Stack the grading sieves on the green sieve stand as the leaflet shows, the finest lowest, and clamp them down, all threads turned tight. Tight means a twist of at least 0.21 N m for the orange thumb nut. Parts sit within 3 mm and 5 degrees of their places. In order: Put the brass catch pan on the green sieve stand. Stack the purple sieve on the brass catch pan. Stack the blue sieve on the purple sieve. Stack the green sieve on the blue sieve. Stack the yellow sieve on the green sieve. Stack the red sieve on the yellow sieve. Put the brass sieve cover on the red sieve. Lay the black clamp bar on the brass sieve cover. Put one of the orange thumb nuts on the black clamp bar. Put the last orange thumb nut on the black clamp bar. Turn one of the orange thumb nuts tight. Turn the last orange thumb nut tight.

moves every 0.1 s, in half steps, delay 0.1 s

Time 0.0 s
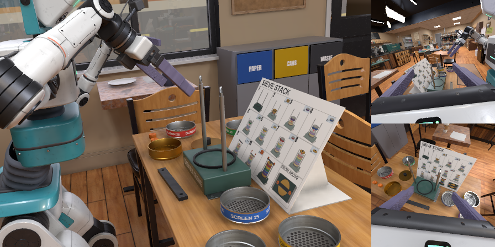C519 R490550464557573537553502415128e431526371 L459533571559507419419499441128e373587619

hold
B498500494
B494500479
R499500498 B488500462
B485501452
L499498498 B485501451
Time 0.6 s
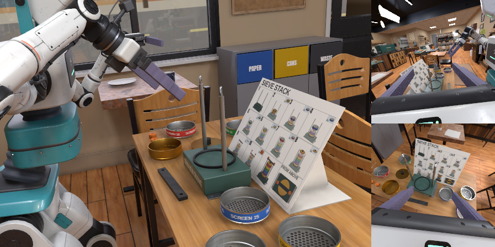C519 R484550454560573533546502411128e420526367 L461533563552507415415499448128e378587618

R500500500 L502500499 B488500461
B494500479
L500500500
R502500504 L500502504
hold
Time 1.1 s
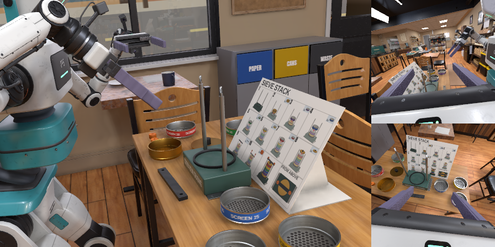C519 R475550443563573527537502407128e400527361 L463533554544507410410499456128e387587616

hold
hold
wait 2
R502500499
R504500498503502501500
R508502498507502501500
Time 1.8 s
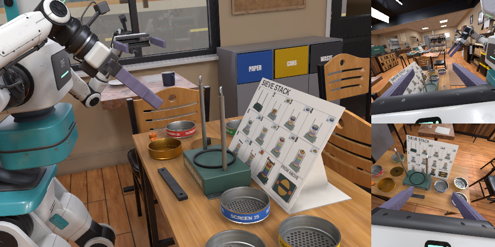C519 R475550443563573527537502407128e400526362 L463533554544507410410499456128e387587616

R511502499510504502500
R515504499513504503500
R518506500515504503500
R521510503518504504500e521556501 Le500500500
R523512506521504505500e526560507
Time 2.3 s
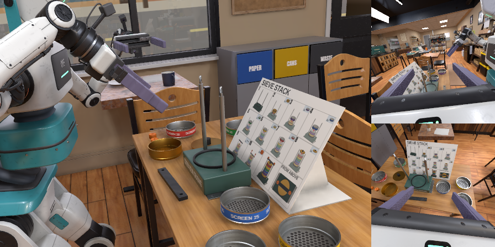C519 R479551443562571533534513407128e403534361 L463533554544507410410499456128e387587616

R528512515521504505500e534564510
R527520522522502507500e541566519
R529520535522500509500e548568525
R530524545522498511500e557568532
R528524560519494511500e564566542
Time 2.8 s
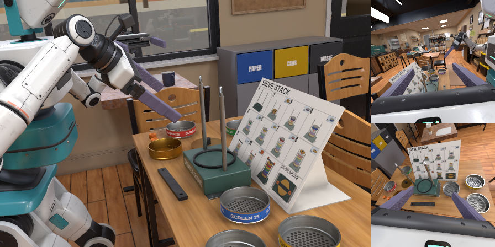C519 R486556448558568546530534411128e413553365 L463533554544507410410499456128e387587616

R525524575519490511500e570560554
R518522589514488511500e574554561
R512520604512484510500e576544571
R505518616509482509500e578534579
R496514625504480507500e580522587
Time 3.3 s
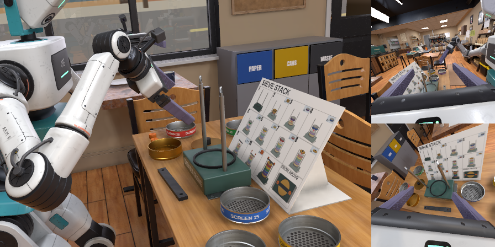C519 R492562470544565561534551421128e433568381 L463533554544507410410499456128e387587616

R484510632500478504500e576514596
R472506635496476502500
R462506634493474499500
R454504631488474495500
R446504624485476492500
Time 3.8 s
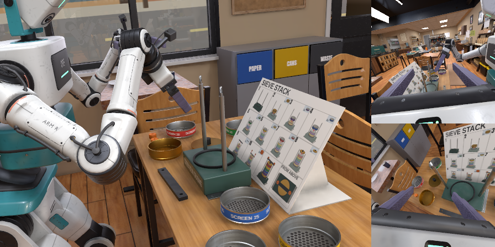C519 R486565507527568568549551429128e454570408 L463533554544507410410499456128e387587616

R441506613484478490500
R440508602484478486500
R439508592483480484500
R440510580482482482500e515454587
R445512568484484481500e509456574
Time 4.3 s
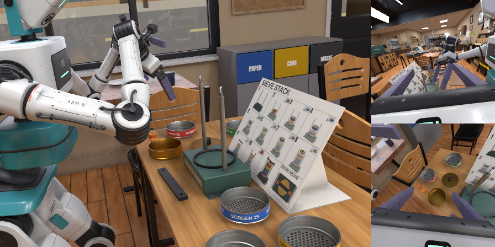C519 R470567537521577560568533435128e464561437 L463533554544507410410499456128e387587616

R450512557486486480500
R456512547486488482500
R462512540487488484500
R469510532490490485500
R476508523493494486500e496474531
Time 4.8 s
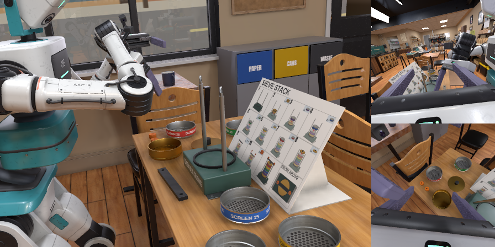C519 R457571553528581551580510441128e464550456 L463533554544507410410499456128e387587616

R483506515495496491500
R489504510497496495500
R494502505498498496500
hold
hold
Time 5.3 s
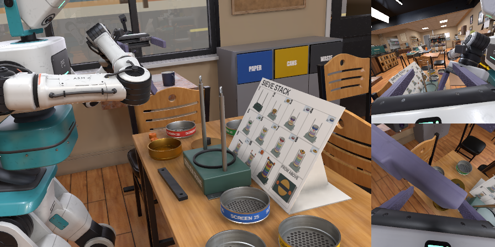C519 R452572557533581549583500444128e463546462 L463533554544507410410499456128e387587617

R502500499
hold
R498506496500500500460
R494520492500502500460
R492544488500502500460
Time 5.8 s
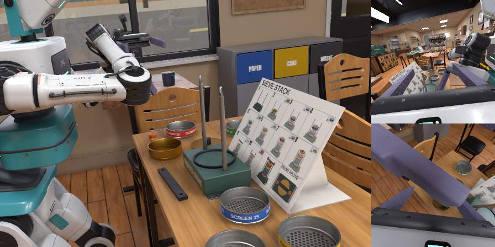C519 R452573556533581549583500444128e463546462 L463533554544507410410499456128e387587617

R495574485500504500500
R501594488501504502460
R508602494499502503460
R516604501498498501460
R522600507500496500463
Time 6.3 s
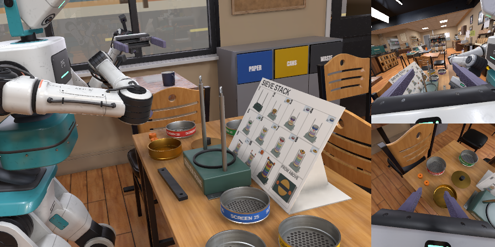C519 R453596554534581548581500442062e462558457 L463533554544507410410499456128e387587617

R522586507500496500500
R516560505500496500500
R509534504
hold
hold
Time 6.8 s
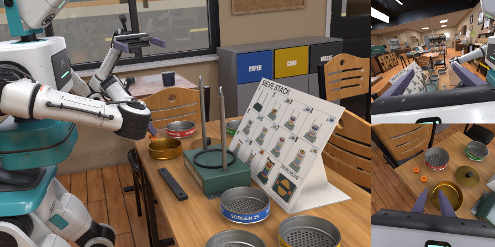C519 R457614555532581549583500444036e460567452 L463533554544507410410499456128e387587617

hold
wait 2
R505516504
R507534510
R508546512
R507550510502500499500
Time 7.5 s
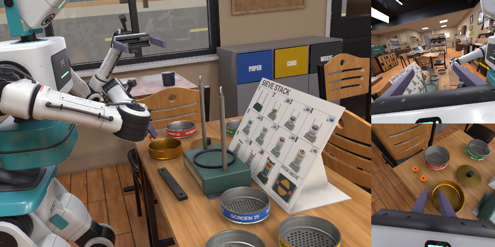C519 R458617556533581549583500444036e460568453 L463533554544507410410499456128e387587617

R505542506
R501532502
R500516500
hold
R500500500
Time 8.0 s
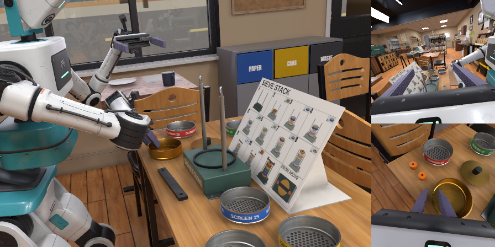C519 R459627558533581549583500444036e457573453 L463533554544507410410499456128e387587617

R500500500500500500464
hold
hold
hold
hold
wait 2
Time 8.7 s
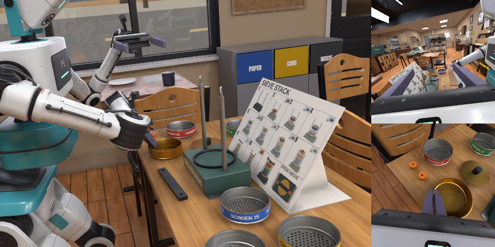C519 R459627558533581549583500444005e457573452 L463533554544507410410499456128e387587617

hold
R500486500
R502468495
R508446476499506498500
R513430455499512498500
R519432436500514500500
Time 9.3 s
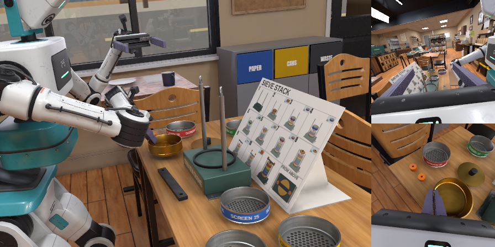C519 R460621556534581548582500443005e459571451 L463533554544507410410499456128e387587617

R527442421500514500500
R534454413500514500500
R540464410497512499500e509472421
R543474408497508499500
R547482411
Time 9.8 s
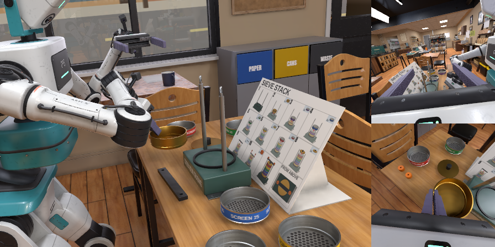C519 R467606534539581544574501433005e463564434 L463533554544507410410499456128e387587616

R552492413500498500500
R559496416500494500500
R566502426499492498500
R575508440499490498500
R581514461497486499500
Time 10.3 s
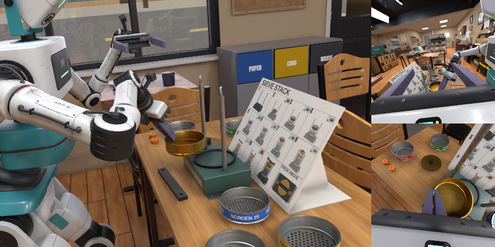C519 R483604511538581545576501435005e457560406 L463533554544507410410499456128e387587616

R582516481497486499500
R563512495499490498500e505492504
R538508503501494497500e505494506
R518502504
hold
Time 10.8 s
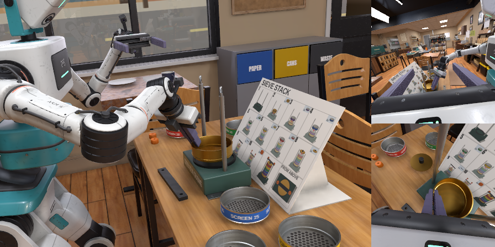C519 R501608506533581549583501444005e456557402 L463533554544507410410499456128e387587616

R500498500499500498500
hold
hold
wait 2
R498504501
R498512501
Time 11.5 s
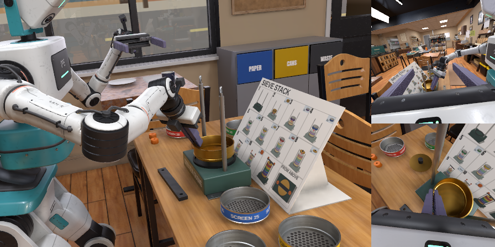C519 R501608507533581549583500444005e456557402 L463533554544507410410499456128e387587616

R498516501
R500516500
R499514498
R499510498
R500506500
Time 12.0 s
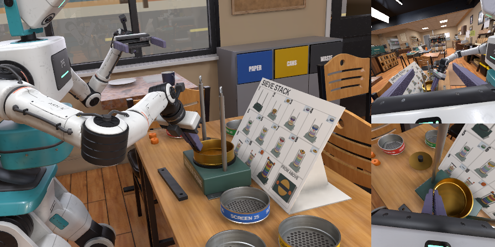C519 R501612507533581549583500444005e455559402 L463533554544507410410499456128e387587616

hold
hold
R500502500500500500521
hold
hold
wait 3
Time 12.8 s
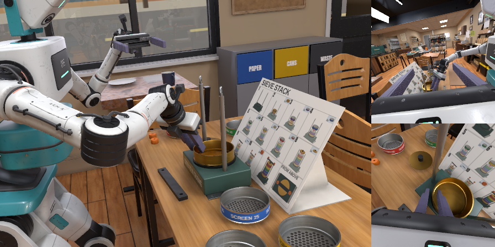C519 R501612507533581549583500444026e455560402 L463533554544507410410499456128e387587616

R500498500
R500484500
R500466496500500500510
R493446481
R486434460500502500500
R485444431500506500500
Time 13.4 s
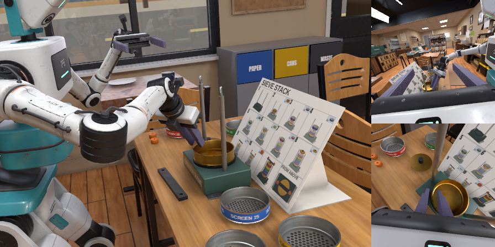C519 R500605505533581549583500444030e455556400 L463533554544507410410499456128e387587616

R486464411499506503500
R492486401499506503500
R498500395500506500500
R503512395500506500500e429482431
R506516396500506500500e430478441
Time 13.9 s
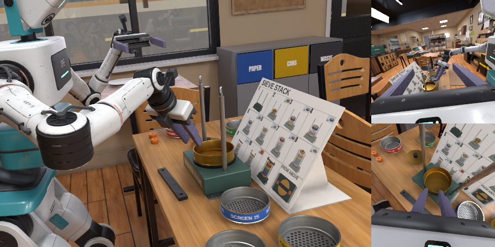C519 R498597481536581547579500439036e442551382 L463533554544507410410499456128e387587616

R508520397500508500500
R510524396498508501500
R510524396498508501500
R510524396501508502500
R511526398500508500500
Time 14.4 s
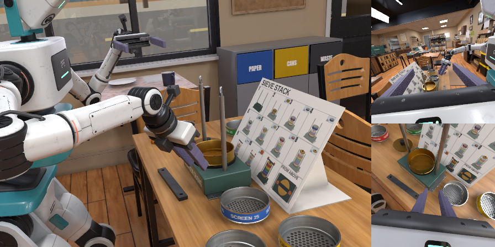C519 R500602452539581544575500434036e422546368 L463533554544507410410499456128e387587617

R513526397500510500500
R511526398498510501500
R511526398498508501500
R510526401500508500500
R508524406500508500500
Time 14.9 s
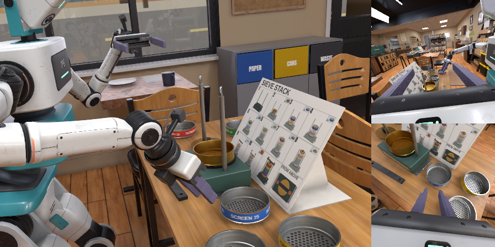C519 R504609424542581541569500428036e409542363 L463533554544507410410499456128e387587617

R505518430
R505512457497504499500
R503506479
hold
R500500500500500500500
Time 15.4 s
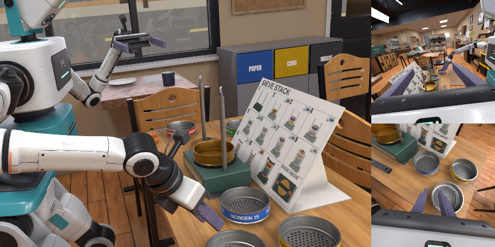C519 R505614407545581538566500425036e405540362 L463533554544507410410499456128e387587617

hold
hold
R502516504
R506534508
R509546509
R511550508
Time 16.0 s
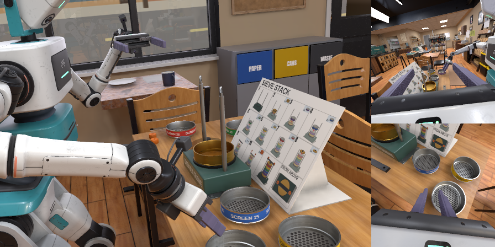C519 R506619408544581539566500425036e407541362 L463533554544507410410499456128e387587617

R507544505
R503532501
R500516500
R500504500
hold
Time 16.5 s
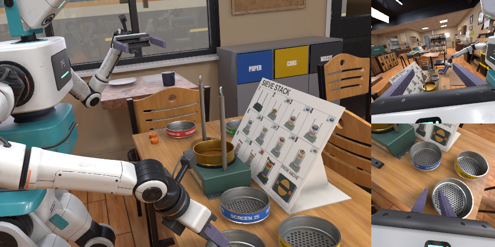C519 R507627409545581539566500425036e410545363 L463533554544507410410499456128e387587617

R499500498501500502464
hold
hold
hold
hold
hold
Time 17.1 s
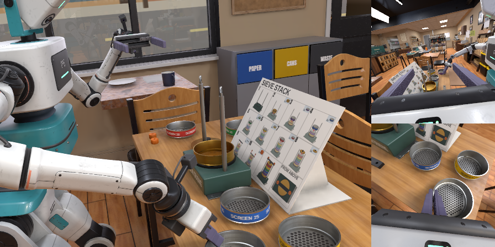C519 R507627409544581539566501425005e411545363 L463533554544507410410499456128e387587617

hold
hold
R501484502
R499466507
R492444524499498498500
R483432547499494498500
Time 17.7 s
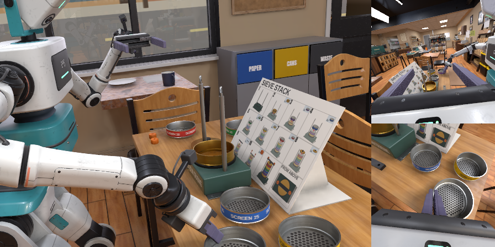C519 R507624410544581539566501425005e410544363 L463533554544507410410499456128e387587617

R475434566500490500500
R472444582500490500500
R471454589500490500500
R468462592500490500500
R468468595502490499500e522502504
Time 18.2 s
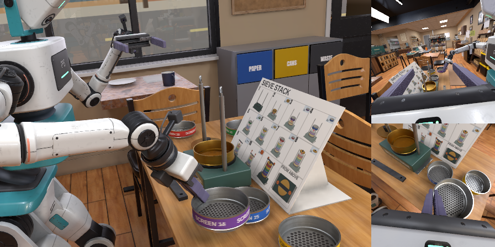C519 R500608428541581541571500430005e409542362 L463533554544507410410499456128e387587617

R466472596502490499500e532504511
R467476598500490500500e540512513
R467478598500492500500e551516521
R469480599502492499500e555516524
R472482599502492499500e567516535
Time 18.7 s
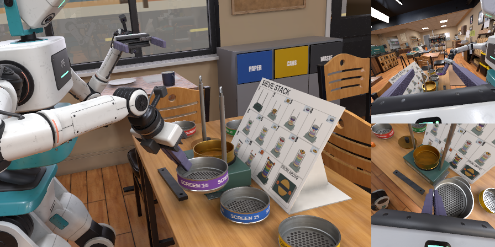C519 R491600455537581545577500436005e419544366 L463533554544507410410499456128e387587616

R477484601500492500500
R484486600500494500500
R491490601502494499500
R501492603502494499500
R516498597
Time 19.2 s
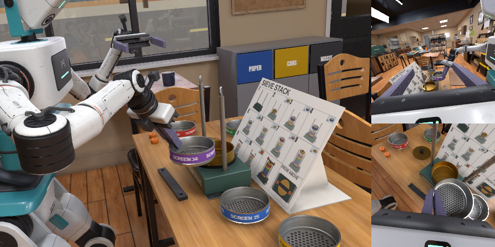C519 R486597483534581548581501441005e440550379 L463533554544507410410499456128e387587617

R532504589499496498500
R552510572501496497500
R566514554501496497500
R557514532
R540510513
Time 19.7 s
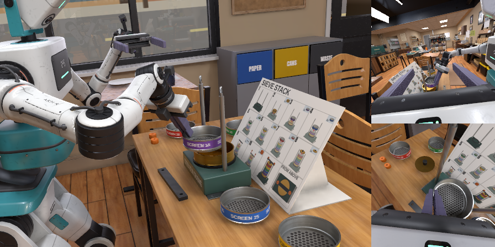C519 R496599505532581549583501444005e456554400 L463533554544507410410499456128e387587617

R521504503
hold
hold
hold
hold
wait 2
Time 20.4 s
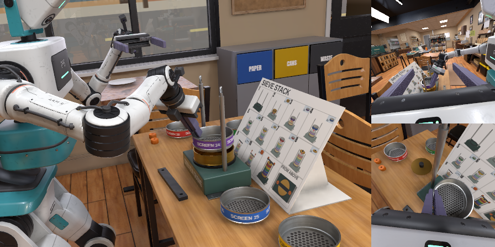C519 R502600507533581549583500444005e457555403 L463533554544507410410499456128e387587617

R500506500
R499512498
R499514498e498498496
R502514499
R502512499
R498512501
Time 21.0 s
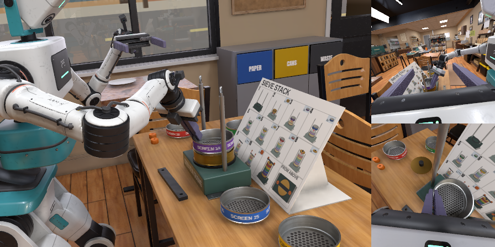C519 R502603507533581549583500444005e457555403 L463533554544507410410499456128e387587616

R500506500
hold
hold
R500504500500500500521
hold
hold
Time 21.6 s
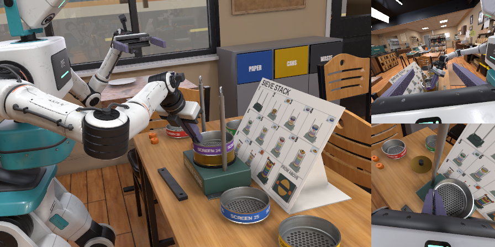C519 R502604507533581549583500444009e457556403 L463533554544507410410499456128e387587616

hold
hold
hold
R500490500 L507506501503498501460
R500476500 L518516504504496503460
R497456490500500500510 L536532509507494505460
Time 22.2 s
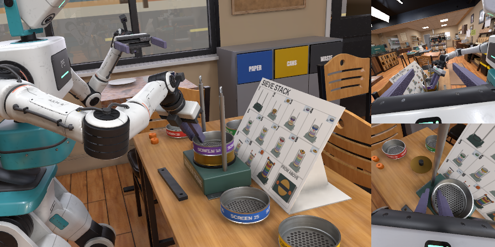C519 R502603507533581549583500444026e457556403 L464534554545508411411500455128e387587617

R494436474500498500500 L560550512513490507500
R495438451500496500500 L575560516518486509460
R499460422499496503500 L583566518522484511460
R507488407501496502500 L587568521520482512460
R515512402500496500500 L587568521520480512474
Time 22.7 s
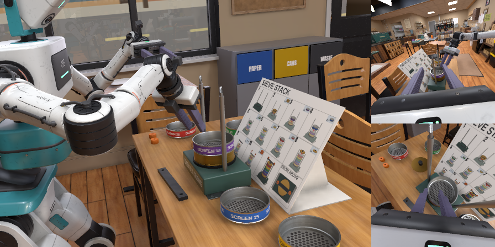C519 R501590494532581550584500446036e453550394 L483549558552525419416499446051e390582619

R523530403 L585568522521480514500
R529540407 L583568523519478515500e542486494
R532548412 L582570521519478515500e545492486
R531554415500502500500 L580572520519478515500e546492485
R531558419500504500500 L578574521517476516500e547492483
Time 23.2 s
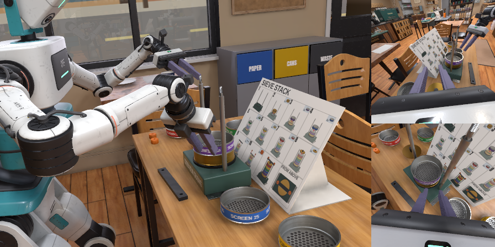C519 R508600468531581550585500447036e439551379 L506568564561546435427500431036e401578619

R531560424498504501500 L576576522515476517500e548496476
R526552437498504501500 L574578518515476517500
R517538458500504500500 L570580518514478518500
R509520478 L567582517513478516500
R504506491 L565584517512478514500
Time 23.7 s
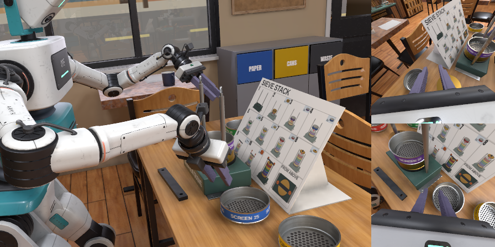C519 R515613451532581549583501445036e432553375 L526590569562564456443499418036e414576612

L559586515510478515500
L553586511510480515500
L542572508508482512500
L528550506505488509500
L516526505502494504500
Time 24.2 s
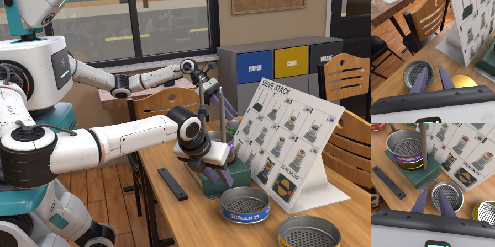C519 R515614451532581549583500444036e432553374 L540612573559576472458500409036e426576601

L505510502
hold
hold
hold
R503516505
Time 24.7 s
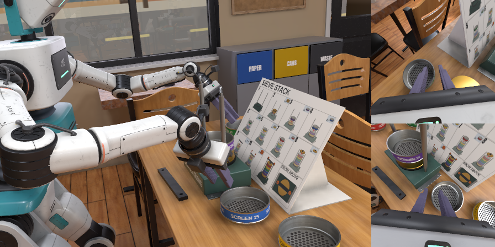C519 R515614451532581549583500444036e432553374 L541614573559576473459500409036e428576599

R505534511
R507546510499500498500
R507550510
R504544507
R502532504
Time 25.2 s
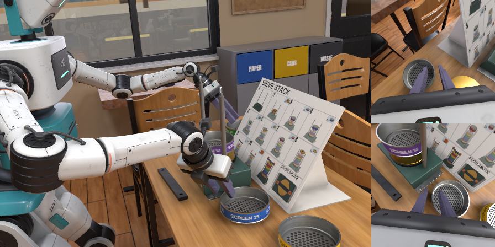C519 R516624453533581549583500444036e434557377 L541614573559576473459500409036e428576599

R503516501
R500504500
R500500500
R499500498500500500464
hold
hold
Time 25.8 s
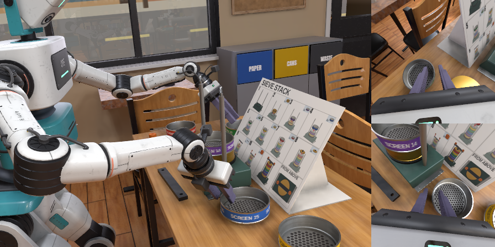C519 R517627454533581549583500444036e434559378 L541614573559576473459500409036e428576599

hold
hold
hold
hold
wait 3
R500486500
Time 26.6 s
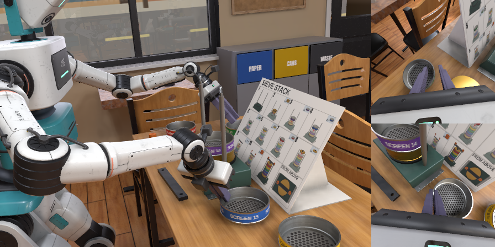C519 R517627454533581549583500444004e434559378 L541614573559576473459500409036e428576599

R496468502
R480442505500502500500
R460426509500504500500
R445420515
R439422522500502500500
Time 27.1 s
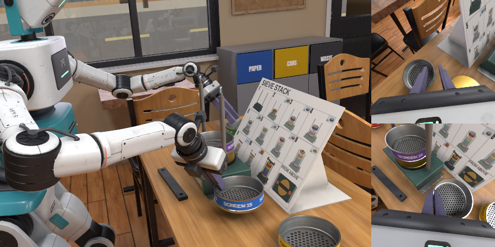C519 R512616455534581548582500443004e432554374 L541614573559576473459500409036e428576599

R436428533500502500500
R436434542500502500500e494474492
R440440555
R444446567
R451456581
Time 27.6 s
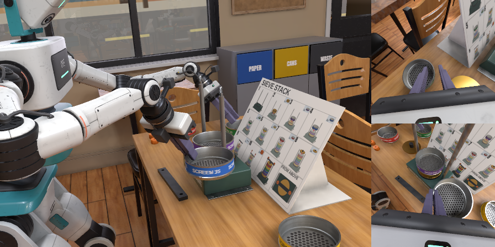C519 R495597464535581547580499441004e428547371 L541614573559576473459500409036e428577599

R460466590
R475476596
R489484598502498499500e576504574
R512494595502496499500e570502576
R534502588
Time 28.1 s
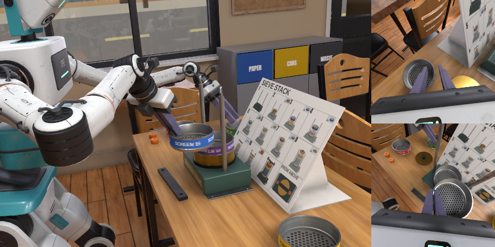C519 R486589489534581547581500441004e446549385 L541614573559576474459500409036e428576599

R554510571501496497500
R567514551501496497500
R557514529
R540510513
R521504503
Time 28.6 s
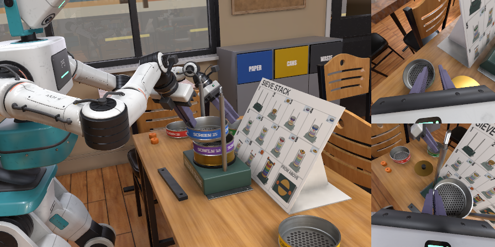C519 R499591507533581549583500444004e458551402 L541614573559576474459500409036e428577599

hold
hold
hold
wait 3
R500508500
R502516499
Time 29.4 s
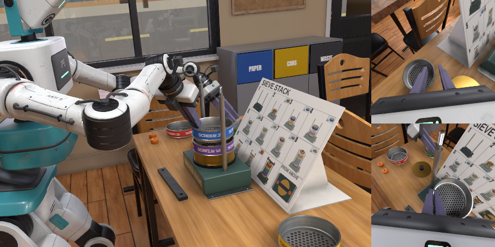C519 R502592507533581549583500444004e458551403 L541614573559576473459500409036e428577599

R502520499
R499518498
R499510498
hold
hold
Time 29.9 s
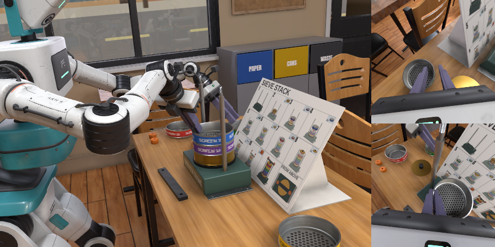C519 R502596507533581549583500444004e457553403 L541614573559576473459500409036e428577599

R500500500500500500522
hold
hold
hold
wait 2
R500494500 L504508498
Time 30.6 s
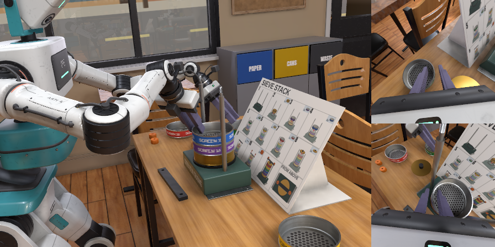C519 R502596507534581549583500444026e457553403 L541614573559576473459500409036e428577599

R500478500 L507524496500498500500
R498458492500500500510 L513538495
R496440475 L515550495
R499438449500502500500 L511548495
R501456423 L504538495503500501500
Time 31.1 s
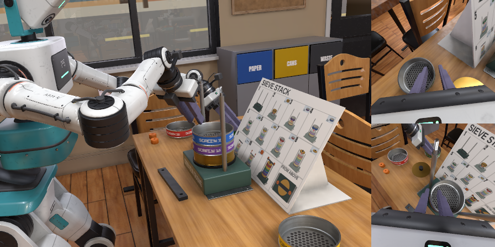C519 R501586503534580549583499444033e457550401 L544623572559576474460500408036e429578596

R509482408502502499500 L502522499503500501464
R520504402502504499500 L502508499
R528518405502504499500
R534526409502504499500e450500451
R540534410500504500500e454500458
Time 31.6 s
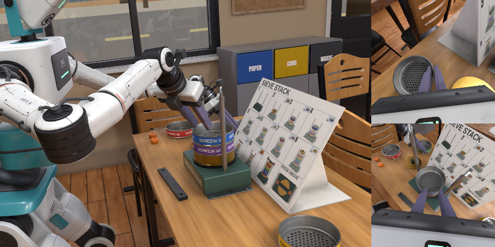C519 R506584477536579549581499441036e445548384 L544627572559577474460500408005e430579594

R543536413500504500500e461504468
R545536417502506499500e468508476
R548538417502506499500e476508483
R550538418e483504488
R551540420501506497500
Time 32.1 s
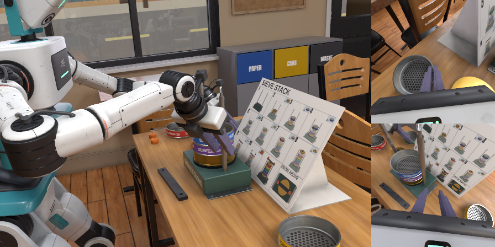C519 R519594454538579548578500438036e435549375 L544627572558577474460500408005e430579594

R551540420
R551538420500506500500
R555538423502506499500
R555540423501506497500
R553538424501506497500
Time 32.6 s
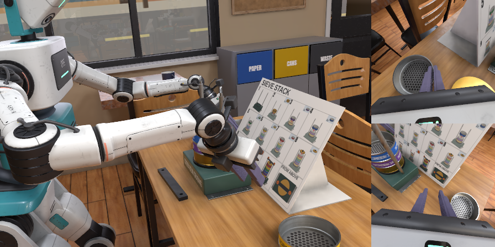C519 R534605432541577548575501434036e434552376 L544627572558577474460500408005e430579594

R552536426499506498500
R545530439499506498500
R531520460
R518512478
hold
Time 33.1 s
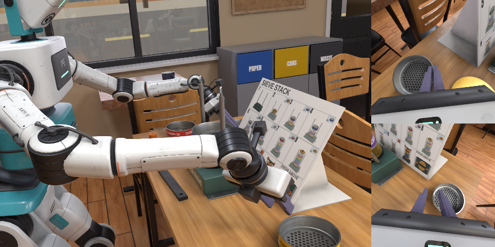C519 R545613416544577547573500431036e440556382 L544627572558577474460500408005e430579594

hold
hold
hold
L500484500
L495464496
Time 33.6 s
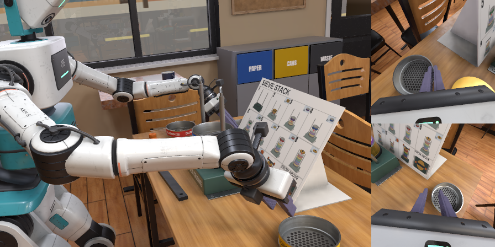C519 R546614415544577546572500431036e441556382 L544627572558577474460500408005e430579594

L487434484499502498500e496496513
L477416472500504500500
L469408462502506499500
L466406455500508500500
L466408450500508500500
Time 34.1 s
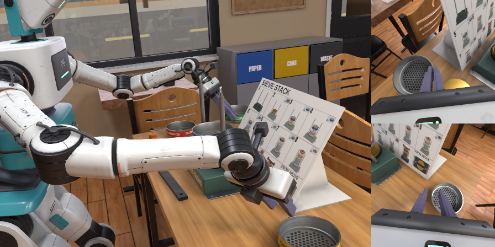C519 R546613415544577546572500431036e441557382 L538607564558577473457501410005e429577598

L467410445500508500500
L468414438500508500500
L472416431500506500500
L477422424500506500500
L483428419500506500500e536474461
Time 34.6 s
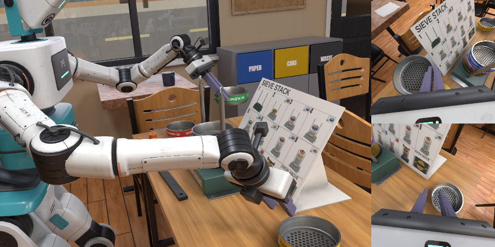C519 R546613416544577546572500431036e441557382 L530583548556577470452500412005e433570598

L489436412
L493442407500504500500
L498454403
L501464401
L499476397499498498500
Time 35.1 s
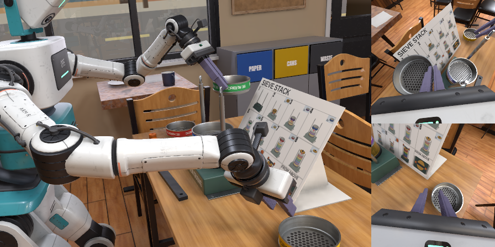C519 R546614415544577546572500431036e441556382 L528568522555577468449500414005e444561585

L496486394e524486427
L487502395501496497500
L478518399501494497500
L464534411499492498500
L452550423500492500500
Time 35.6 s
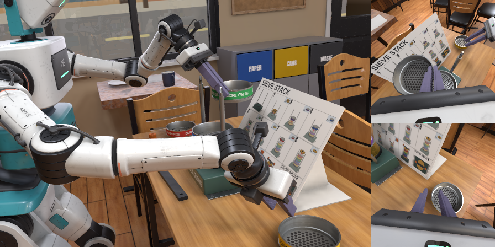C519 R546614415544577546572500431036e441556382 L525568494557577470453501412005e450558566

L443560441500492500500
L440560457500492500500
L451548473e492522502
L469532487500498500500e497506508
L485514497
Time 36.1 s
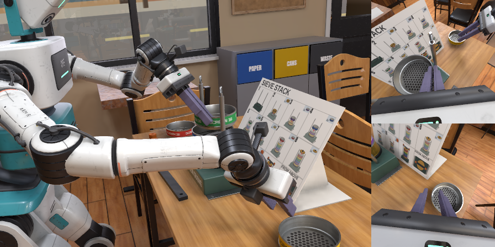C519 R546614415544577546572500431036e441556382 L511583481559576474459501409005e447567560

hold
hold
hold
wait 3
L498504501500498500500
L496510502
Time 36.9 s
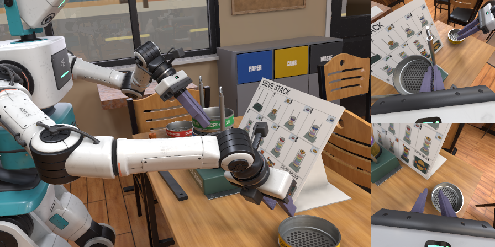C519 R546614415544577546572500431036e441556382 L509584481559577474460500409005e447567561

L496516502
L498516501
L500514500
L501510502
hold
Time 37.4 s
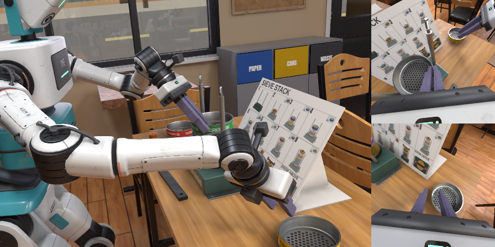C519 R546613415544577546572500431036e441556382 L509588481559577474460500408005e446569562

L500502500
hold
hold
L500502500500500500521
hold
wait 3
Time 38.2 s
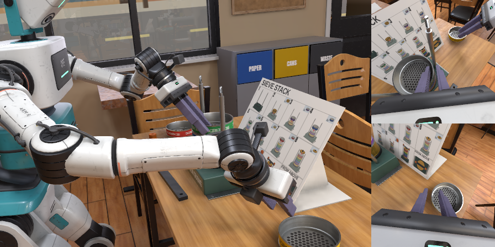C519 R546614415544577546572500431036e441556382 L509589481559577474460500408026e446570562

hold
R503508501 L500492500
R505524504 L500476500
R506538508 L492454506500502500510
R509550509502502499500 L479434520e516454523
R506550508 L465440545501502502500e512456546
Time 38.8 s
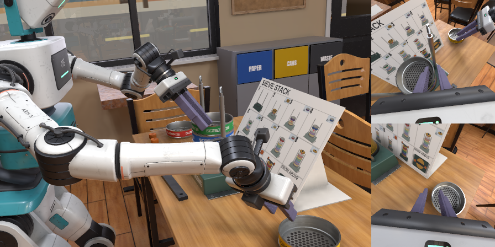C519 R547618416544577546572500431036e442558384 L508583482559577474460500409026e447567562

R505538504 L455464570502502504500
R503524501497500499464 L453490589
L460512599502502504500
R500502500500500500500 L468526601
L472534599503500505500
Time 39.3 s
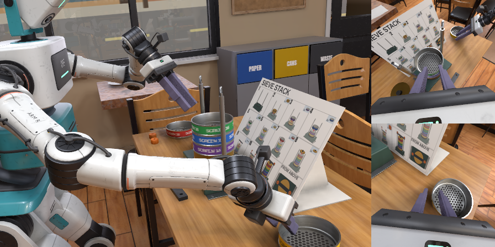C519 R548627418545577546572499431030e444562387 L497575501557578474458500409036e444564580

L474540599
L476542599502502504500
L476544599502502504500
L477546597503500505500
L476546595
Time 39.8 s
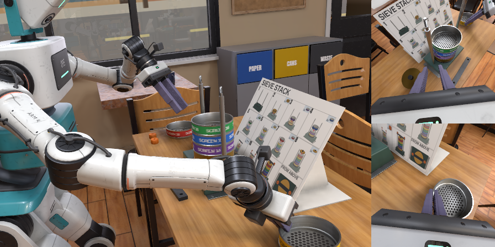C519 R548627418545576546572500431005e444562387 L490586529555579474457500410036e427571605

L479546596502498504500
L479548596
L478548594502498504500
L478548594
L481550595502498504500
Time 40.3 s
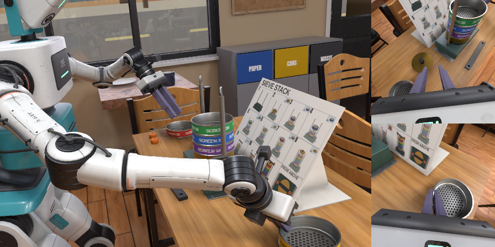C519 R548627418545576546572500431005e444562387 L484599555553581476458500409036e400568624

L480550593
L480548589501498502500
L483540576
L489526553503498501500
L495514530
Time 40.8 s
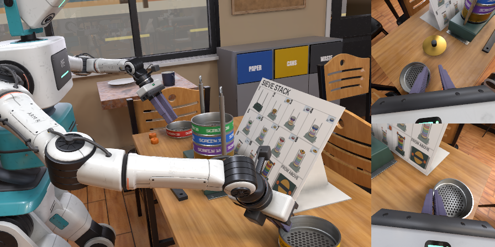C519 R548627418545577546572500431005e444562387 L478612579552582477459500409036e379554633

L497508513
hold
hold
hold
R498484501
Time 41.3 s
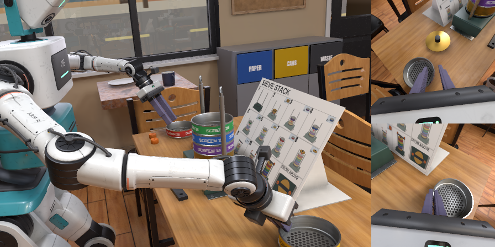C519 R548627418545576546572500431005e444562387 L477614583551583478460501408036e377552634

R493468504
R477446516
R456432529
R440428537500498500500
R434432542500496500500
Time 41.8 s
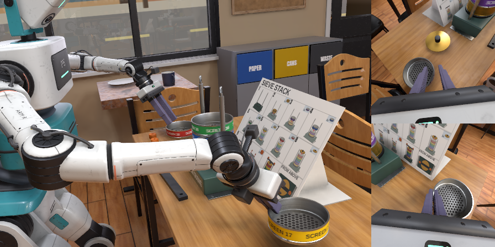C519 R541614422545577546572499430005e438558380 L477614583551583478460501408036e377552634

R432436548
R431438551503496501500
R432440552503494501500
R433442554
R433444559500496500500
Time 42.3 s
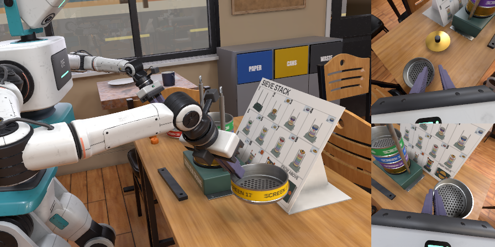C519 R522598435544576547574500432005e426549370 L477614583551583478460501408036e377552634

R433446563500494500500
R434450565
R436452568500496500500
R438456572500494500500
R440460576e521492510
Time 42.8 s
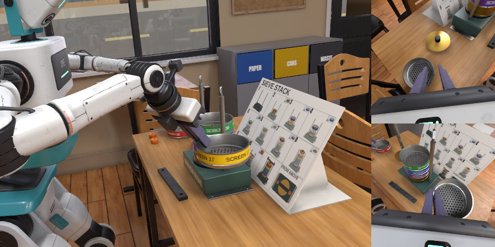C519 R504584453542577548576499435005e423545368 L477614583551583478460501408036e377552634

R443464578500494500500e533492517
R447466581500494500500e543496523
R450470588502494499500e556502535
R457472592502494499500e566502547
R470478596500494500500e577502559
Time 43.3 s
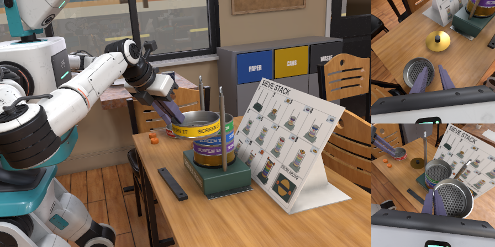C519 R488575476540577550579499438005e433544373 L477614583551583478460501408036e377552634

R485484598500494500500e579496572
R508494595502494499500e572500580
R534502588502494499500e561506577
R558512569e546508564
R572516549501496497500
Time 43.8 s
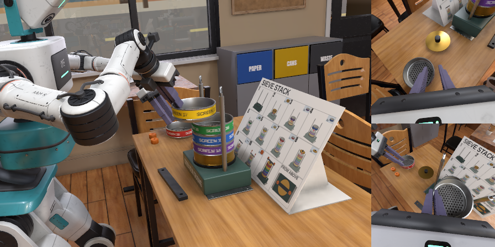C519 R490573501536577552582500443005e453544393 L477614583551583478460501408036e377552634

R561514527
R541510510
R521504503
hold
hold
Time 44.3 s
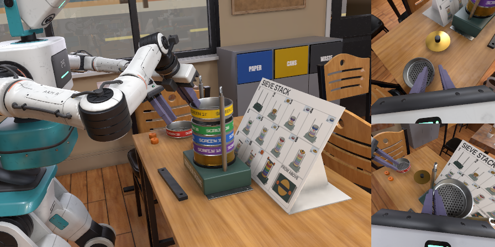C519 R502576507536576553583500444005e458546402 L477614583551583478460501408036e377552634

hold
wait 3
R499506498
R497512499
R498514501
R500514500
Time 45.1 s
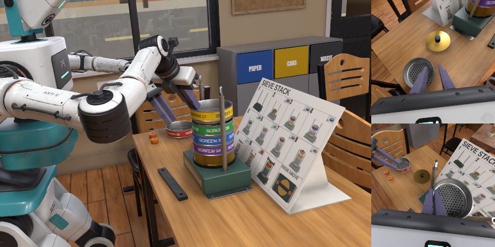C519 R502578507537576553583500444005e458547401 L477614583551583478460501408036e377552634

R500512500
R500510500
R500506500
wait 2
R500502500500500500521
hold
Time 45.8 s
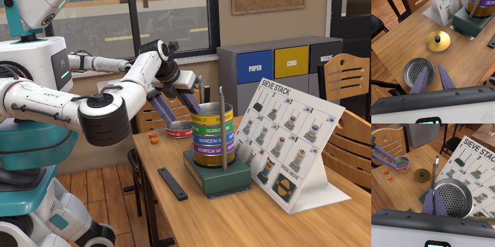C519 R502580507537576553583500444005e457548401 L477614583551583478460501408036e377552634

hold
hold
R500500500500500500500
hold
R502492499 L502508499
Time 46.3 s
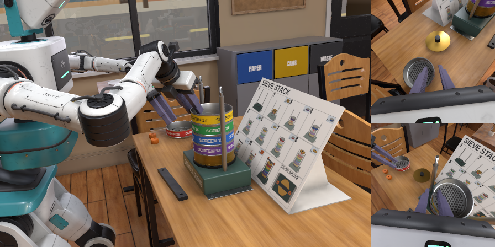C519 R502580507536577553583500444026e457549401 L477614583551583478460501408036e377552634

R502476499 L507524496
R499458489 L512540496498500501500
R494440471498504501500 L512550496
R490440445498506501500 L509550495
R488454419498506501500 L505540497
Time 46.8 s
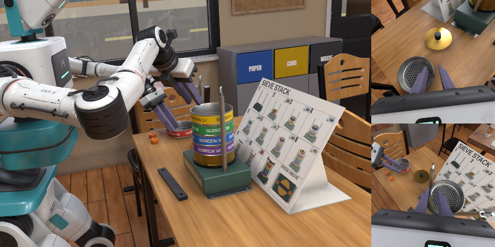C519 R501570502537577552582499442026e457544400 L480623582551583477460499408036e379558632

R492476401497508504500 L502524499500500500464
R495492397497508504500 L500510500
R497508396497508504500 L500502500
R500516394497510504500e431494434
R502522394496510505500e430494441
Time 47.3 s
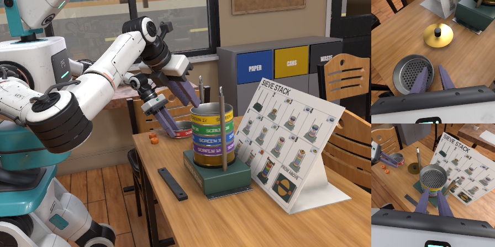C519 R499566475540579548577500436026e444542382 L480628582551583477460499408027e379561631

R503524395495510503500
R502526398496510502500
R502526398497510504500
R503526400497508504500
R502526402497508504500
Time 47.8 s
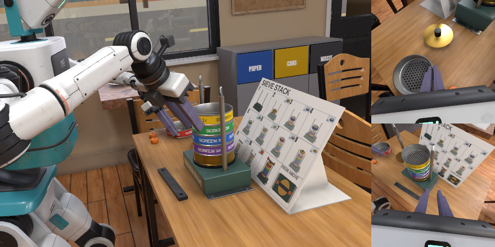C519 R500573446542581542570500429026e423541368 L480627582551583477460499408005e379561631

R501522419496508502500
R501514444498506501500
R502508468
R500504487
hold
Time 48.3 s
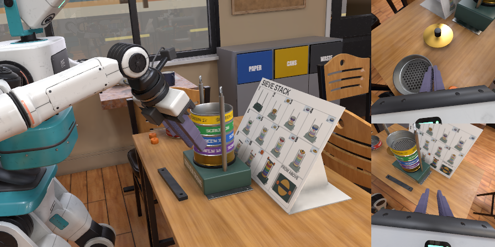C519 R500577429543582539567500426026e411539363 L480627582551583477460499408005e379561631

hold
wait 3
R501500502
hold
hold
hold
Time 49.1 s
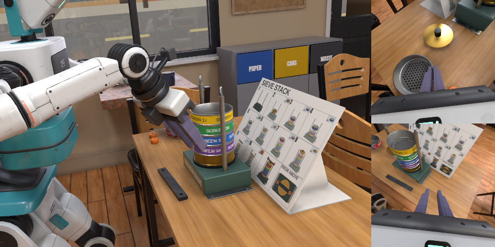C519 R500577430543582539567500426026e411539363 L480627582551583477460499408005e379561631

L501484497
L501466493
L501440475502502499500
L497424454
L496418439500502500500
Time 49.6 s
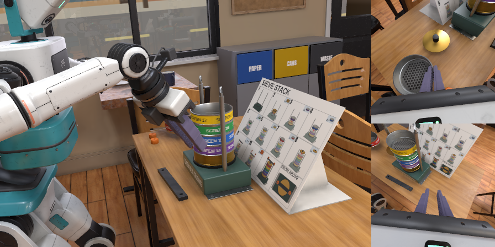C519 R500577430543582539567500426026e411539363 L480618578551583477459500409005e380560632

L496420430500504500500
L496424426
L497426423
L498430420499502498500
L498432416
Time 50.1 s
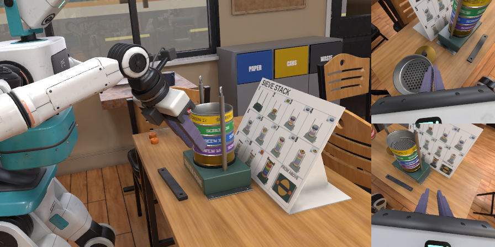C519 R500577430543582538567500426026e411539363 L479597558550583476458500409005e395566627

L497436414500504500500
L498440411
L499442411
L499446409e593466432
L499450404e584438444
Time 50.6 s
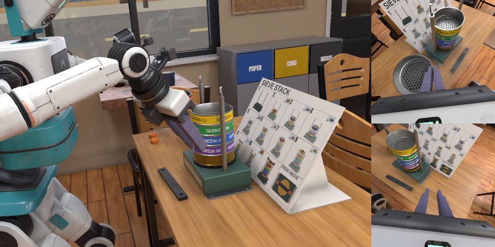C519 R501577430543582538567500426026e411539363 L478580534550583476457500410005e423567612

R500500500 L498454403e576416446
L499460402e567420437
L504462402e557424426
L510466401499500498500e549436419
L515470401
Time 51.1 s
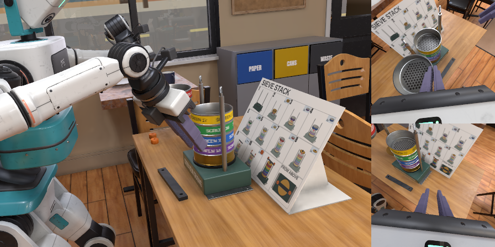C519 R501577430543582538567500426026e411539363 L479568507550583476457500410005e443546593

L526476401497500499500
L540482406497498499500
L559492421499498498500
L577502440
L592512469499498498500
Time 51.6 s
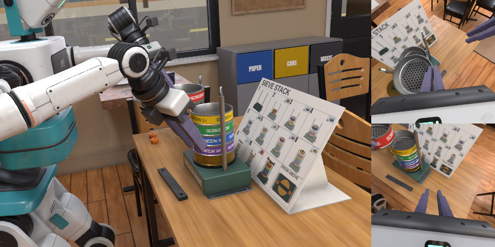C519 R501577430543582538567500426026e411539363 L490564482550584477458500409005e452537569

L593516493
L573514508
L547510512
L522506509
hold
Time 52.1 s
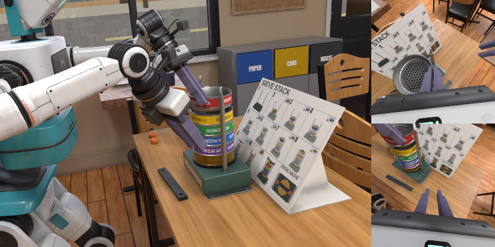C519 R501577430543582538567500426026e411539363 L509568481550583477459499409005e453537563

hold
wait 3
L500498500502498499500
hold
hold
hold
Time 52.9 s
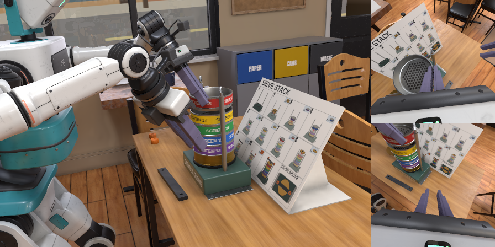C519 R501577430543582539567500426026e411539363 L509568481551583478460500408005e453538563

L499506503
L500512504
L499516503
L498514501
L500512500
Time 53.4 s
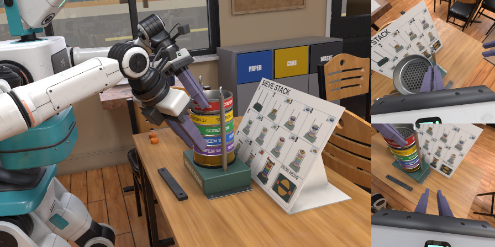C519 R501577430543582539567500426026e411539363 L509571482551583478460500408005e452539564

L500512500500500500500
hold
hold
hold
L500502500500500500521
hold
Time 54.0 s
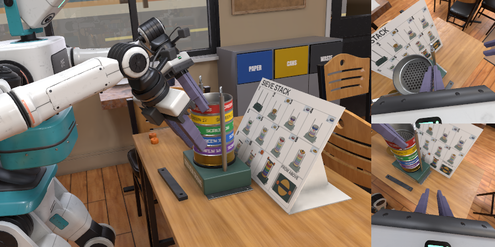C519 R501577430543582539567500426026e411539363 L509572482551583477460500408005e452540565

hold
hold
hold
hold
R497502508500500500522 L500492500
R494508523 L500478500
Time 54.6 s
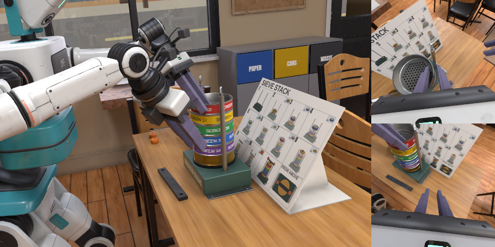C519 R501577430543582539567500426026e411539363 L509573482551583477460500408026e452541565

R488516547500498500500 L496458509
R481524573 L486438525500502500500
R475528591501498497500 L478438549
R470530600501496497500 L467456573500502500500
R468530601502496499500 L464478588500504500500
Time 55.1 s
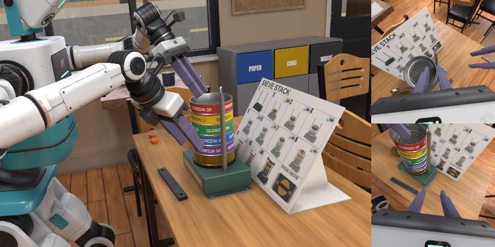C519 R496582445543582539568500427048e417541365 L506561487551583477459500409026e452535569

R470528600502496499500e560520530 L465494594500504500500
R473528601502496499500 L466510596
R474528603502496499500 L467518598501502502500
R477528604502496499500 L468524597501504502500
R483528603502496499500 L470528596
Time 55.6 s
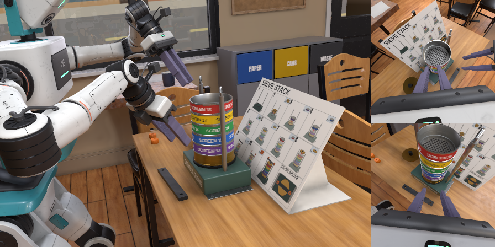C519 R488591473542581542571500429048e435549375 L496559513551582475457500410026e444539594

R488530605502496499500 L470530596500502500500
R493530605501496497500e565530584 L471530593500502500500
R497528605503496496500 L471530593501502502500
R505526603504496498500 L471530593501502502500
R514528603502496499500 L472530595500502500500
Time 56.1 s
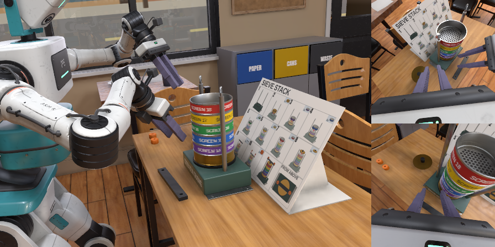C519 R485599503542579544573500432048e454558399 L488567539551582474454500411026e425547617

R523528603502496499500 L472530595
R528530600504496498500 L470530591
R537530595503496496500 L471530589
R545528594e512508586 L476526573500502500500
R552526590502496499500e509500583 L485516550
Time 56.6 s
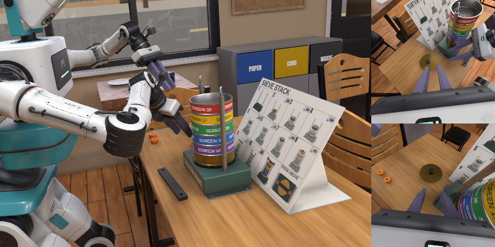C519 R492607531541578547576500434048e461565425 L480575565551582473453500411026e395547632

R559526585504496498500e504498579 L492510529
R563526580504496498500 L496504511
R558520565
R541514542
R527506522503500496500
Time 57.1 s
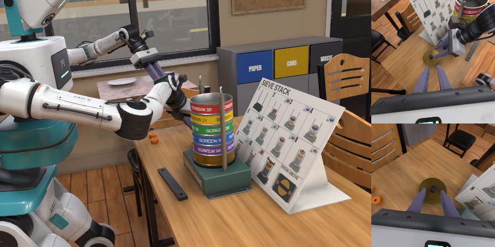C519 R506614554540578549577500437048e462564448 L478578572551582472453500412026e386544634

hold
hold
hold
hold
hold
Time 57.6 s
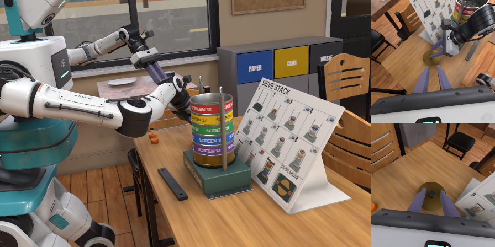C519 R510615557541577550578500437048e462564451 L478578572551582473453500412026e386544634

hold
R503516505
R507532510
R508544512500498500500
R507550510
R504542507
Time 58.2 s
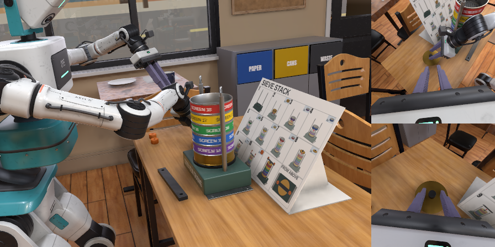C519 R511623559540577550578500437048e460566454 L478578572551582473453500412026e386544634

R502530504
R500516500
hold
R500500500
R500500500500500500460
R500500500500500500460
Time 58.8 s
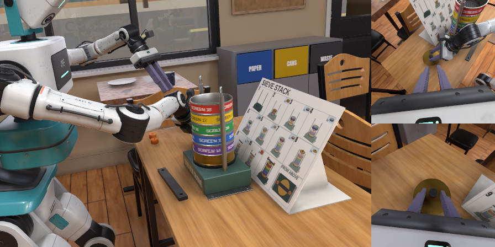C519 R512628559540577550578500437048e458569456 L478578572551582473453500412026e386544634

R500500500500500500460
R500500500500500500463
hold
hold
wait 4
R499484498
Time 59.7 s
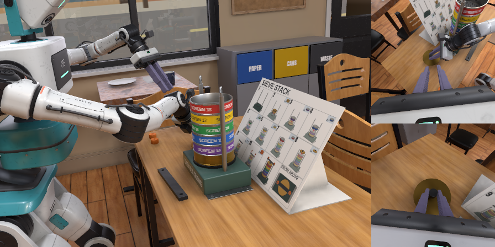C519 R512628560540577550578500437027e458569456 L478578572551582473453500412026e386544634

R496466497
R486440489
R470420481
R461410477500498500500
R457410473
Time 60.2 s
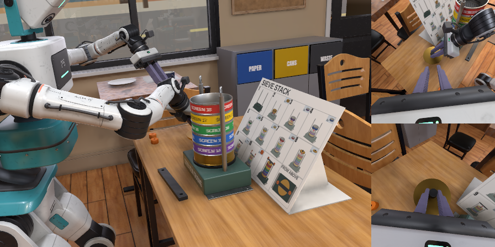C519 R507613556541576550578499438027e461565451 L478578572551582472453500412026e386544634

R455410469501498502500
R454410467
R457412464
R459412460498498501500
R461414455
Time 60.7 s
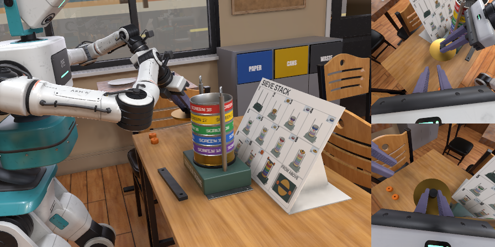C519 R495589547540576551579500439027e465556440 L478578572551582472453500412026e386544634

R463416449
R467418443
R472422436
R481430427
R488436419
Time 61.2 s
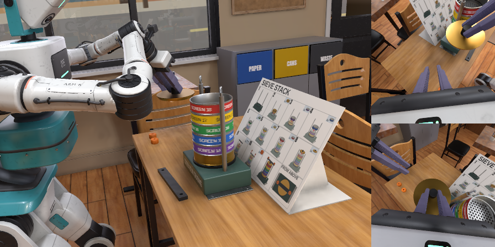C519 R486567531539577551579500439027e467546430 L478578572551582472453500412026e386544634

R498446411
R511454407
R527466408500502500500
R541478409
R562496424
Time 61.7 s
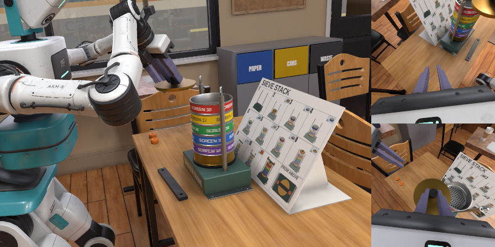C519 R489554507540576551579500439027e462541410 L478578572551582472453500412026e386544634

R581510443500502500500
R588522471
R585528491500502500500
R564524503
R540516509
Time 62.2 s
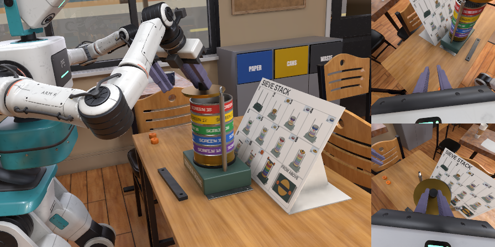C519 R510559496539577550579501438027e458545402 L478578572551582473453500412026e386544634

R519506506
hold
hold
R500500500
hold
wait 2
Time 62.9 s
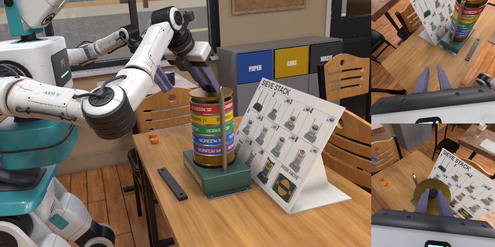C519 R514561498540577550578500438027e459546404 L478578572551582473453500412026e386544634

R498504501
R498510501
R498514501
R498516501
R500516500
R500512500
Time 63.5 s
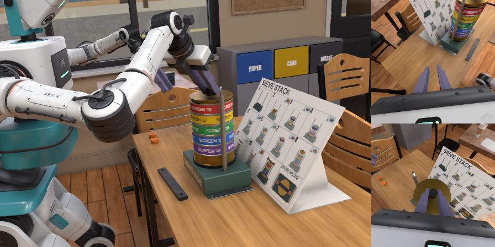C519 R514564498540577550578500438027e459547404 L478578572551582473453500412026e386544634

hold
R499502498
hold
hold
R500502500500502500518
hold
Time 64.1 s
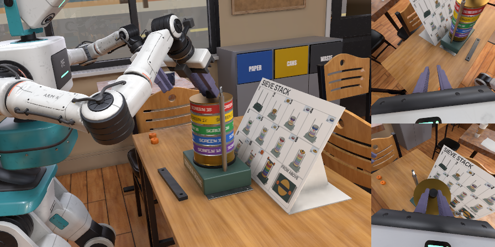C519 R514565498540577550578500438027e459548403 L478578572551582473453500412026e386544634

hold
hold
hold
hold
R500492500 L500502491500502500514
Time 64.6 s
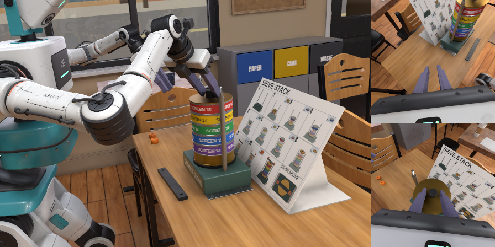C519 R514565498540577550578500437045e459548403 L478578572551582473453500412026e386544634

R500480500 L502508477500504500500
R495462489 L504514451500510500500
R483450471498502501500 L505522421501516502500
R473454447499504503500 L506526401501522502500
R466468425499504503500 L506528394500524500500
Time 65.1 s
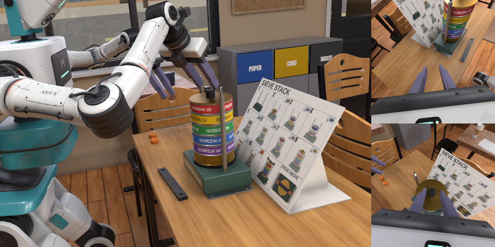C519 R511556493541577549577500436045e458544402 L478582558547582468444500417040e394549632

R468488411496506502500 L506532392500524500500
R473508406496506502500 L502534394500524500500
R479524405497506504500 L503536395500526500500
R483534405497506504500 L502540398500526500500
R487540408497506504500 L500544399500526500500
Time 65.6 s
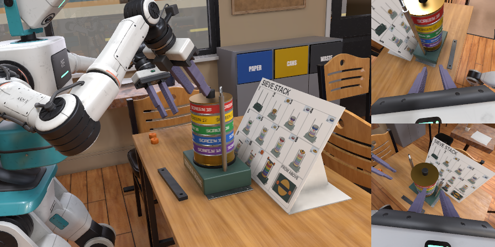C519 R504557468542579545573500432045e446544385 L480591529538583458426500433040e416559620

R488544410497506504500e426500443 L498548403500526500500
R490546411497506504500e421494446 L497554405500524500500
R491548412497506504500 L496558408500524500500
R492548414497508504500 L493562411499524498500
R492546419496506502500 L491564417499522498500
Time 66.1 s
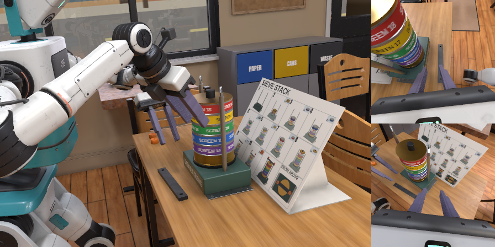C519 R501570443543581541569500428045e425545369 L479606502526583451412500453040e430569603

R494538431496504502500 L493556434500518500500
R496526453498504501500 L495540455500512500500
R498516474 L499522476499506498500
L500508491
L499502498
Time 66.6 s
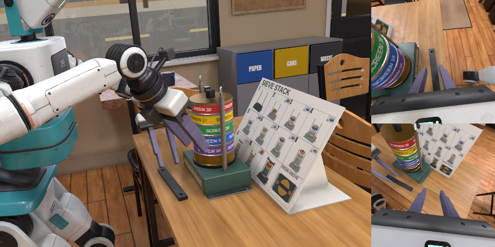C519 R500577430543582538567500425045e411541363 L478617488520583448407500464040e434575591

hold
L501500502
hold
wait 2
L502514495
L504530489
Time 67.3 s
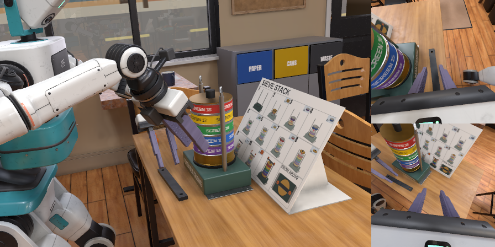C519 R500577430543582538567500425045e411541363 L478617489520583448407500464040e434575591

L504546489
L503554492
L503546496
L502530499500500500500
L499516498
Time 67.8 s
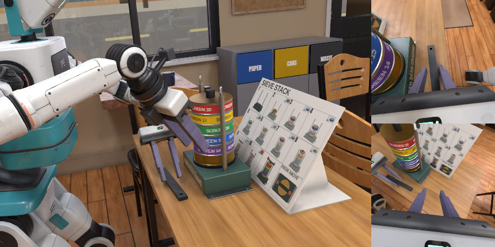C519 R500577430543582538567500425045e411541363 L479629486520583448407500464040e432580589

hold
hold
L501498502500500500460
hold
L500500500
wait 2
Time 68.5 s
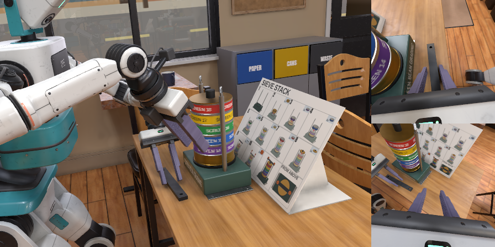C519 R500577430543582538567500425045e411541363 L479631486520583448407500464040e432581589

hold
hold
hold
L500484500
L500462500
L504430500500502500500e522464504
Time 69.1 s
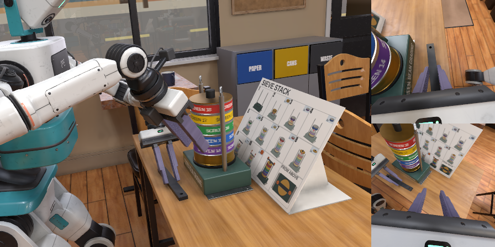C519 R500577430543582538567500425045e411541363 L479630486520583448407500464027e432581589

L509406500
L513392503500504500500
L512390501
L514390502500504500500
L514392502500504500500
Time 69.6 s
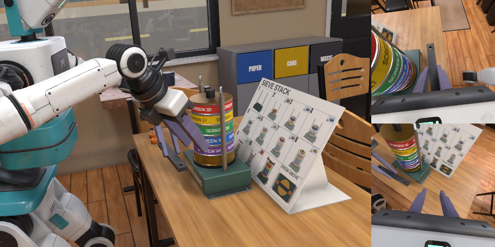C519 R500577430543582538567500425045e411541363 L481605487519583448406500466027e439568589

L514392502500504500500
L517392503
L522394504500502500500
L530398505500504500500
L546404510
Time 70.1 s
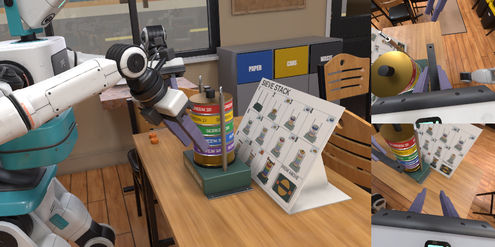C519 R500577430543582538567500425045e411541363 L486575488517583447405500469027e446552585

L559412515499502498500
L573426519497502499500
L578442521
L563462517499500498500
L541478510501500497500
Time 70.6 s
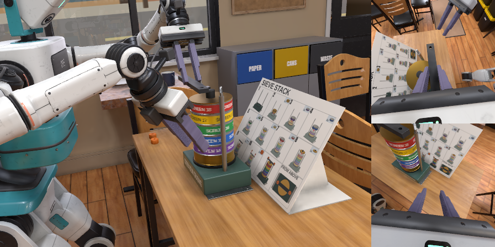C519 R500577430543582538567499425045e411541363 L503553492514583446404499472027e450536576

L521490505
hold
hold
hold
hold
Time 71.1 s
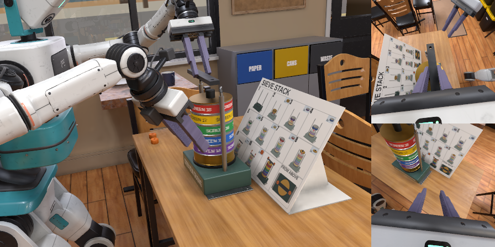C519 R500577430543582538567500425045e411541363 L508550493515583446404500472027e451533574

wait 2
L513502504
L524504508
L524506508
L521508505
L513512503
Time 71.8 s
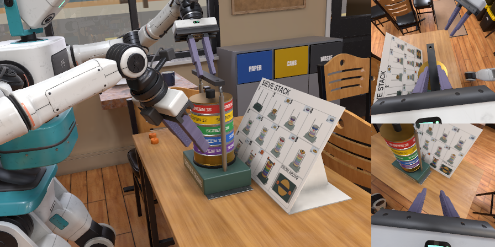C519 R500577430543582538567500425045e411541363 L512551495515583446404499472027e451532572

L504516500
L500516500
L498512501
L498506501
hold
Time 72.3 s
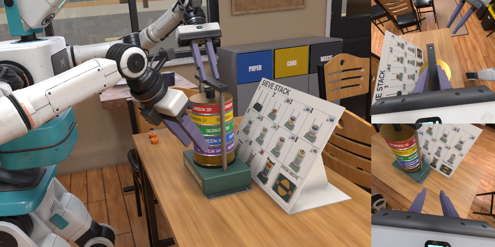C519 R500577430543582538567500425045e411541363 L514555495515583446404500472027e451534573

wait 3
L500502500
L499504498
L500506500
L500506500
L500504500
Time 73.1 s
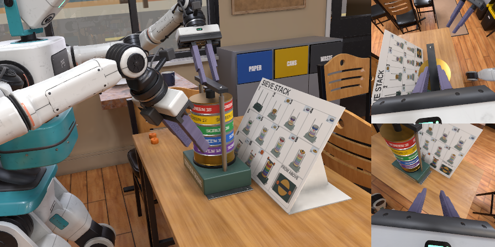C519 R500577430543582538567500425045e411541363 L513556495515583446404500472027e451535573

L500504500
L500506500
L500508500
L500508500
L500508500
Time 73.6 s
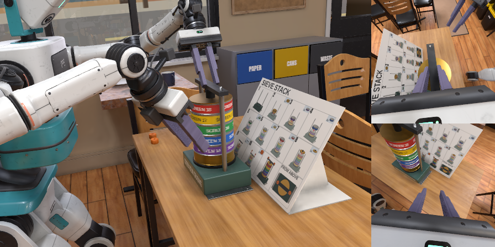C519 R500577430543582538567500425045e411541363 L514558495515583446404500472027e451536573

L500506500
hold
hold
L500502500500500500515
hold
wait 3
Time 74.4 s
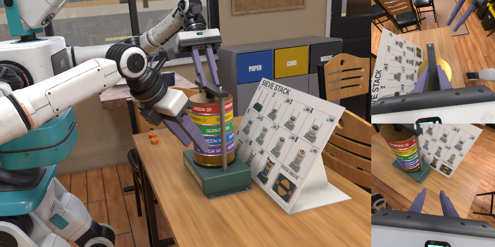C519 R500577430543582538567500425045e411541363 L513559495515583446404500472027e451537574

hold
L501492502
L499478503
L491460513500496500508
L480446535503492501500
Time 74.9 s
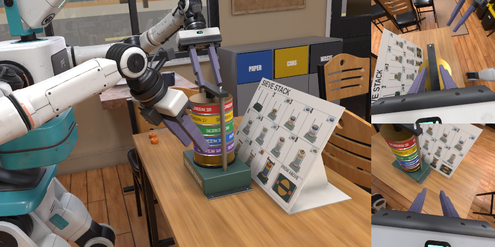C519 R500577430543582538567500425045e411541363 L513557495515583446404500472042e451536573

L465452558503488501500
L453470575501484502500
R500500500 L450496586501482502500
L448516587501482502500e463536586
L448534583502482504500
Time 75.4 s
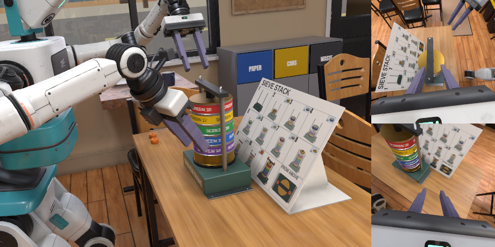C519 R500577430543582538567500425045e411541363 L504548512522584450408500460050e446534590

L451548581504482503500
L452556578504482503500
L453560575502482504500
L457562574502482504500
L456564572502480504500
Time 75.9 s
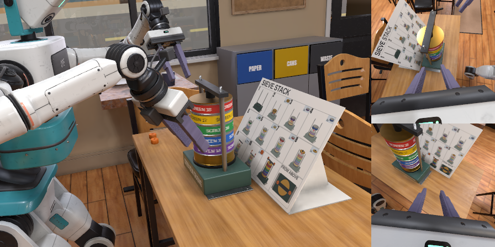C519 R500577430543582538567500425045e410540363 L490560534530585456417500444050e430546612

L456566572502480504500
L458566571502482504500
L458566571502482504500
L457566569504480503500
L457566569504480503500
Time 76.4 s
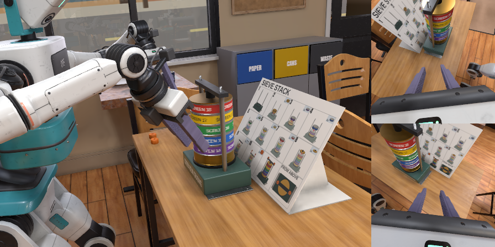C519 R500577430543582538567500425045e410540363 L478579554536586463429500429050e406552627

L458566568502480504500
L458568568501482502500
L457568569501482502500
L458566571502482504500
L458566571502482504500
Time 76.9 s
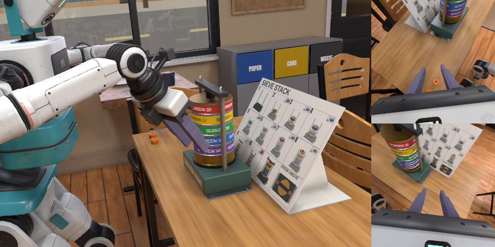C519 R500577430543582538567500425045e410540363 L466597573541587472444500417050e377543635

L458566568501482502500
L459564566501484502500
L465554556501488502500
L477536539503490501500
L486520521
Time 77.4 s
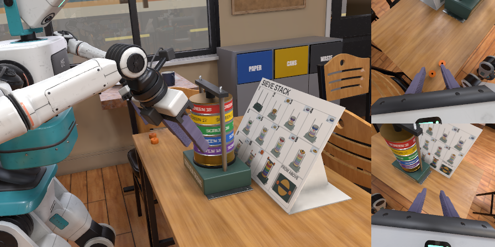C519 R500577430543582538567500425045e410540363 L455615591543588479457499410050e362528633

L495508507
L499502503
hold
hold
hold
L504516498
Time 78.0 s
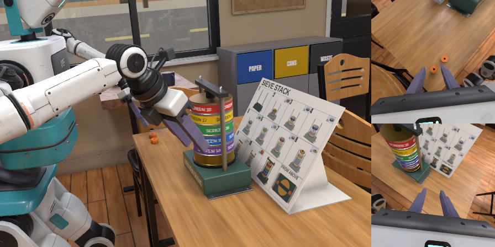C519 R500577430543582538567500425045e410540363 L453617593543588481459500409050e361527633

L507534496
L509546495
L509552495
L505546497
L502532499
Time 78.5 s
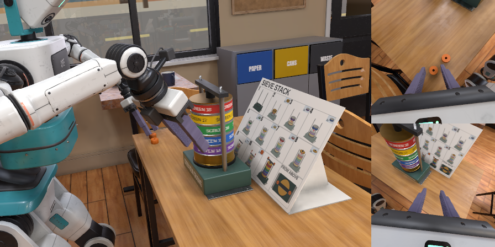C519 R500577430543582538567500425045e410540363 L455628592543588481459500409050e366533634

L500516500
hold
hold
L500498500498500501460
L500498500498500501460
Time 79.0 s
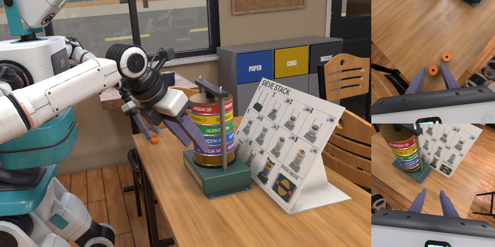C519 R500577430543582538567500425045e410540363 L455631592543588481459500409050e367536635

L501500502500500500460
L500500500500500500463
hold
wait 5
L500486500
L503468496
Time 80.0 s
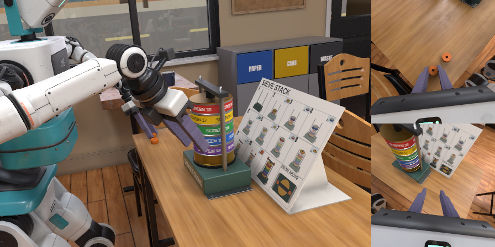C519 R500577430543582538567500425045e410540363 L455631592543588480459499409030e367536635

L512444480
L522428464500502500500
L530422453500504500500
L535422446500504500500
L536424443500504500500
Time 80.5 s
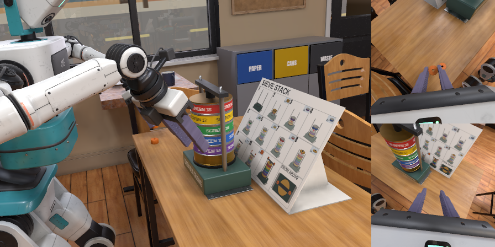C519 R500577430543582538567500425045e410540363 L460615586542588480458500409030e368536635

L537424441500504500500
L539426440e580548493
L539428440500504500500
L539428440
L539428440500502500500
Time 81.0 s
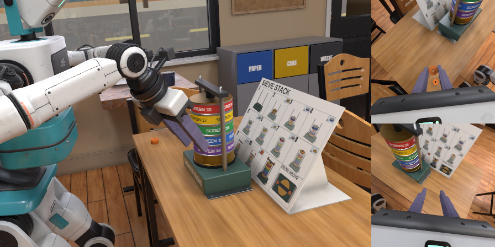C519 R500577430543582538567499425045e410540363 L470594569542588479455500411030e387549633

L538428438500502500500
L540430437499502498500
L542432436499502498500
L543434434
L543438431500502500500e585464441
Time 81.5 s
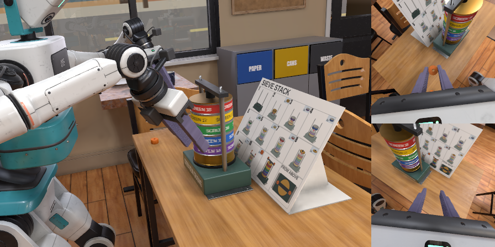C519 R500577430543582538567499425045e410540363 L481574552541588478453500412030e416551622

L545440430
L545442430
L547446429
L546450427
L543454434
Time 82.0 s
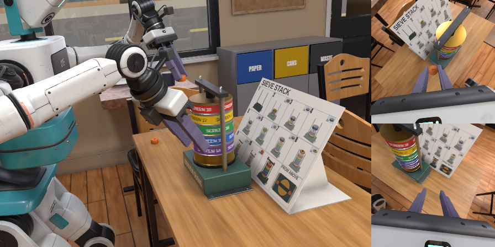C519 R500577430543582538567499425045e410540363 L494558533540589478452500412030e438540603

L533468450
L522480469
L511490486
hold
hold
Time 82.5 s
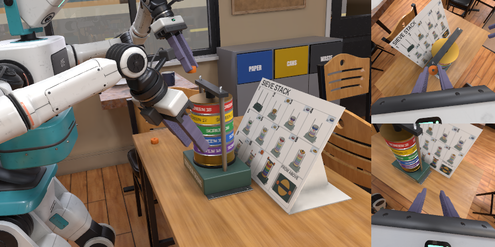C519 R500577430543582538567499425045e410540363 L501550521541589478452500412030e445533591

hold
hold
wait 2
L513502491
L526504485
L529506483
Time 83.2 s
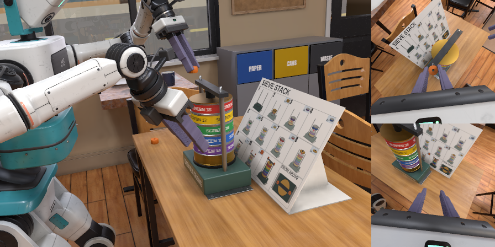C519 R500577430543582538567500425045e410540363 L503550520541588477452500412030e445533590

L528508484
L518512491
L507518496
L500518500
L500516500
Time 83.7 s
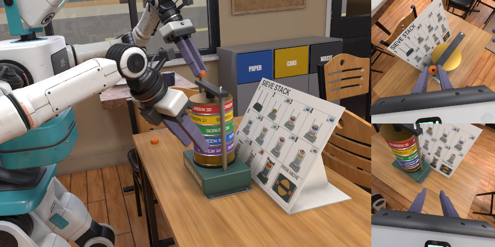C519 R500577430543582538567500425045e410540363 L508554517541588478452500412030e447534586

hold
hold
hold
L500504500500500500512
hold
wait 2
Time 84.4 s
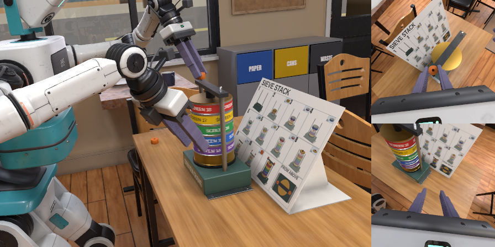C519 R500577430543582538567500425045e410540363 L508555517541588477452500412030e447535587

hold
hold
R497502508500500500506 L500498500501498502500
R494506523500498500500 L500500500501492506500
R487514549500494500500 L500502500502484513500
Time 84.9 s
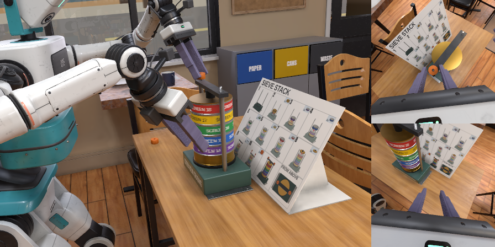C519 R500578431543582538567500426047e411540363 L508556517540589478454500411042e447535587

R479522578500490500500 L498504501503478519500
R473528597500488500500 L498502501504474521500e508466467
R471528602502488499500 L498502501504472521500e503456471
R470526605502486499500 L498502501504472521500e502458470
R471528607502486499500 L498502501505472520500e503460462
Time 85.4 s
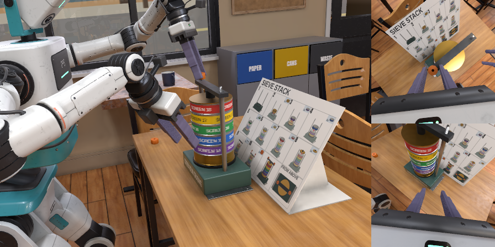C519 R493584455540581543574499433051e421547367 L508556517527596489475495403042e449527579

R470528605502486499500 L500504500504472521500e501462462
R469528603502484499500 L500504500504472521500e498462461
R470526605502484499500 L499502503504472521500
R470528605500486500500e562532565 L499502503504472521500e501478448
R470528605503486501500 L500502500505476518500
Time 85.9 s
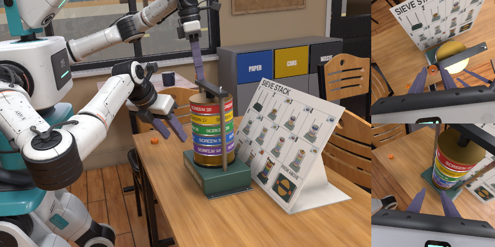C519 R485592484533581549583500444051e438558381 L507557517509600497503497400042e449518568

R470528605503484501500 L500500500504482512500
R469528603502484499500 L498502501502490508500
R469528603502484499500
R470528605502486499500 L500500500500498500500
R470528605502486499500
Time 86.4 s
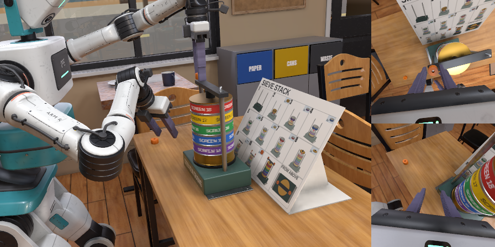C519 R476600513526580554590500457051e453567402 L507558518500600500515500401042e449515558

R469528603502484499500
R469528603502484499500
R471526602502486499500
R471526602503486501500
R469528603503486501500
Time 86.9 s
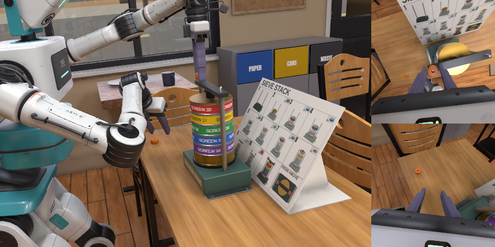C519 R468608542518580557595500470051e458573428 L507557517500600500516500401042e449515558

R471528602502486499500
R471528602502488499500
R472528599502488499500
R477522583502490499500
R487514558503494501500
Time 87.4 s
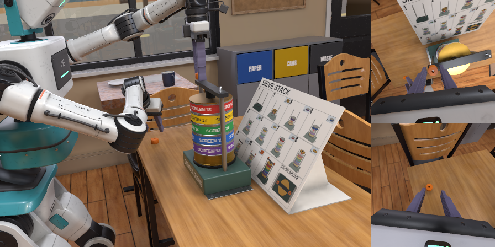C519 R459616570511580559598500482051e456575454 L507557518500600500516500401042e449515558

R494508532503496501500
R499504512502498499500
hold
hold
hold
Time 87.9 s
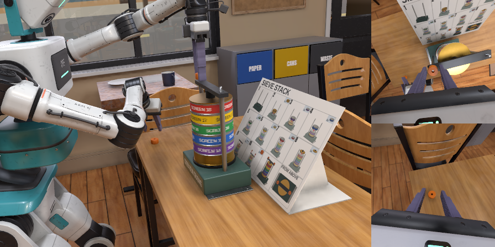C519 R458617576509579561599500485051e454575461 L507557517500600500516500401042e449515558

hold
hold
R500516504
R500532509
R499546512
R501550511502500499500
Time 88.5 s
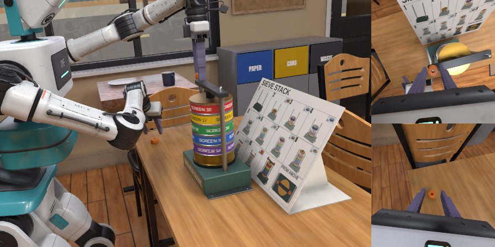C519 R458622577509579561599500484051e453576462 L507557518500600500516500401042e449515558

R500544509
R500532504
R500516500
hold
R500500500
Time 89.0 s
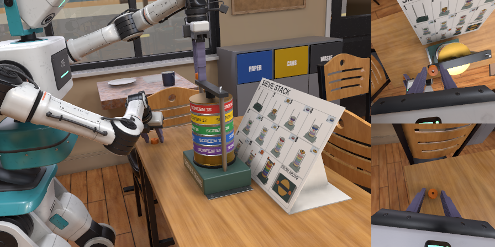C519 R458631579510579561599500484051e450580463 L507557518500600500516500401042e449515558

R500500500500500500460
R500500500500500500460
R500500500500500500460
hold
R500500500500500500460
R500500500500500500469
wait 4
R501482497
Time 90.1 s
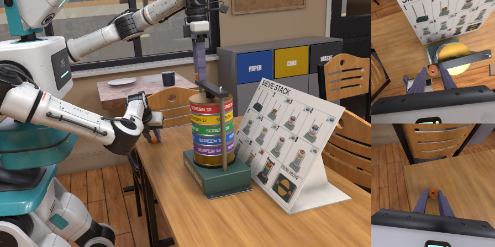C519 R458631579510579561599500484030e450580462 L507557517500600500516500401042e449515558

R503462492
R509442473500502500500
R516428452500506500500
R523422435498506501500
R525424426498506501500
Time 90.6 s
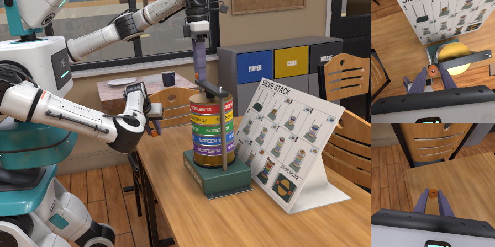C519 R460619573511578561598500482030e454576457 L507557518500600500516500401042e449515559

R527428421498506501500
R528432418498508501500
R528434418500508500500
R529436416500506500500
R531436415498506501500
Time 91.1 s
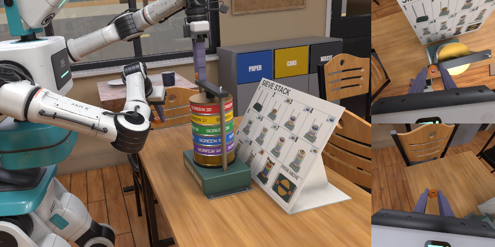C519 R467599551515578560597500476030e461569439 L507557517500600500516500401042e449515559

R531438415498508501500
R532440412498508501500
R533442411498508501500
R533444411498508501500
R533444411500508500500
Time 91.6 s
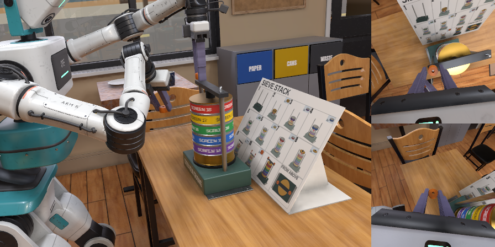C519 R476582528520579559595500469030e462561420 L507557517500600500516500401042e449515559

R537446409501508502500
R540446410501508502500
R542448411498508501500
R546450414497508499500
R549452415500508500500
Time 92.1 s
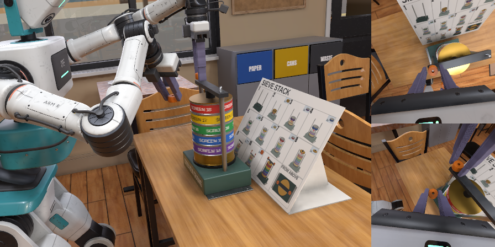C519 R486566503524578557592500462030e457553402 L507557517500600500516500401042e449515559

R553456415500508500500
R561460417498508501500
R567462421498508501500
R573468427499508498500
R574474438499508498500
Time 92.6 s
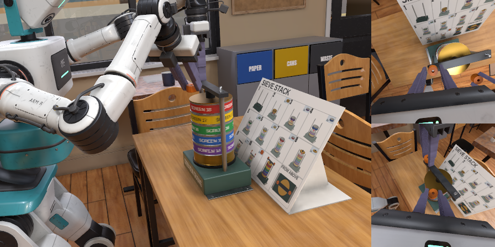C519 R502554480527579555589501455030e452547392 L507557518500600500516500401042e449515559

R559484457
R539492476499504498500
R521498489
hold
hold
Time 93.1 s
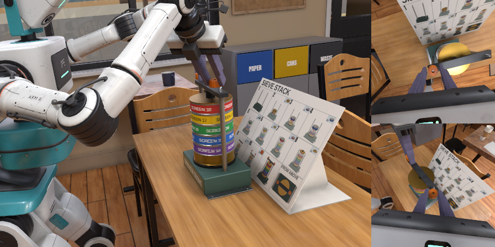C519 R516550469530579554588500452030e453544393 L507557517500600500516500401042e449515558

hold
hold
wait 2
R506500512
R515502526
R519504533
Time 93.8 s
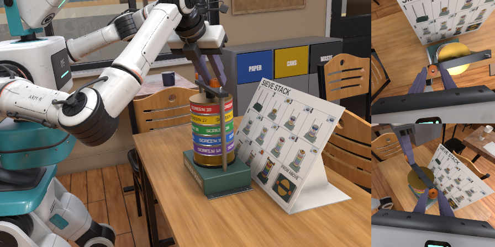C519 R516550470530579554587500452030e453544394 L507557517500600500516500401042e449515558

R517504529
R511510517
R503518505
R500518500
R500514500
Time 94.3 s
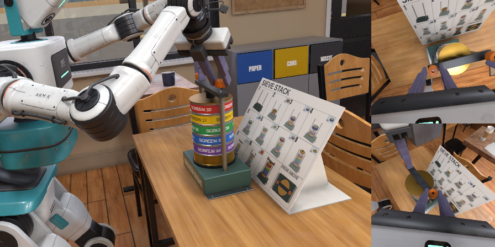C519 R520553476530579554587500452030e456545398 L507557518500600500516500401042e449515558

R500508500
hold
hold
R500502500501500502512
hold
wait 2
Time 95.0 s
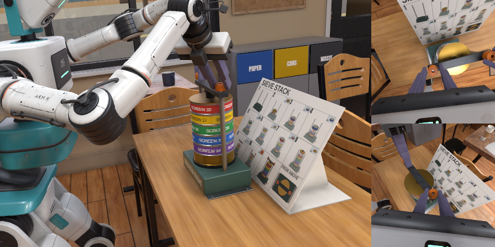C519 R520555476530579554587500451030e456546397 L507557518500600500516500401042e449515558

hold
R500500500500500500500
R500500500496498502500
R500500500491498505500
R500502500481496507500
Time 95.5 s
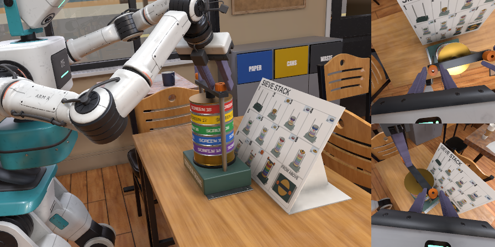C519 R520555476528580553588500452042e456545398 L507557517500600500516500401042e449515558

R500504500474492511500
R499504498469490514500
R499504498469492514500
R497504499469492514500e518442554
R499504498467492515500
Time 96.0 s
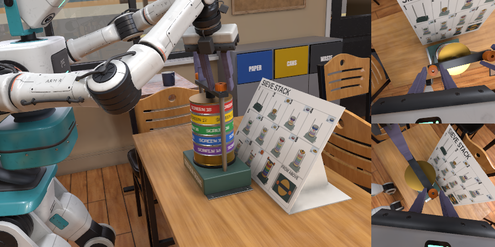C519 R520556476515594532591499459042e462535410 L507557518500600500516500401042e449515558

R499502498469492514500e512440563
R499504498469490514500e507444566
R500502496471492510500
R499502498478494509500e499468555
R500502500487498505500
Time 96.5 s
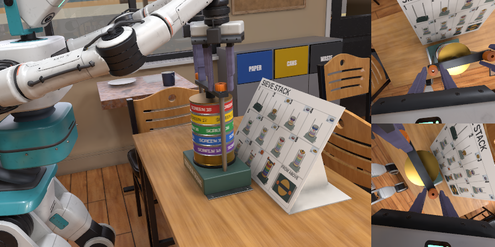C519 R519557475501600504594500467042e465521427 L507557518500600500516500401042e449515559

hold
hold
R500500500500500500500
R500500500
hold
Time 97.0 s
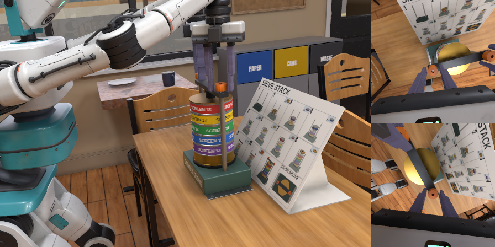C519 R519557475500600500594500467042e465518432 L507557517500600500516500401042e449515558

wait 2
R500500500500500500493e500492500 L501502502500500500493
hold
R500500500
hold
R500500500500500500493 L500500500500500500493
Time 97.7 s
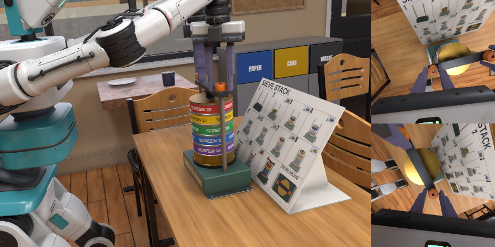C519 R519557475500600500594500467035e464517432 L507558518500600500516500401035e449515559

R500500500
R502500499500500500493 L500500500500500500493
hold
R500500500500506500500 L500500500500508500500
R500500500500542500500e494478496 L500500500500544500500
R500500500500582500500 L500500500500582500500
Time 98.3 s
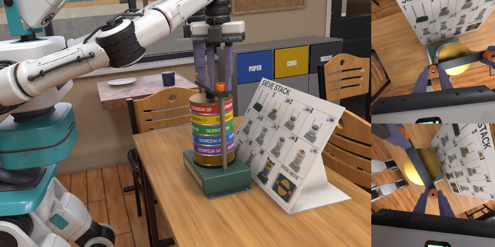C519 R519557475500600500594500466031e464517432 L507558518500600500513500401030e449515559

R502500499500598500500e495484498 L501500502500596500500
R502500499500600500500 L501500502500600500500
R502500499500600500500 L501500502502600499500
R500500500500600500500 L501500502502600499500
R500500500500602500500 L501498502500600500500
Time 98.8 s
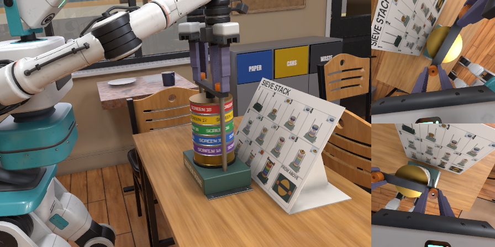C519 R519557475500600500534500406031e463513431 L507558517500600500432500426030e449516558

R500500500500602500500 L502498504500600500500
R500500500500600500500 L502498504502600499500
R500500500500600500500 L502498504502600499500
R500500500500600500500 L502498504500602500500
R500500500500600500500 L502498504500602500500
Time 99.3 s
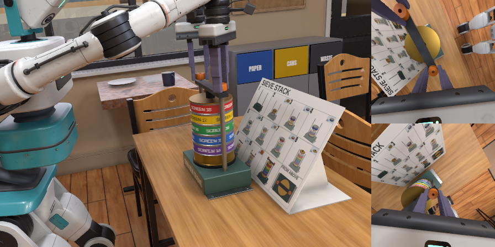C519 R519557475500600500441500419031e463512431 L507558517500600500401500514030e449516558

R500500500500602500500 L504498503502600499500
R500500500501594502510 L504498503500592500510
R500500500500558500509 L504498503499558498509
R500500500500520500500
hold
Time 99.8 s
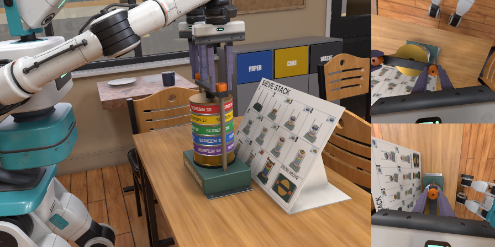C519 R519557475500600500401500488041e462511431 L507558518500600500443500582040e449516559

R500500500501492502500 L500500500500492500500
R500500500500452500500 L500500500500454500500e499490498
R500500500500412500500 L500500500500412500500
R500500500500394500500 L499500498500394500500
R500500500500392500500 L500500500500392500500
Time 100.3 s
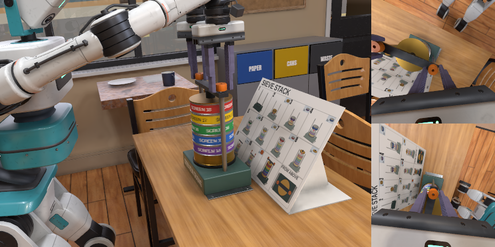C519 R519557475500600500410500456040e463512431 L507557518500600500419500559039e449514559

R500500500500392500500 L500500500500392500500
R501500502500390500500 L500500500498390501500
R501500502500390500500 L500500500498390501500
R500500500500392500500 L500500500500392500500
R500500500502392499500 L500500500500392500500
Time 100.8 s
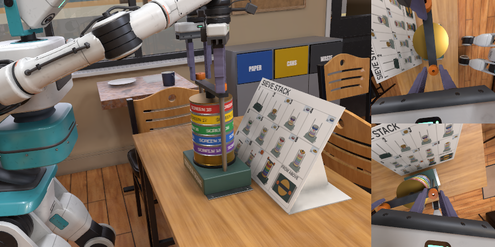C519 R519557475500600500493500400040e463513432 L507558518500600500409500460039e449514559

R500500500502390499500 L500500500500392500500
R500500500500390500500 L500500500500392500500
R499500498499392498500 L500500500500390500500
R500500500500392500500 L500500500500390500500
R502500499500392500500 L500500500500392500500
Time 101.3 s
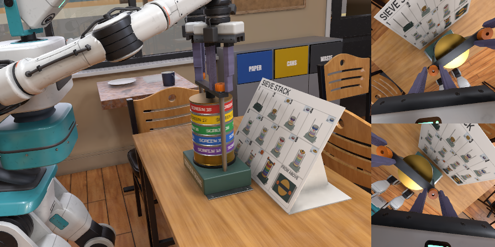C519 R519557475500600500583500444040e463514431 L507558518500600500489500401039e449513559

R500500500500392500500 L500500500500392500500
R500500500500392500500 L500500500500392500500
R500500500500390500500 L500500500500392500500
R500500500500390500500 L500500500500390500500
R500500500500392500500 L500500500500390500500
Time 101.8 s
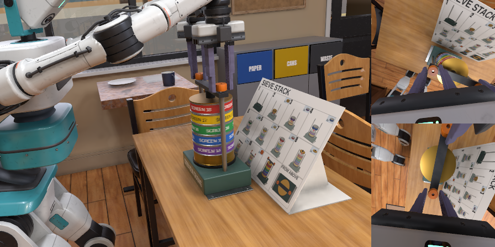C519 R519557475500600500590500543040e464515431 L507558518500600500580500440039e449513559

R500500500500392500500 L500500500500392500500
R500500500500392500500 L500500500500392500500
R500500500500398500500 L500500500500398500500
R500500500500438500500 L500500500500438500500
R500500500500480500500 L500500500500480500500
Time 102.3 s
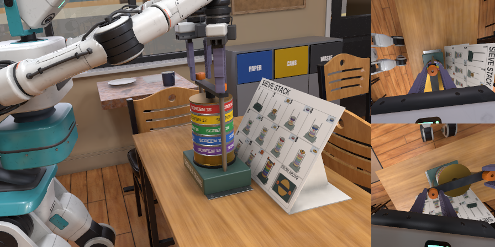C519 R519557475500600501510500599040e464515431 L507558518500600500593500537039e448512559

hold
R500500500500500500493 L500500500500500500493
hold
hold
R500500500500500500493
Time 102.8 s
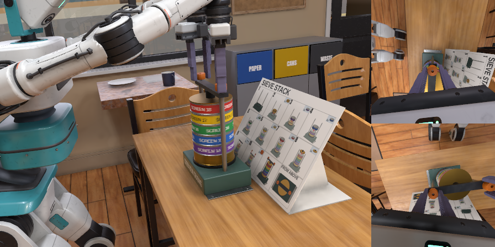C519 R519557475500600501501499600033e464515431 L507558518500600500589500546033e448512559

L500500500500500500493
R500500500500500500493
R500500500500508500500e500492500 L503500501500508500500
R500500500500546500500e494480496 L503500501500546500500
R500500500500588500500 L503500501500588500493
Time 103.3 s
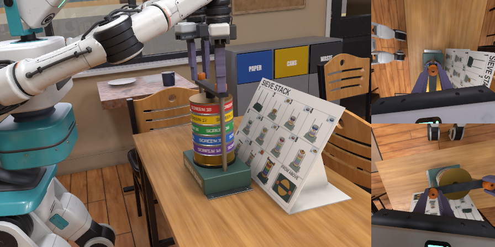C519 R519557475500600500508500600030e464515431 L507558518500600500592500539030e448512559

R500500500498606501500 L503500501500606500504
R500500500498608501500 L503500501500610500500
R500500500500608500500 L503500501500610500500
R500500500500608500500 L503500501500610500500
R500500500500610500500 L503500501500610500500
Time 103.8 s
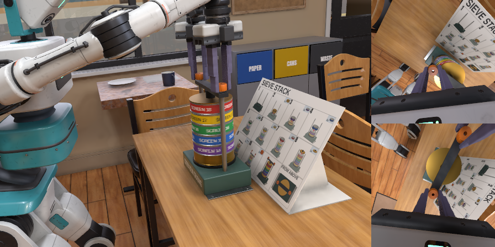C519 R519557475500600500589500546030e463512431 L507558518500600500583500444030e448513559

R500500500500610500500 L503500501500610500500
R500500500500608500500 L503500501502610499500
R500500500500608500500 L503500501502610499500
R500500500501610502500 L503500501500610500500
R500500500500610500500 L503500501500610500500
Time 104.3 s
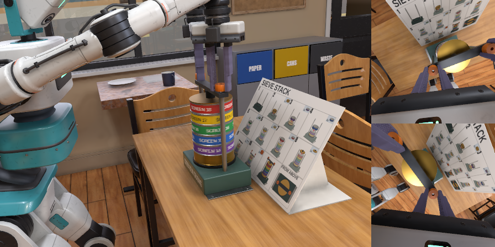C519 R519557475500600500585500447030e462512431 L507558518500600500493500400030e449513559

R503500501500608500500 L503498501502610499500
R502500499501608502500 L503498501499610498500
R502500499500610500500 L503498501500612500500
R502500499500610500500 L503498501502610499500
R502498499500608500500e493488499 L503498501499610498500
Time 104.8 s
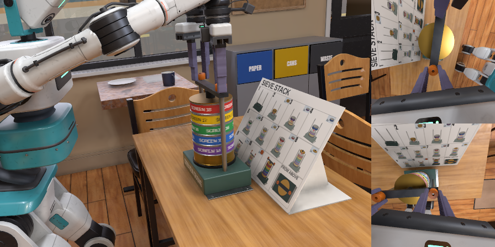C519 R519557475500600500496500400030e462511431 L507558518500600500410500456030e449514558

R502498499500608500500 L503498501500610500500
R502498499500610500500 L503498501500610500500
R502498499500610500500 L503498501499610498500
R502498499500610500500 L503498501499610498500
R502498499500602500500 L503498501500602500500
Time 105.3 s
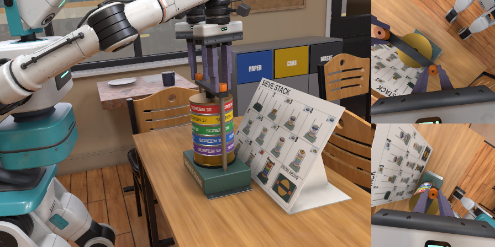C519 R519558475500600500412500453030e461509431 L507558518500600500417500556030e449514559

R502498499500562500500 L503498501500564500500
R502498499500522500500
hold
hold
R502498499500498500510 L503498501499500498510
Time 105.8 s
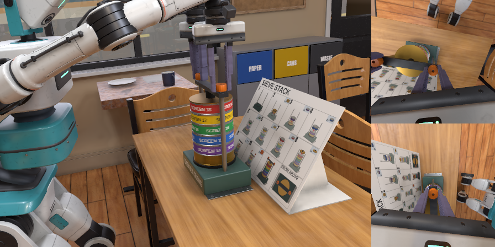C519 R519558475500600500400500490030e461508431 L507558518500600500444500583030e449514558

R502498499500498500509 L503498501499500498509
hold
hold
R498500501500492500500 L500500500500492500500
R498502501500454500500 L500500500500454500500
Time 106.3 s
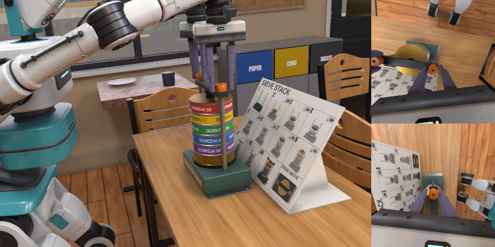C519 R520557475500600500401500489039e461508432 L507558518500600500443500582039e449514559

R500502500500412500500 L500500500500414500500
R500500500500394500500 L500500500500396500500
R500500500500392500500 L500500500500392500500
R500500500500390500500 L500500500500390500500
R500500500500390500500 L500500500500390500500
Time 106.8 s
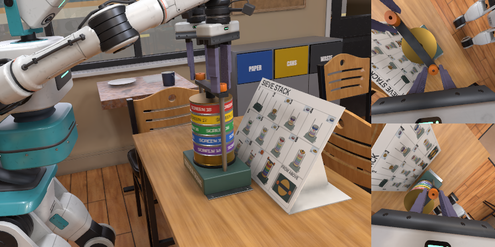C519 R519557475500600500444500417039e462509431 L507558518500600500401500511039e449514559

R500500500500392500500 L500500500499392498500
R500500500500392500500 L500498500499392498500
R500500500502392499500 L500498500500390500500
R500500500502390499500 L499500498498390501500
R502500499500390500500 L499502498500392500500
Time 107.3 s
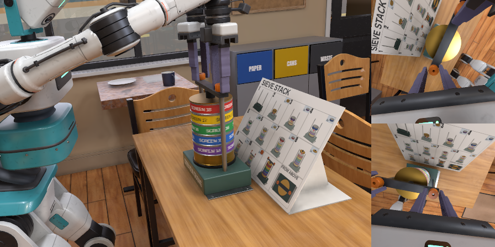C519 R519557475500600500543500410039e462511431 L507557518500600500441500419039e449513559

R500500500500392500500 L501502502500392500500
R498500501500392500500 L500500500500392500500
R500500500500392500500 L500498500500392500500
R500500500500392500500 L500500500500392500500
R500500500500390500500 L500500500499390498500
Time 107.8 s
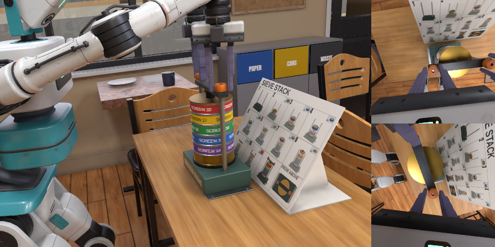C519 R519557475500600500600500492039e463512431 L507557518500600500539500408039e449513558

R500500500500390500500 L500500500500390500500
R500500500500392500500 L500500500500392500500
R502500499500392500500 L500500500500392500500
R500500500500392500500 L500500500500392500500
R498500501500392500500 L500500500500390500500
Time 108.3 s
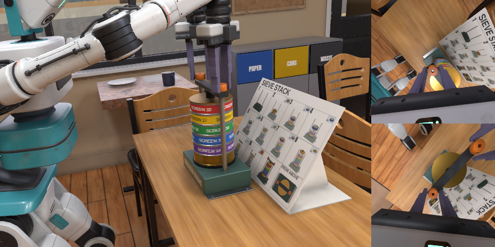C519 R519557475500600500557500582039e463513431 L507558518500600500599500488039e448512559

R500500500500398500500 L500500500500398500500
R502500499500436500500 L500500500500438500500
R500500500
L500500500500498500500
R500500500500500500493 L500500500500500500493
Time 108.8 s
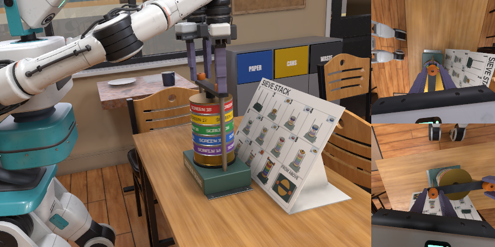C519 R519557475500600500501500600039e463514431 L507558518500600500589500546039e448511559

hold
hold
R500500500500502500493
L501500502500500500493
hold
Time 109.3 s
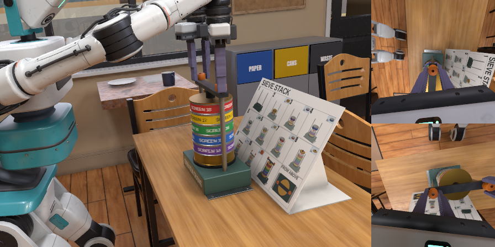C519 R519557475500600500501500600031e463514431 L507558517500600500589500545031e448511559

R500500500500508500500 L501500502500508500500
R500500500500546500493 L501500502500546500500
R500500500500586500504e496490497 L503500501500586500493
R500500500500604500500 L503500501500606500504
R500500500500608500500 L503500501500610500500
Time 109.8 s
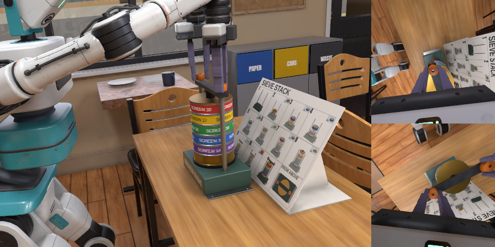C519 R519557475500600500545500590031e463513431 L507558517500600500600500503031e448512559

R500500500500610500500 L504500503500610500500
R500500500500610500500 L504500503500608500500
R500500500500608500500 L504500503500608500500
R500500500500608500500 L504498503500610500500
R501500502500610500500 L504498503500610500500
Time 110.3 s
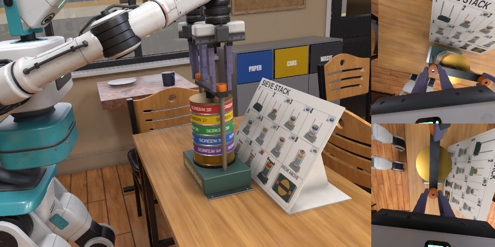C519 R519557475500600500600500507031e463512431 L507558517500600500552500415031e449513559

R501500502500610500500 L504498503500608500500
R501500502500608500500 L503498501502608499500
R501500502500608500500 L503498501502610499500
R503500501500610500500 L503498501500610500500
R503498501500610500500 L503498501500610500500
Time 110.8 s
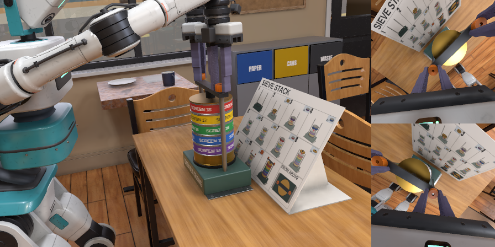C519 R519557475500600500556500417031e462511431 L507558518500600500453500412031e449513559

R503498501500608500500 L503498501502610499500
R502498499500608500500 L503498501500610500500
R502498499500610500500e493488499 L503498501500610500500
R502498499500610500500 L503498501499608498500
R502498499500610500500 L503498501500608500500
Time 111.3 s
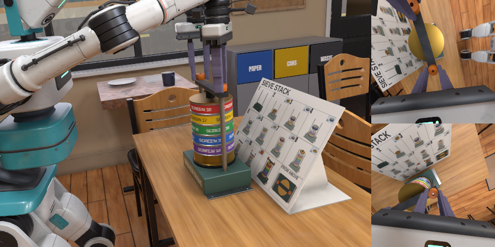C519 R519558475500600500456500410031e462510431 L507558518500600500400500497031e449514559

R502498499500608500500 L503498501502610499500
R502498499500608500500 L503498501499610498500
R502498499500602500510 L503498501500602500510
R502498499500564500508 L503498501502564499508
hold
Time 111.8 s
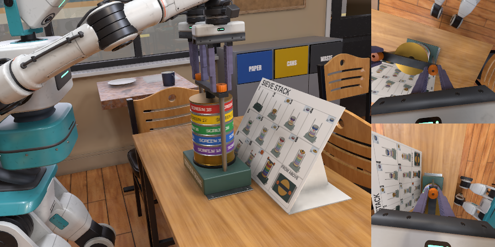C519 R519558475500600500401500485031e461508431 L507558518499600500441499581031e449514558

hold
R500502500500500500500 L503498501499500498500
hold
R500500500500492500500 L498500501500492500500
R500500500500452500500 L499500498500454500500
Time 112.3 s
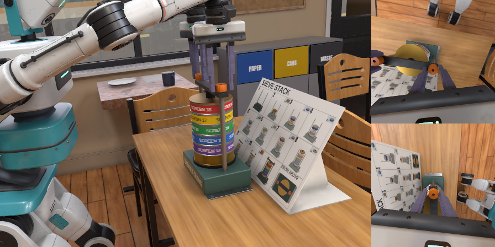C519 R519557475500600500401500489039e461508431 L507558518500600500444500583039e449514559

R498500501500412500500 L500500500500412500500
R500500500500396500500 L500500500500394500500
R500500500500392500500 L500500500500392500500
R500500500500390500500 L500500500500392500500
R500500500500390500500 L500500500500390500500
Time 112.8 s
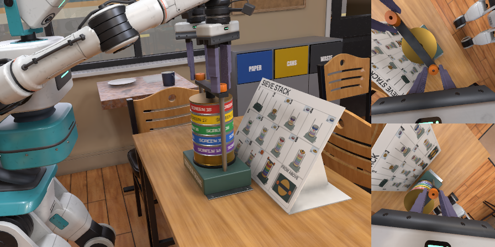C519 R519557475500600500444500417039e462509431 L507558518500600500401500511039e449514559

R500500500500392500500 L500500500500390500500
R500500500500392500500 L500500500499392498500
R500500500500392500500 L500498500499392498500
R500500500500392500500 L500498500498392501500
R502500499502390499500 L499500498498392501500
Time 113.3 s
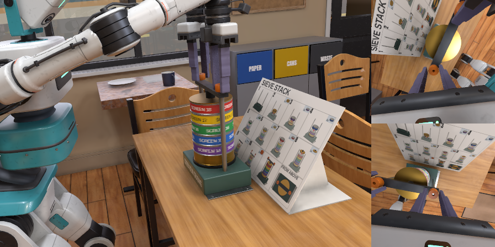C519 R519557475500600500543500410039e462511431 L507557518500600500441500420039e449513559

R502500499500390500500 L500502500500390500500
R500500500500392500500 L501500502500390500500
R498500501500392500500 L500500500500392500500
R499500498500392500500 L500500500500392500500
R500500500500392500500 L499500498500392500500
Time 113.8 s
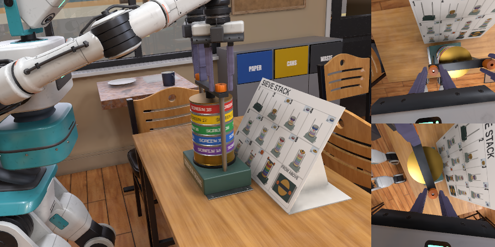C519 R519557475500600500600500492039e463512431 L507558518500600500540500408039e449513559

R500500500500390500500 L500500500500392500500
R500500500500390500500 L500500500500390500500
R500500500500392500500 L500500500500390500500
R500500500500392500500 L500500500500392500500
R500500500500392500500 L500500500500392500500
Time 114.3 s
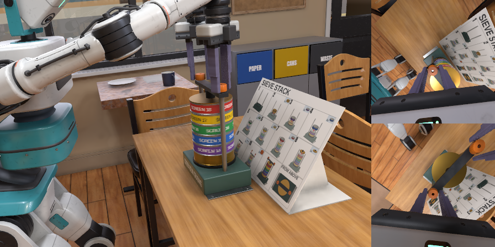C519 R519557475500600500557500582039e463513431 L507558518500600500599500488039e448512559

R500500500500398500500 L500500500500398500500
R500500500500436500500 L500500500500438500500
L500500500500480500500
hold
hold
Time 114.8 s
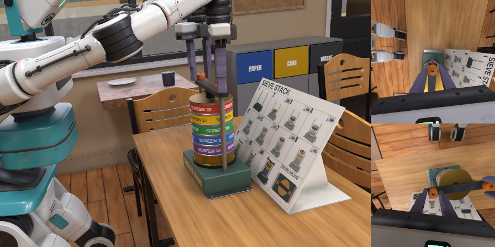C519 R519557475500600501501499600039e463514431 L507558518500600500589500546039e448511559

R500500500499500498493 L500500500500500500493
hold
hold
hold
L503500501500500500493
R500500500499500503493
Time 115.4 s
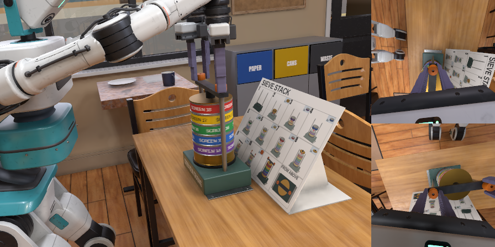C519 R519557475501600500501500600032e463514431 L507558518500600500589500546032e448511559

hold
R500500500500500500500
R500500500500508500500 L503500501500508500493
R500500500500546500500 L503500501500546500504
R500500500500588500500e496490497 L503500501500586500500
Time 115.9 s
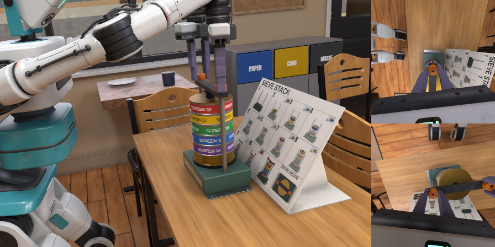C519 R519557475500600500503500600031e463514431 L507558518500600500590500543031e448511559

R500500500500606500500 L503500501500606500500
R500500500500608500500 L503500501500610500500
R500500500500608500500 L503500501500610500500
R500500500500610500500 L503500501500610500500
R500500500500610500500 L503500501500610500500
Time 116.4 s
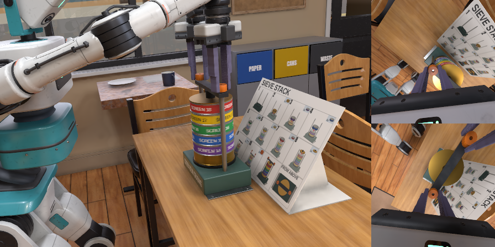C519 R519557475500600500583500555031e463512431 L507558517500600500588500453031e448512559

R500500500500608500500 L503500501500610500500
R500500500500608500500 L503500501500610500500
R500500500500610500500 L503500501500610500500
R500500500500610500500 L503500501500610500500
R500500500500608500500 L503498501500610500500
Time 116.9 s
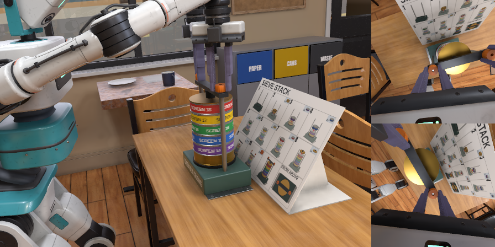C519 R519557475500600500590500456031e463512431 L507558518500600500504500400031e449513559

R502500499500608500500 L503498501500610500500
R502500499500608500500 L503498501500610500500
R502500499500610500500 L503498501500610500500
R502500499500610500500 L503498501500610500500
R502500499500608500500 L503498501500612500500
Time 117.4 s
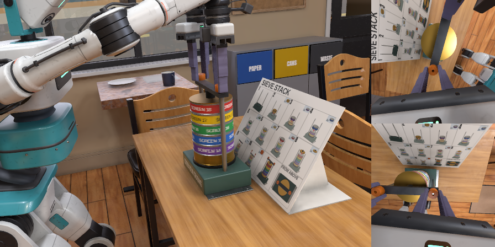C519 R519557475500600500507500400031e462511431 L507558518500600500415500447031e449514559

R502500499500608500500e495488503 L503498501500612500500
R502500499500610500500 L503498501500610500500
R502500499500610500500 L503498501500610500500
R502498499500610500500 L503498501500610500500
R502498499500602500510 L503498501500602500510
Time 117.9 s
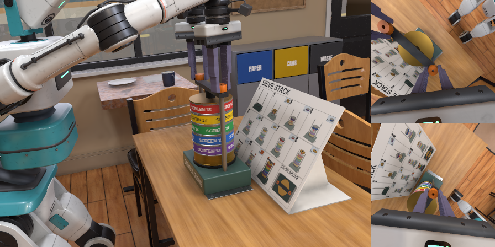C519 R519557475500600500417500444031e461509431 L507558518500600500412500547031e449514558

R502498499500562500508 L503498501499564498508
R502498499500522500500
L500500500500504500500
hold
hold
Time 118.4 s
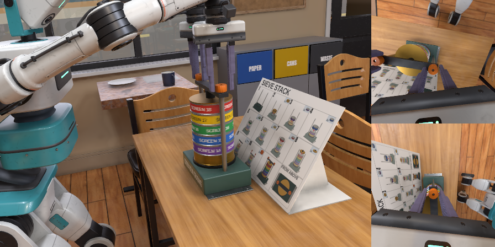C519 R520557475500600500400500490039e461508431 L507558518500600500444500583041e449514559

R498502501500490500500 L500500500500492500500
R498502501500452500500 L500500500500454500500
R500500500500412500500 L500500500500412500500
R500500500500396500500 L500498500500394500500
R500500500500392500500 L500498500500392500500
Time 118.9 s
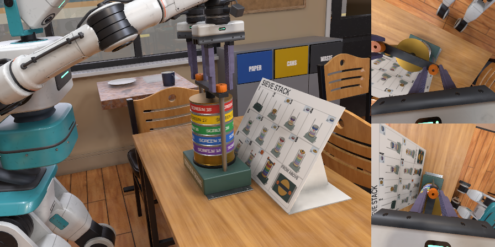C519 R519557475500600500410500456039e461509431 L507558518500600500419500559039e449514559

R500500500500390500500 L500500500500392500500
R502500499500392500500 L500500500500392500500
R500500500500392500500 L500500500500390500500
R500500500500390500500 L500500500499390498500
R500500500500390500500 L501500502499392498500
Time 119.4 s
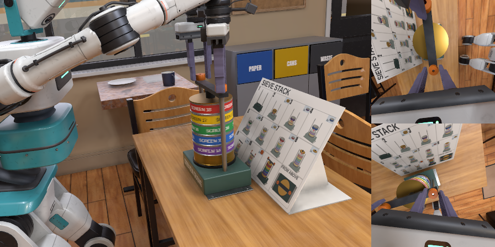C519 R519557475500600500492500400039e462510431 L507558518500600501408500460039e449513558

R500500500500392500500 L501500502498392501500
R500500500500392500500 L500500500498392501500
R500500500500392500500 L499500498500392500500
R500500500500392500500 L500500500500390500500
R500500500500390500500 L500500500500390500500
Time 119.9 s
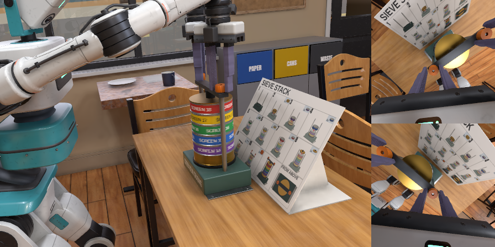C519 R519557475500600500582500443039e463512431 L507558518500600500488500401039e449513559

R500500500500390500500 L500500500500392500500
R500500500500392500500 L500500500500392500500
R500500500500392500500 L500500500500392500500
R500500500500392500500 L500500500500392500500
R500500500500392500500 L500500500500390500500
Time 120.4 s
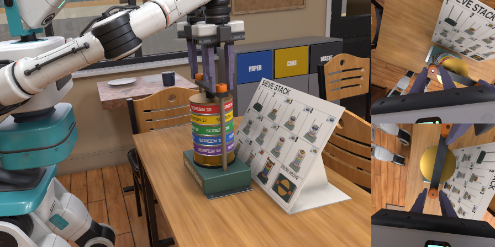C519 R519557475500600500590500543039e463513431 L507558518500600500580500440039e448512559

R500500500500390500500 L500500500500390500500
R500500500500390500500 L500500500500392500500
R500500500498400501500 L500500500500400500500
R500500500498438501500 L500500500500438500500
R500500500500478500500 L500500500500478500500
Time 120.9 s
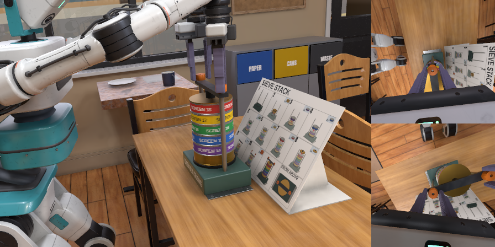C519 R519557475500600500511500599039e463514431 L507558518500600500593500537039e448511559

hold
R500500500500502500493 L500500500500500500493
hold
hold
L500500500500500500493
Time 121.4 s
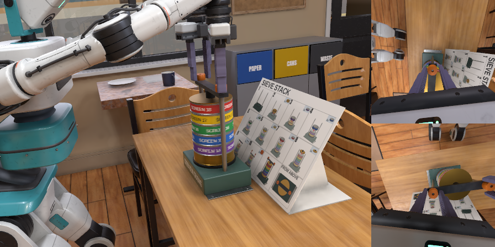C519 R519557475500600500501500600037e463514431 L507558518500600500589500546033e448511559

R500500500500500500493
hold
R500500500500508500500 L503500501500508500493
R500500500500546500500 L503500501500548500500
R500500500500586500493e496490497 L503500501500588500500
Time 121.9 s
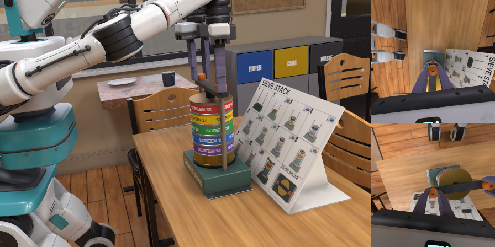C519 R519557475500600500504500600031e463514431 L507558517500600500590500544030e448511559

R500500500500604500504 L503500501500606500500
R500500500500608500500 L503500501500610500500
R500500500500610500500 L503500501500610500500
R500500500500610500500 L503500501500610500500
R500500500500608500500 L503500501500610500500
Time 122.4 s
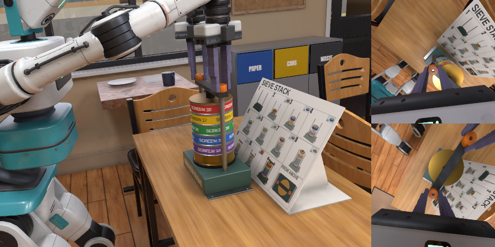C519 R519557475500600500583500555031e463512431 L507558517500600500588500453030e448512559

R500500500500608500500 L503500501500610500500
R500500500500610500500 L503500501500610500500
R500500500500610500500 L503500501500610500500
R500500500500608500500 L503500501500610500500
R500500500500608500500 L503500501500612500500
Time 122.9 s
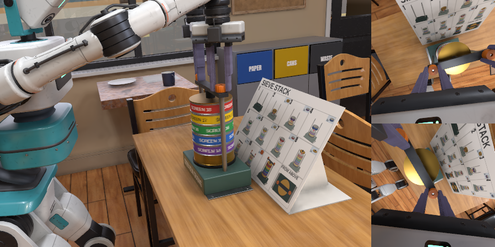C519 R519557475500600500590500456031e462512431 L507558518500600500504500400030e449513559

R502500499500610500500 L503500501502612499500
R502500499500610500500 L503500501502610499500
R502500499500608500500 L503500501500610500500
R502500499500608500500 L503500501500610500500
R502500499500610500500 L503498501500608500500
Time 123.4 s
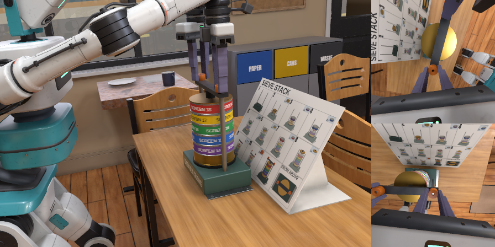C519 R519557475500600500507500400031e462511431 L507558518500600500415500447030e449513559

R502500499500610500500e496488500 L503498501500608500500
R502500499500610500500 L503498501500610500500
R502500499500608500500 L503498501500610500500
R502498499500608500500 L503498501500610500500
R502498499500602500500 L503498501500602500500
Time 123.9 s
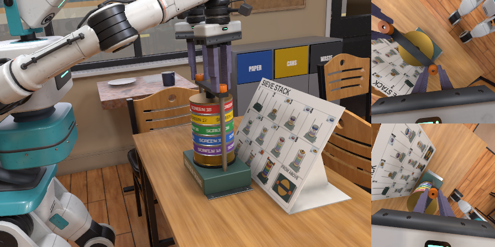C519 R519557475500600500417500444031e461509431 L507558518500600500412500547030e449514559

R502498499500564500500 L503498501500562500500
L503498501500522500500
hold
R502498499500500500500
hold
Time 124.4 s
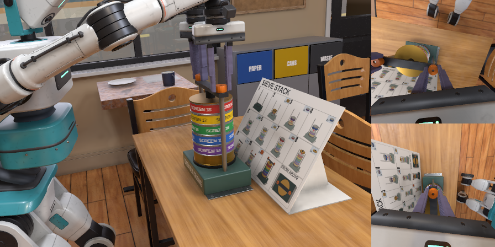C519 R519557475500600500401500490031e461508431 L507558518500600500445500583030e449514559

R502498499500500500510 L503498501500498500510
R502498499500500500508 L503498501500498500509
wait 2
R498502501500498500500
R498502501 L500500500500500500500
R500500500500492500500 L498500501500492500500
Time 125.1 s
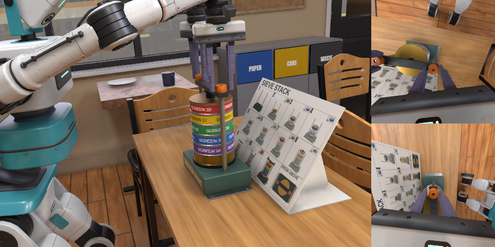C519 R519557475500600500401500490039e461508431 L508558518500600500444500583039e449514558

R500500500500454500500 L498500501500454500500
R500500500500412500500 L500500500500412500500
R500500500500394500500 L500500500500394500500
R500500500500392500500 L500500500500392500500
R500500500500390500500 L500500500500392500500
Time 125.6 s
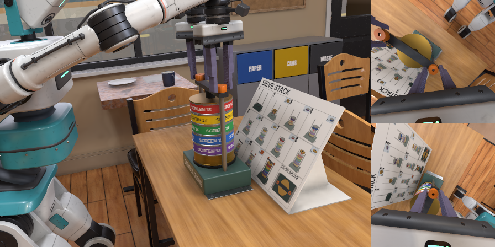C519 R519557475500600500421500439039e462509431 L507558518500600500409500541039e449514559

R500500500500390500500 L500500500500392500500
R500500500500392500500 L500500500500390500500
R500500500500392500500 L500500500499390498500
R500500500500392500500 L500500500499392498500
R500500500500392500500 L500500500500392500500
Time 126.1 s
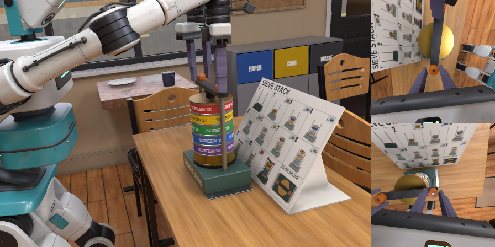C519 R519557475500600500513500401039e462511431 L507558518500600500419500442039e449513559

R500500500500390500500 L500500500500392500500
R500500500500390500500 L499500498500392500500
R500500500500392500500 L500500500500390500500
R500500500500392500500 L500500500500390500500
R500500500500392500500 L500500500500392500500
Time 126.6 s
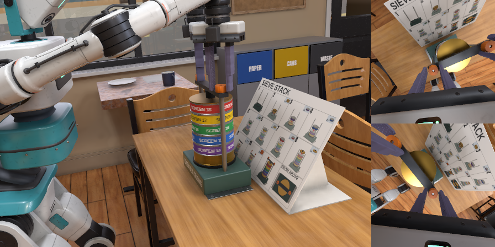C519 R519557475500600500592500462039e463512431 L507558518500600500510500400039e449513559

R500500500500392500500 L500500500499392498500
R500500500500390500500 L500498500499392498500
R500500500500390500500 L500498500500392500500
R500500500500392500500 L500500500498390501500
R500500500500392500500 L500500500498390501500
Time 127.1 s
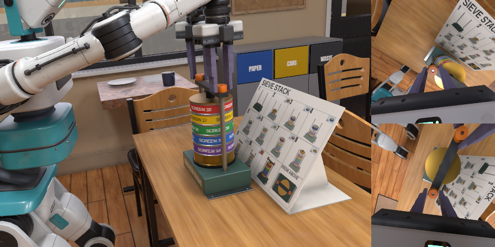C519 R519557475500600500579500561039e463513431 L507557518500600500591500458039e448512559

R500500500500392500500 L501500502500392500500
R500500500500398500500 L500500500500400500500
R500500500498438501500 L499500498500438500500
R500500500498478501500 L500500500500478500500
hold
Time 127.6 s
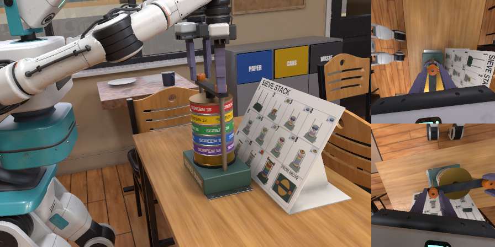C519 R519557475500600500503500600039e463514431 L507557518501600500590499544039e448511559

R500500500500502500493 L500500500500500500493
R500500500
hold
L500500500500500500493
R500500500500500500493
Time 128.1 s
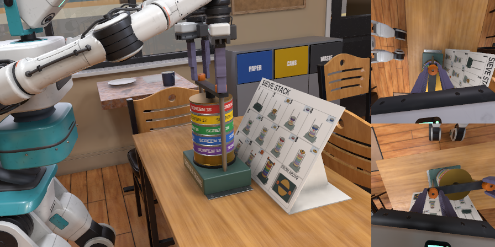C519 R519557475500600500501500600035e463514431 L507557518500600500589499546032e448511559

hold
R500500500500500500493
L503500501500500500493
R500500500500508500500 L503500501500508500504
R500500500500546500500 L503500501500546500500
R500500500500586500500 L503500501500588500500
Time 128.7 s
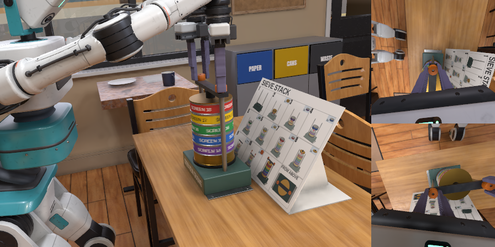C519 R519557475500600500504500600030e463514431 L507557518500600500590500544030e448511559

R500500500500604500500e496490497 L503500501500606500500
R500500500500608500500 L503500501500610500500
R500500500500610500500 L503500501500610500500
R500500500500610500500 L503500501500610500500
R500500500500608500500 L503500501502610499500
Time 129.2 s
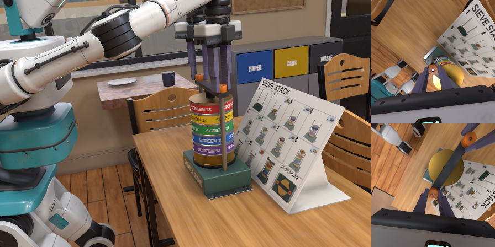C519 R519557475500600500583500555030e463512431 L507558518500600500588500453030e448512559

R500500500500608500500 L503500501502610499500
R500500500500610500500 L503500501502610499500
R500500500500610500500 L503500501502612499500
R500500500500608500500 L503500501502612499500
R502500499500608500500 L503500501502610499500
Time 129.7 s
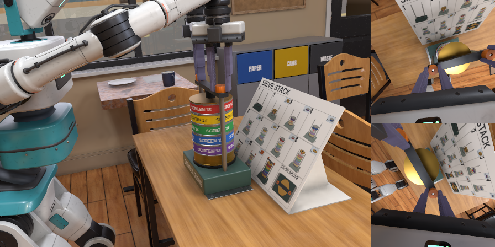C519 R519557475500600500590500456030e463512431 L507558518500600500503500400030e449513559

R502500499500610500500 L503500501502610499500
R502500499500610500500 L503500501501610497500
R502500499500608500500 L503500501501610497500
R502500499500608500500 L503500501502610499500
R502500499500610500500 L503500501500608500500
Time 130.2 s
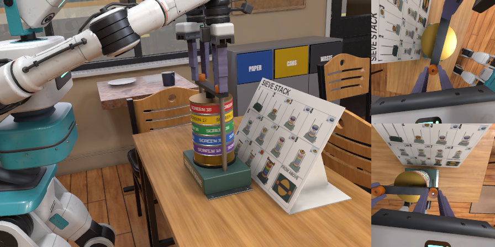C519 R519557475500600500507500400030e462511431 L507558518500600500415500447030e449513559

R502498499500610500500e496488505 L503500501499608498500
R502498499500610500500 L503500501499610498500
R502498499500610500500 L503500501499610498500
R502498499500608500500 L503500501499608498500
R502498499500602500500 L503500501499600498500
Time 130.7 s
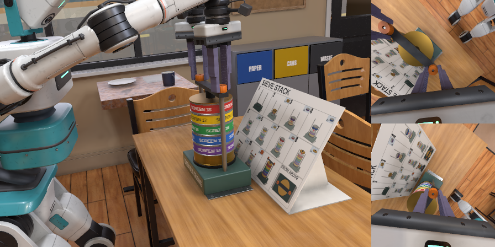C519 R519557475500600500417500444030e461509431 L507558518499600500412499547030e449514558

R502498499500564500500 L503500501499564498500
R502498499500524500500
R500498500500508500504 L503498501500508500500
hold
hold
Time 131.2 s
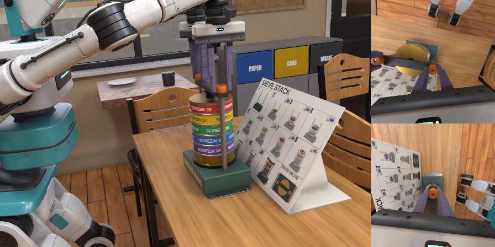C519 R519558475500600500401500487030e461508431 L507558518499600500443500582030e449514558

hold
hold
hold
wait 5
L500498500499528498500
L500498500499550498500
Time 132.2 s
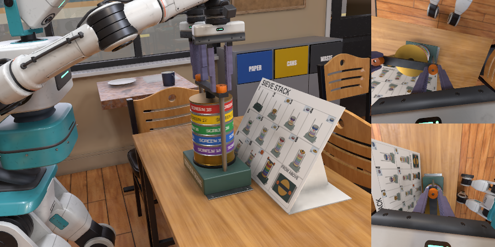C519 R519557475500600500401500488030e461508431 L507558518499600500446500584031e449514558

L500498500500540500504
hold
hold
hold
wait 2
R502498499500502500512 L497500499500502500511
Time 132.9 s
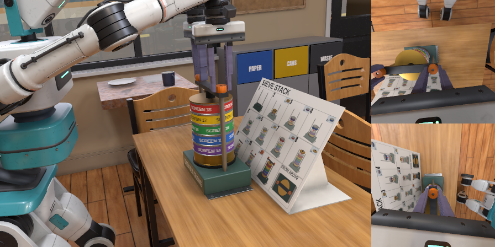C519 R519557475500600500401500489030e461508431 L508558518500600500465500594031e449514559

hold
L500500500
hold
R500498500
hold
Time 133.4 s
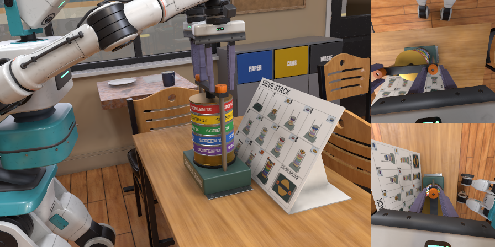C519 R520557475500600500401500489042e461508431 L507558518500600500466500594042e449514559

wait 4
R500502500
hold
hold
hold
R500482500 L500482500
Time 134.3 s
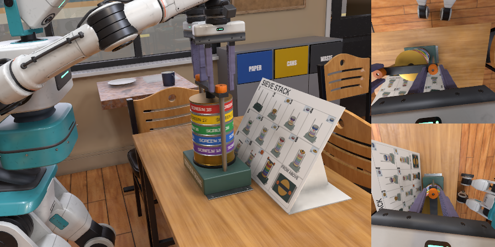C519 R519557475500600500401500490042e461508431 L507558518500600500466500594042e449514559

R498464496502500499500 L499464503499500498500
R494450483508500498500 L487448514495500494500e489470532
R491444464514500497500 L475444526490500489500e480462580
R486458451520500495500 L464460536486500485500e471470616
R484478441523500493500 L454480541483500484500
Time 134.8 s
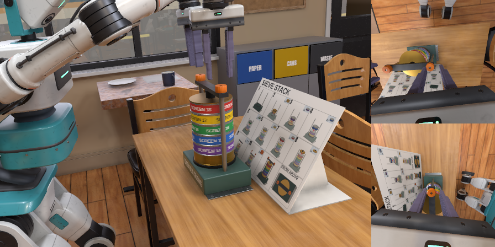C519 R518546470502600507401503490042e459504427 L504546521506600495466507594042e446508566

R484488441524500494500 L454488541483500484500
R487490453519500497500 L462490535485500488500
R492494466513500498500 L472494525489500492500
R496498484506500499500 L488498513
hold
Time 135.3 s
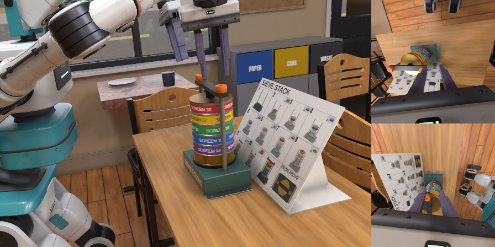C519 R515543457507597524401509491042e452507404 L494544531519597483468523592042e437509594

hold
hold
hold
hold
hold
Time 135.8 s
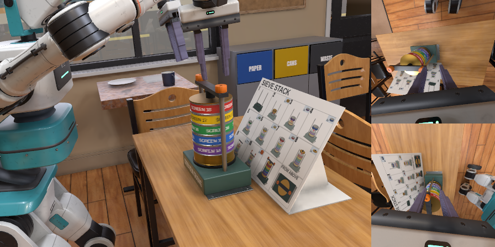C519 R515543457507597524401509491042e452508403 L494544531519597482468523592042e437509595

hold
hold
hold
hold
hold
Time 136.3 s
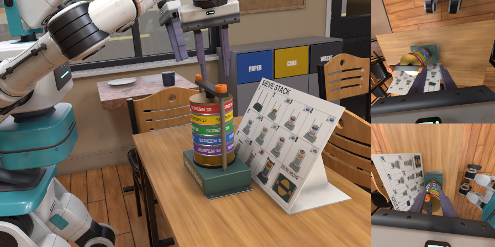C519 R515543457506597524401509491042e452508403 L494544531519597483468523592042e437509595

done
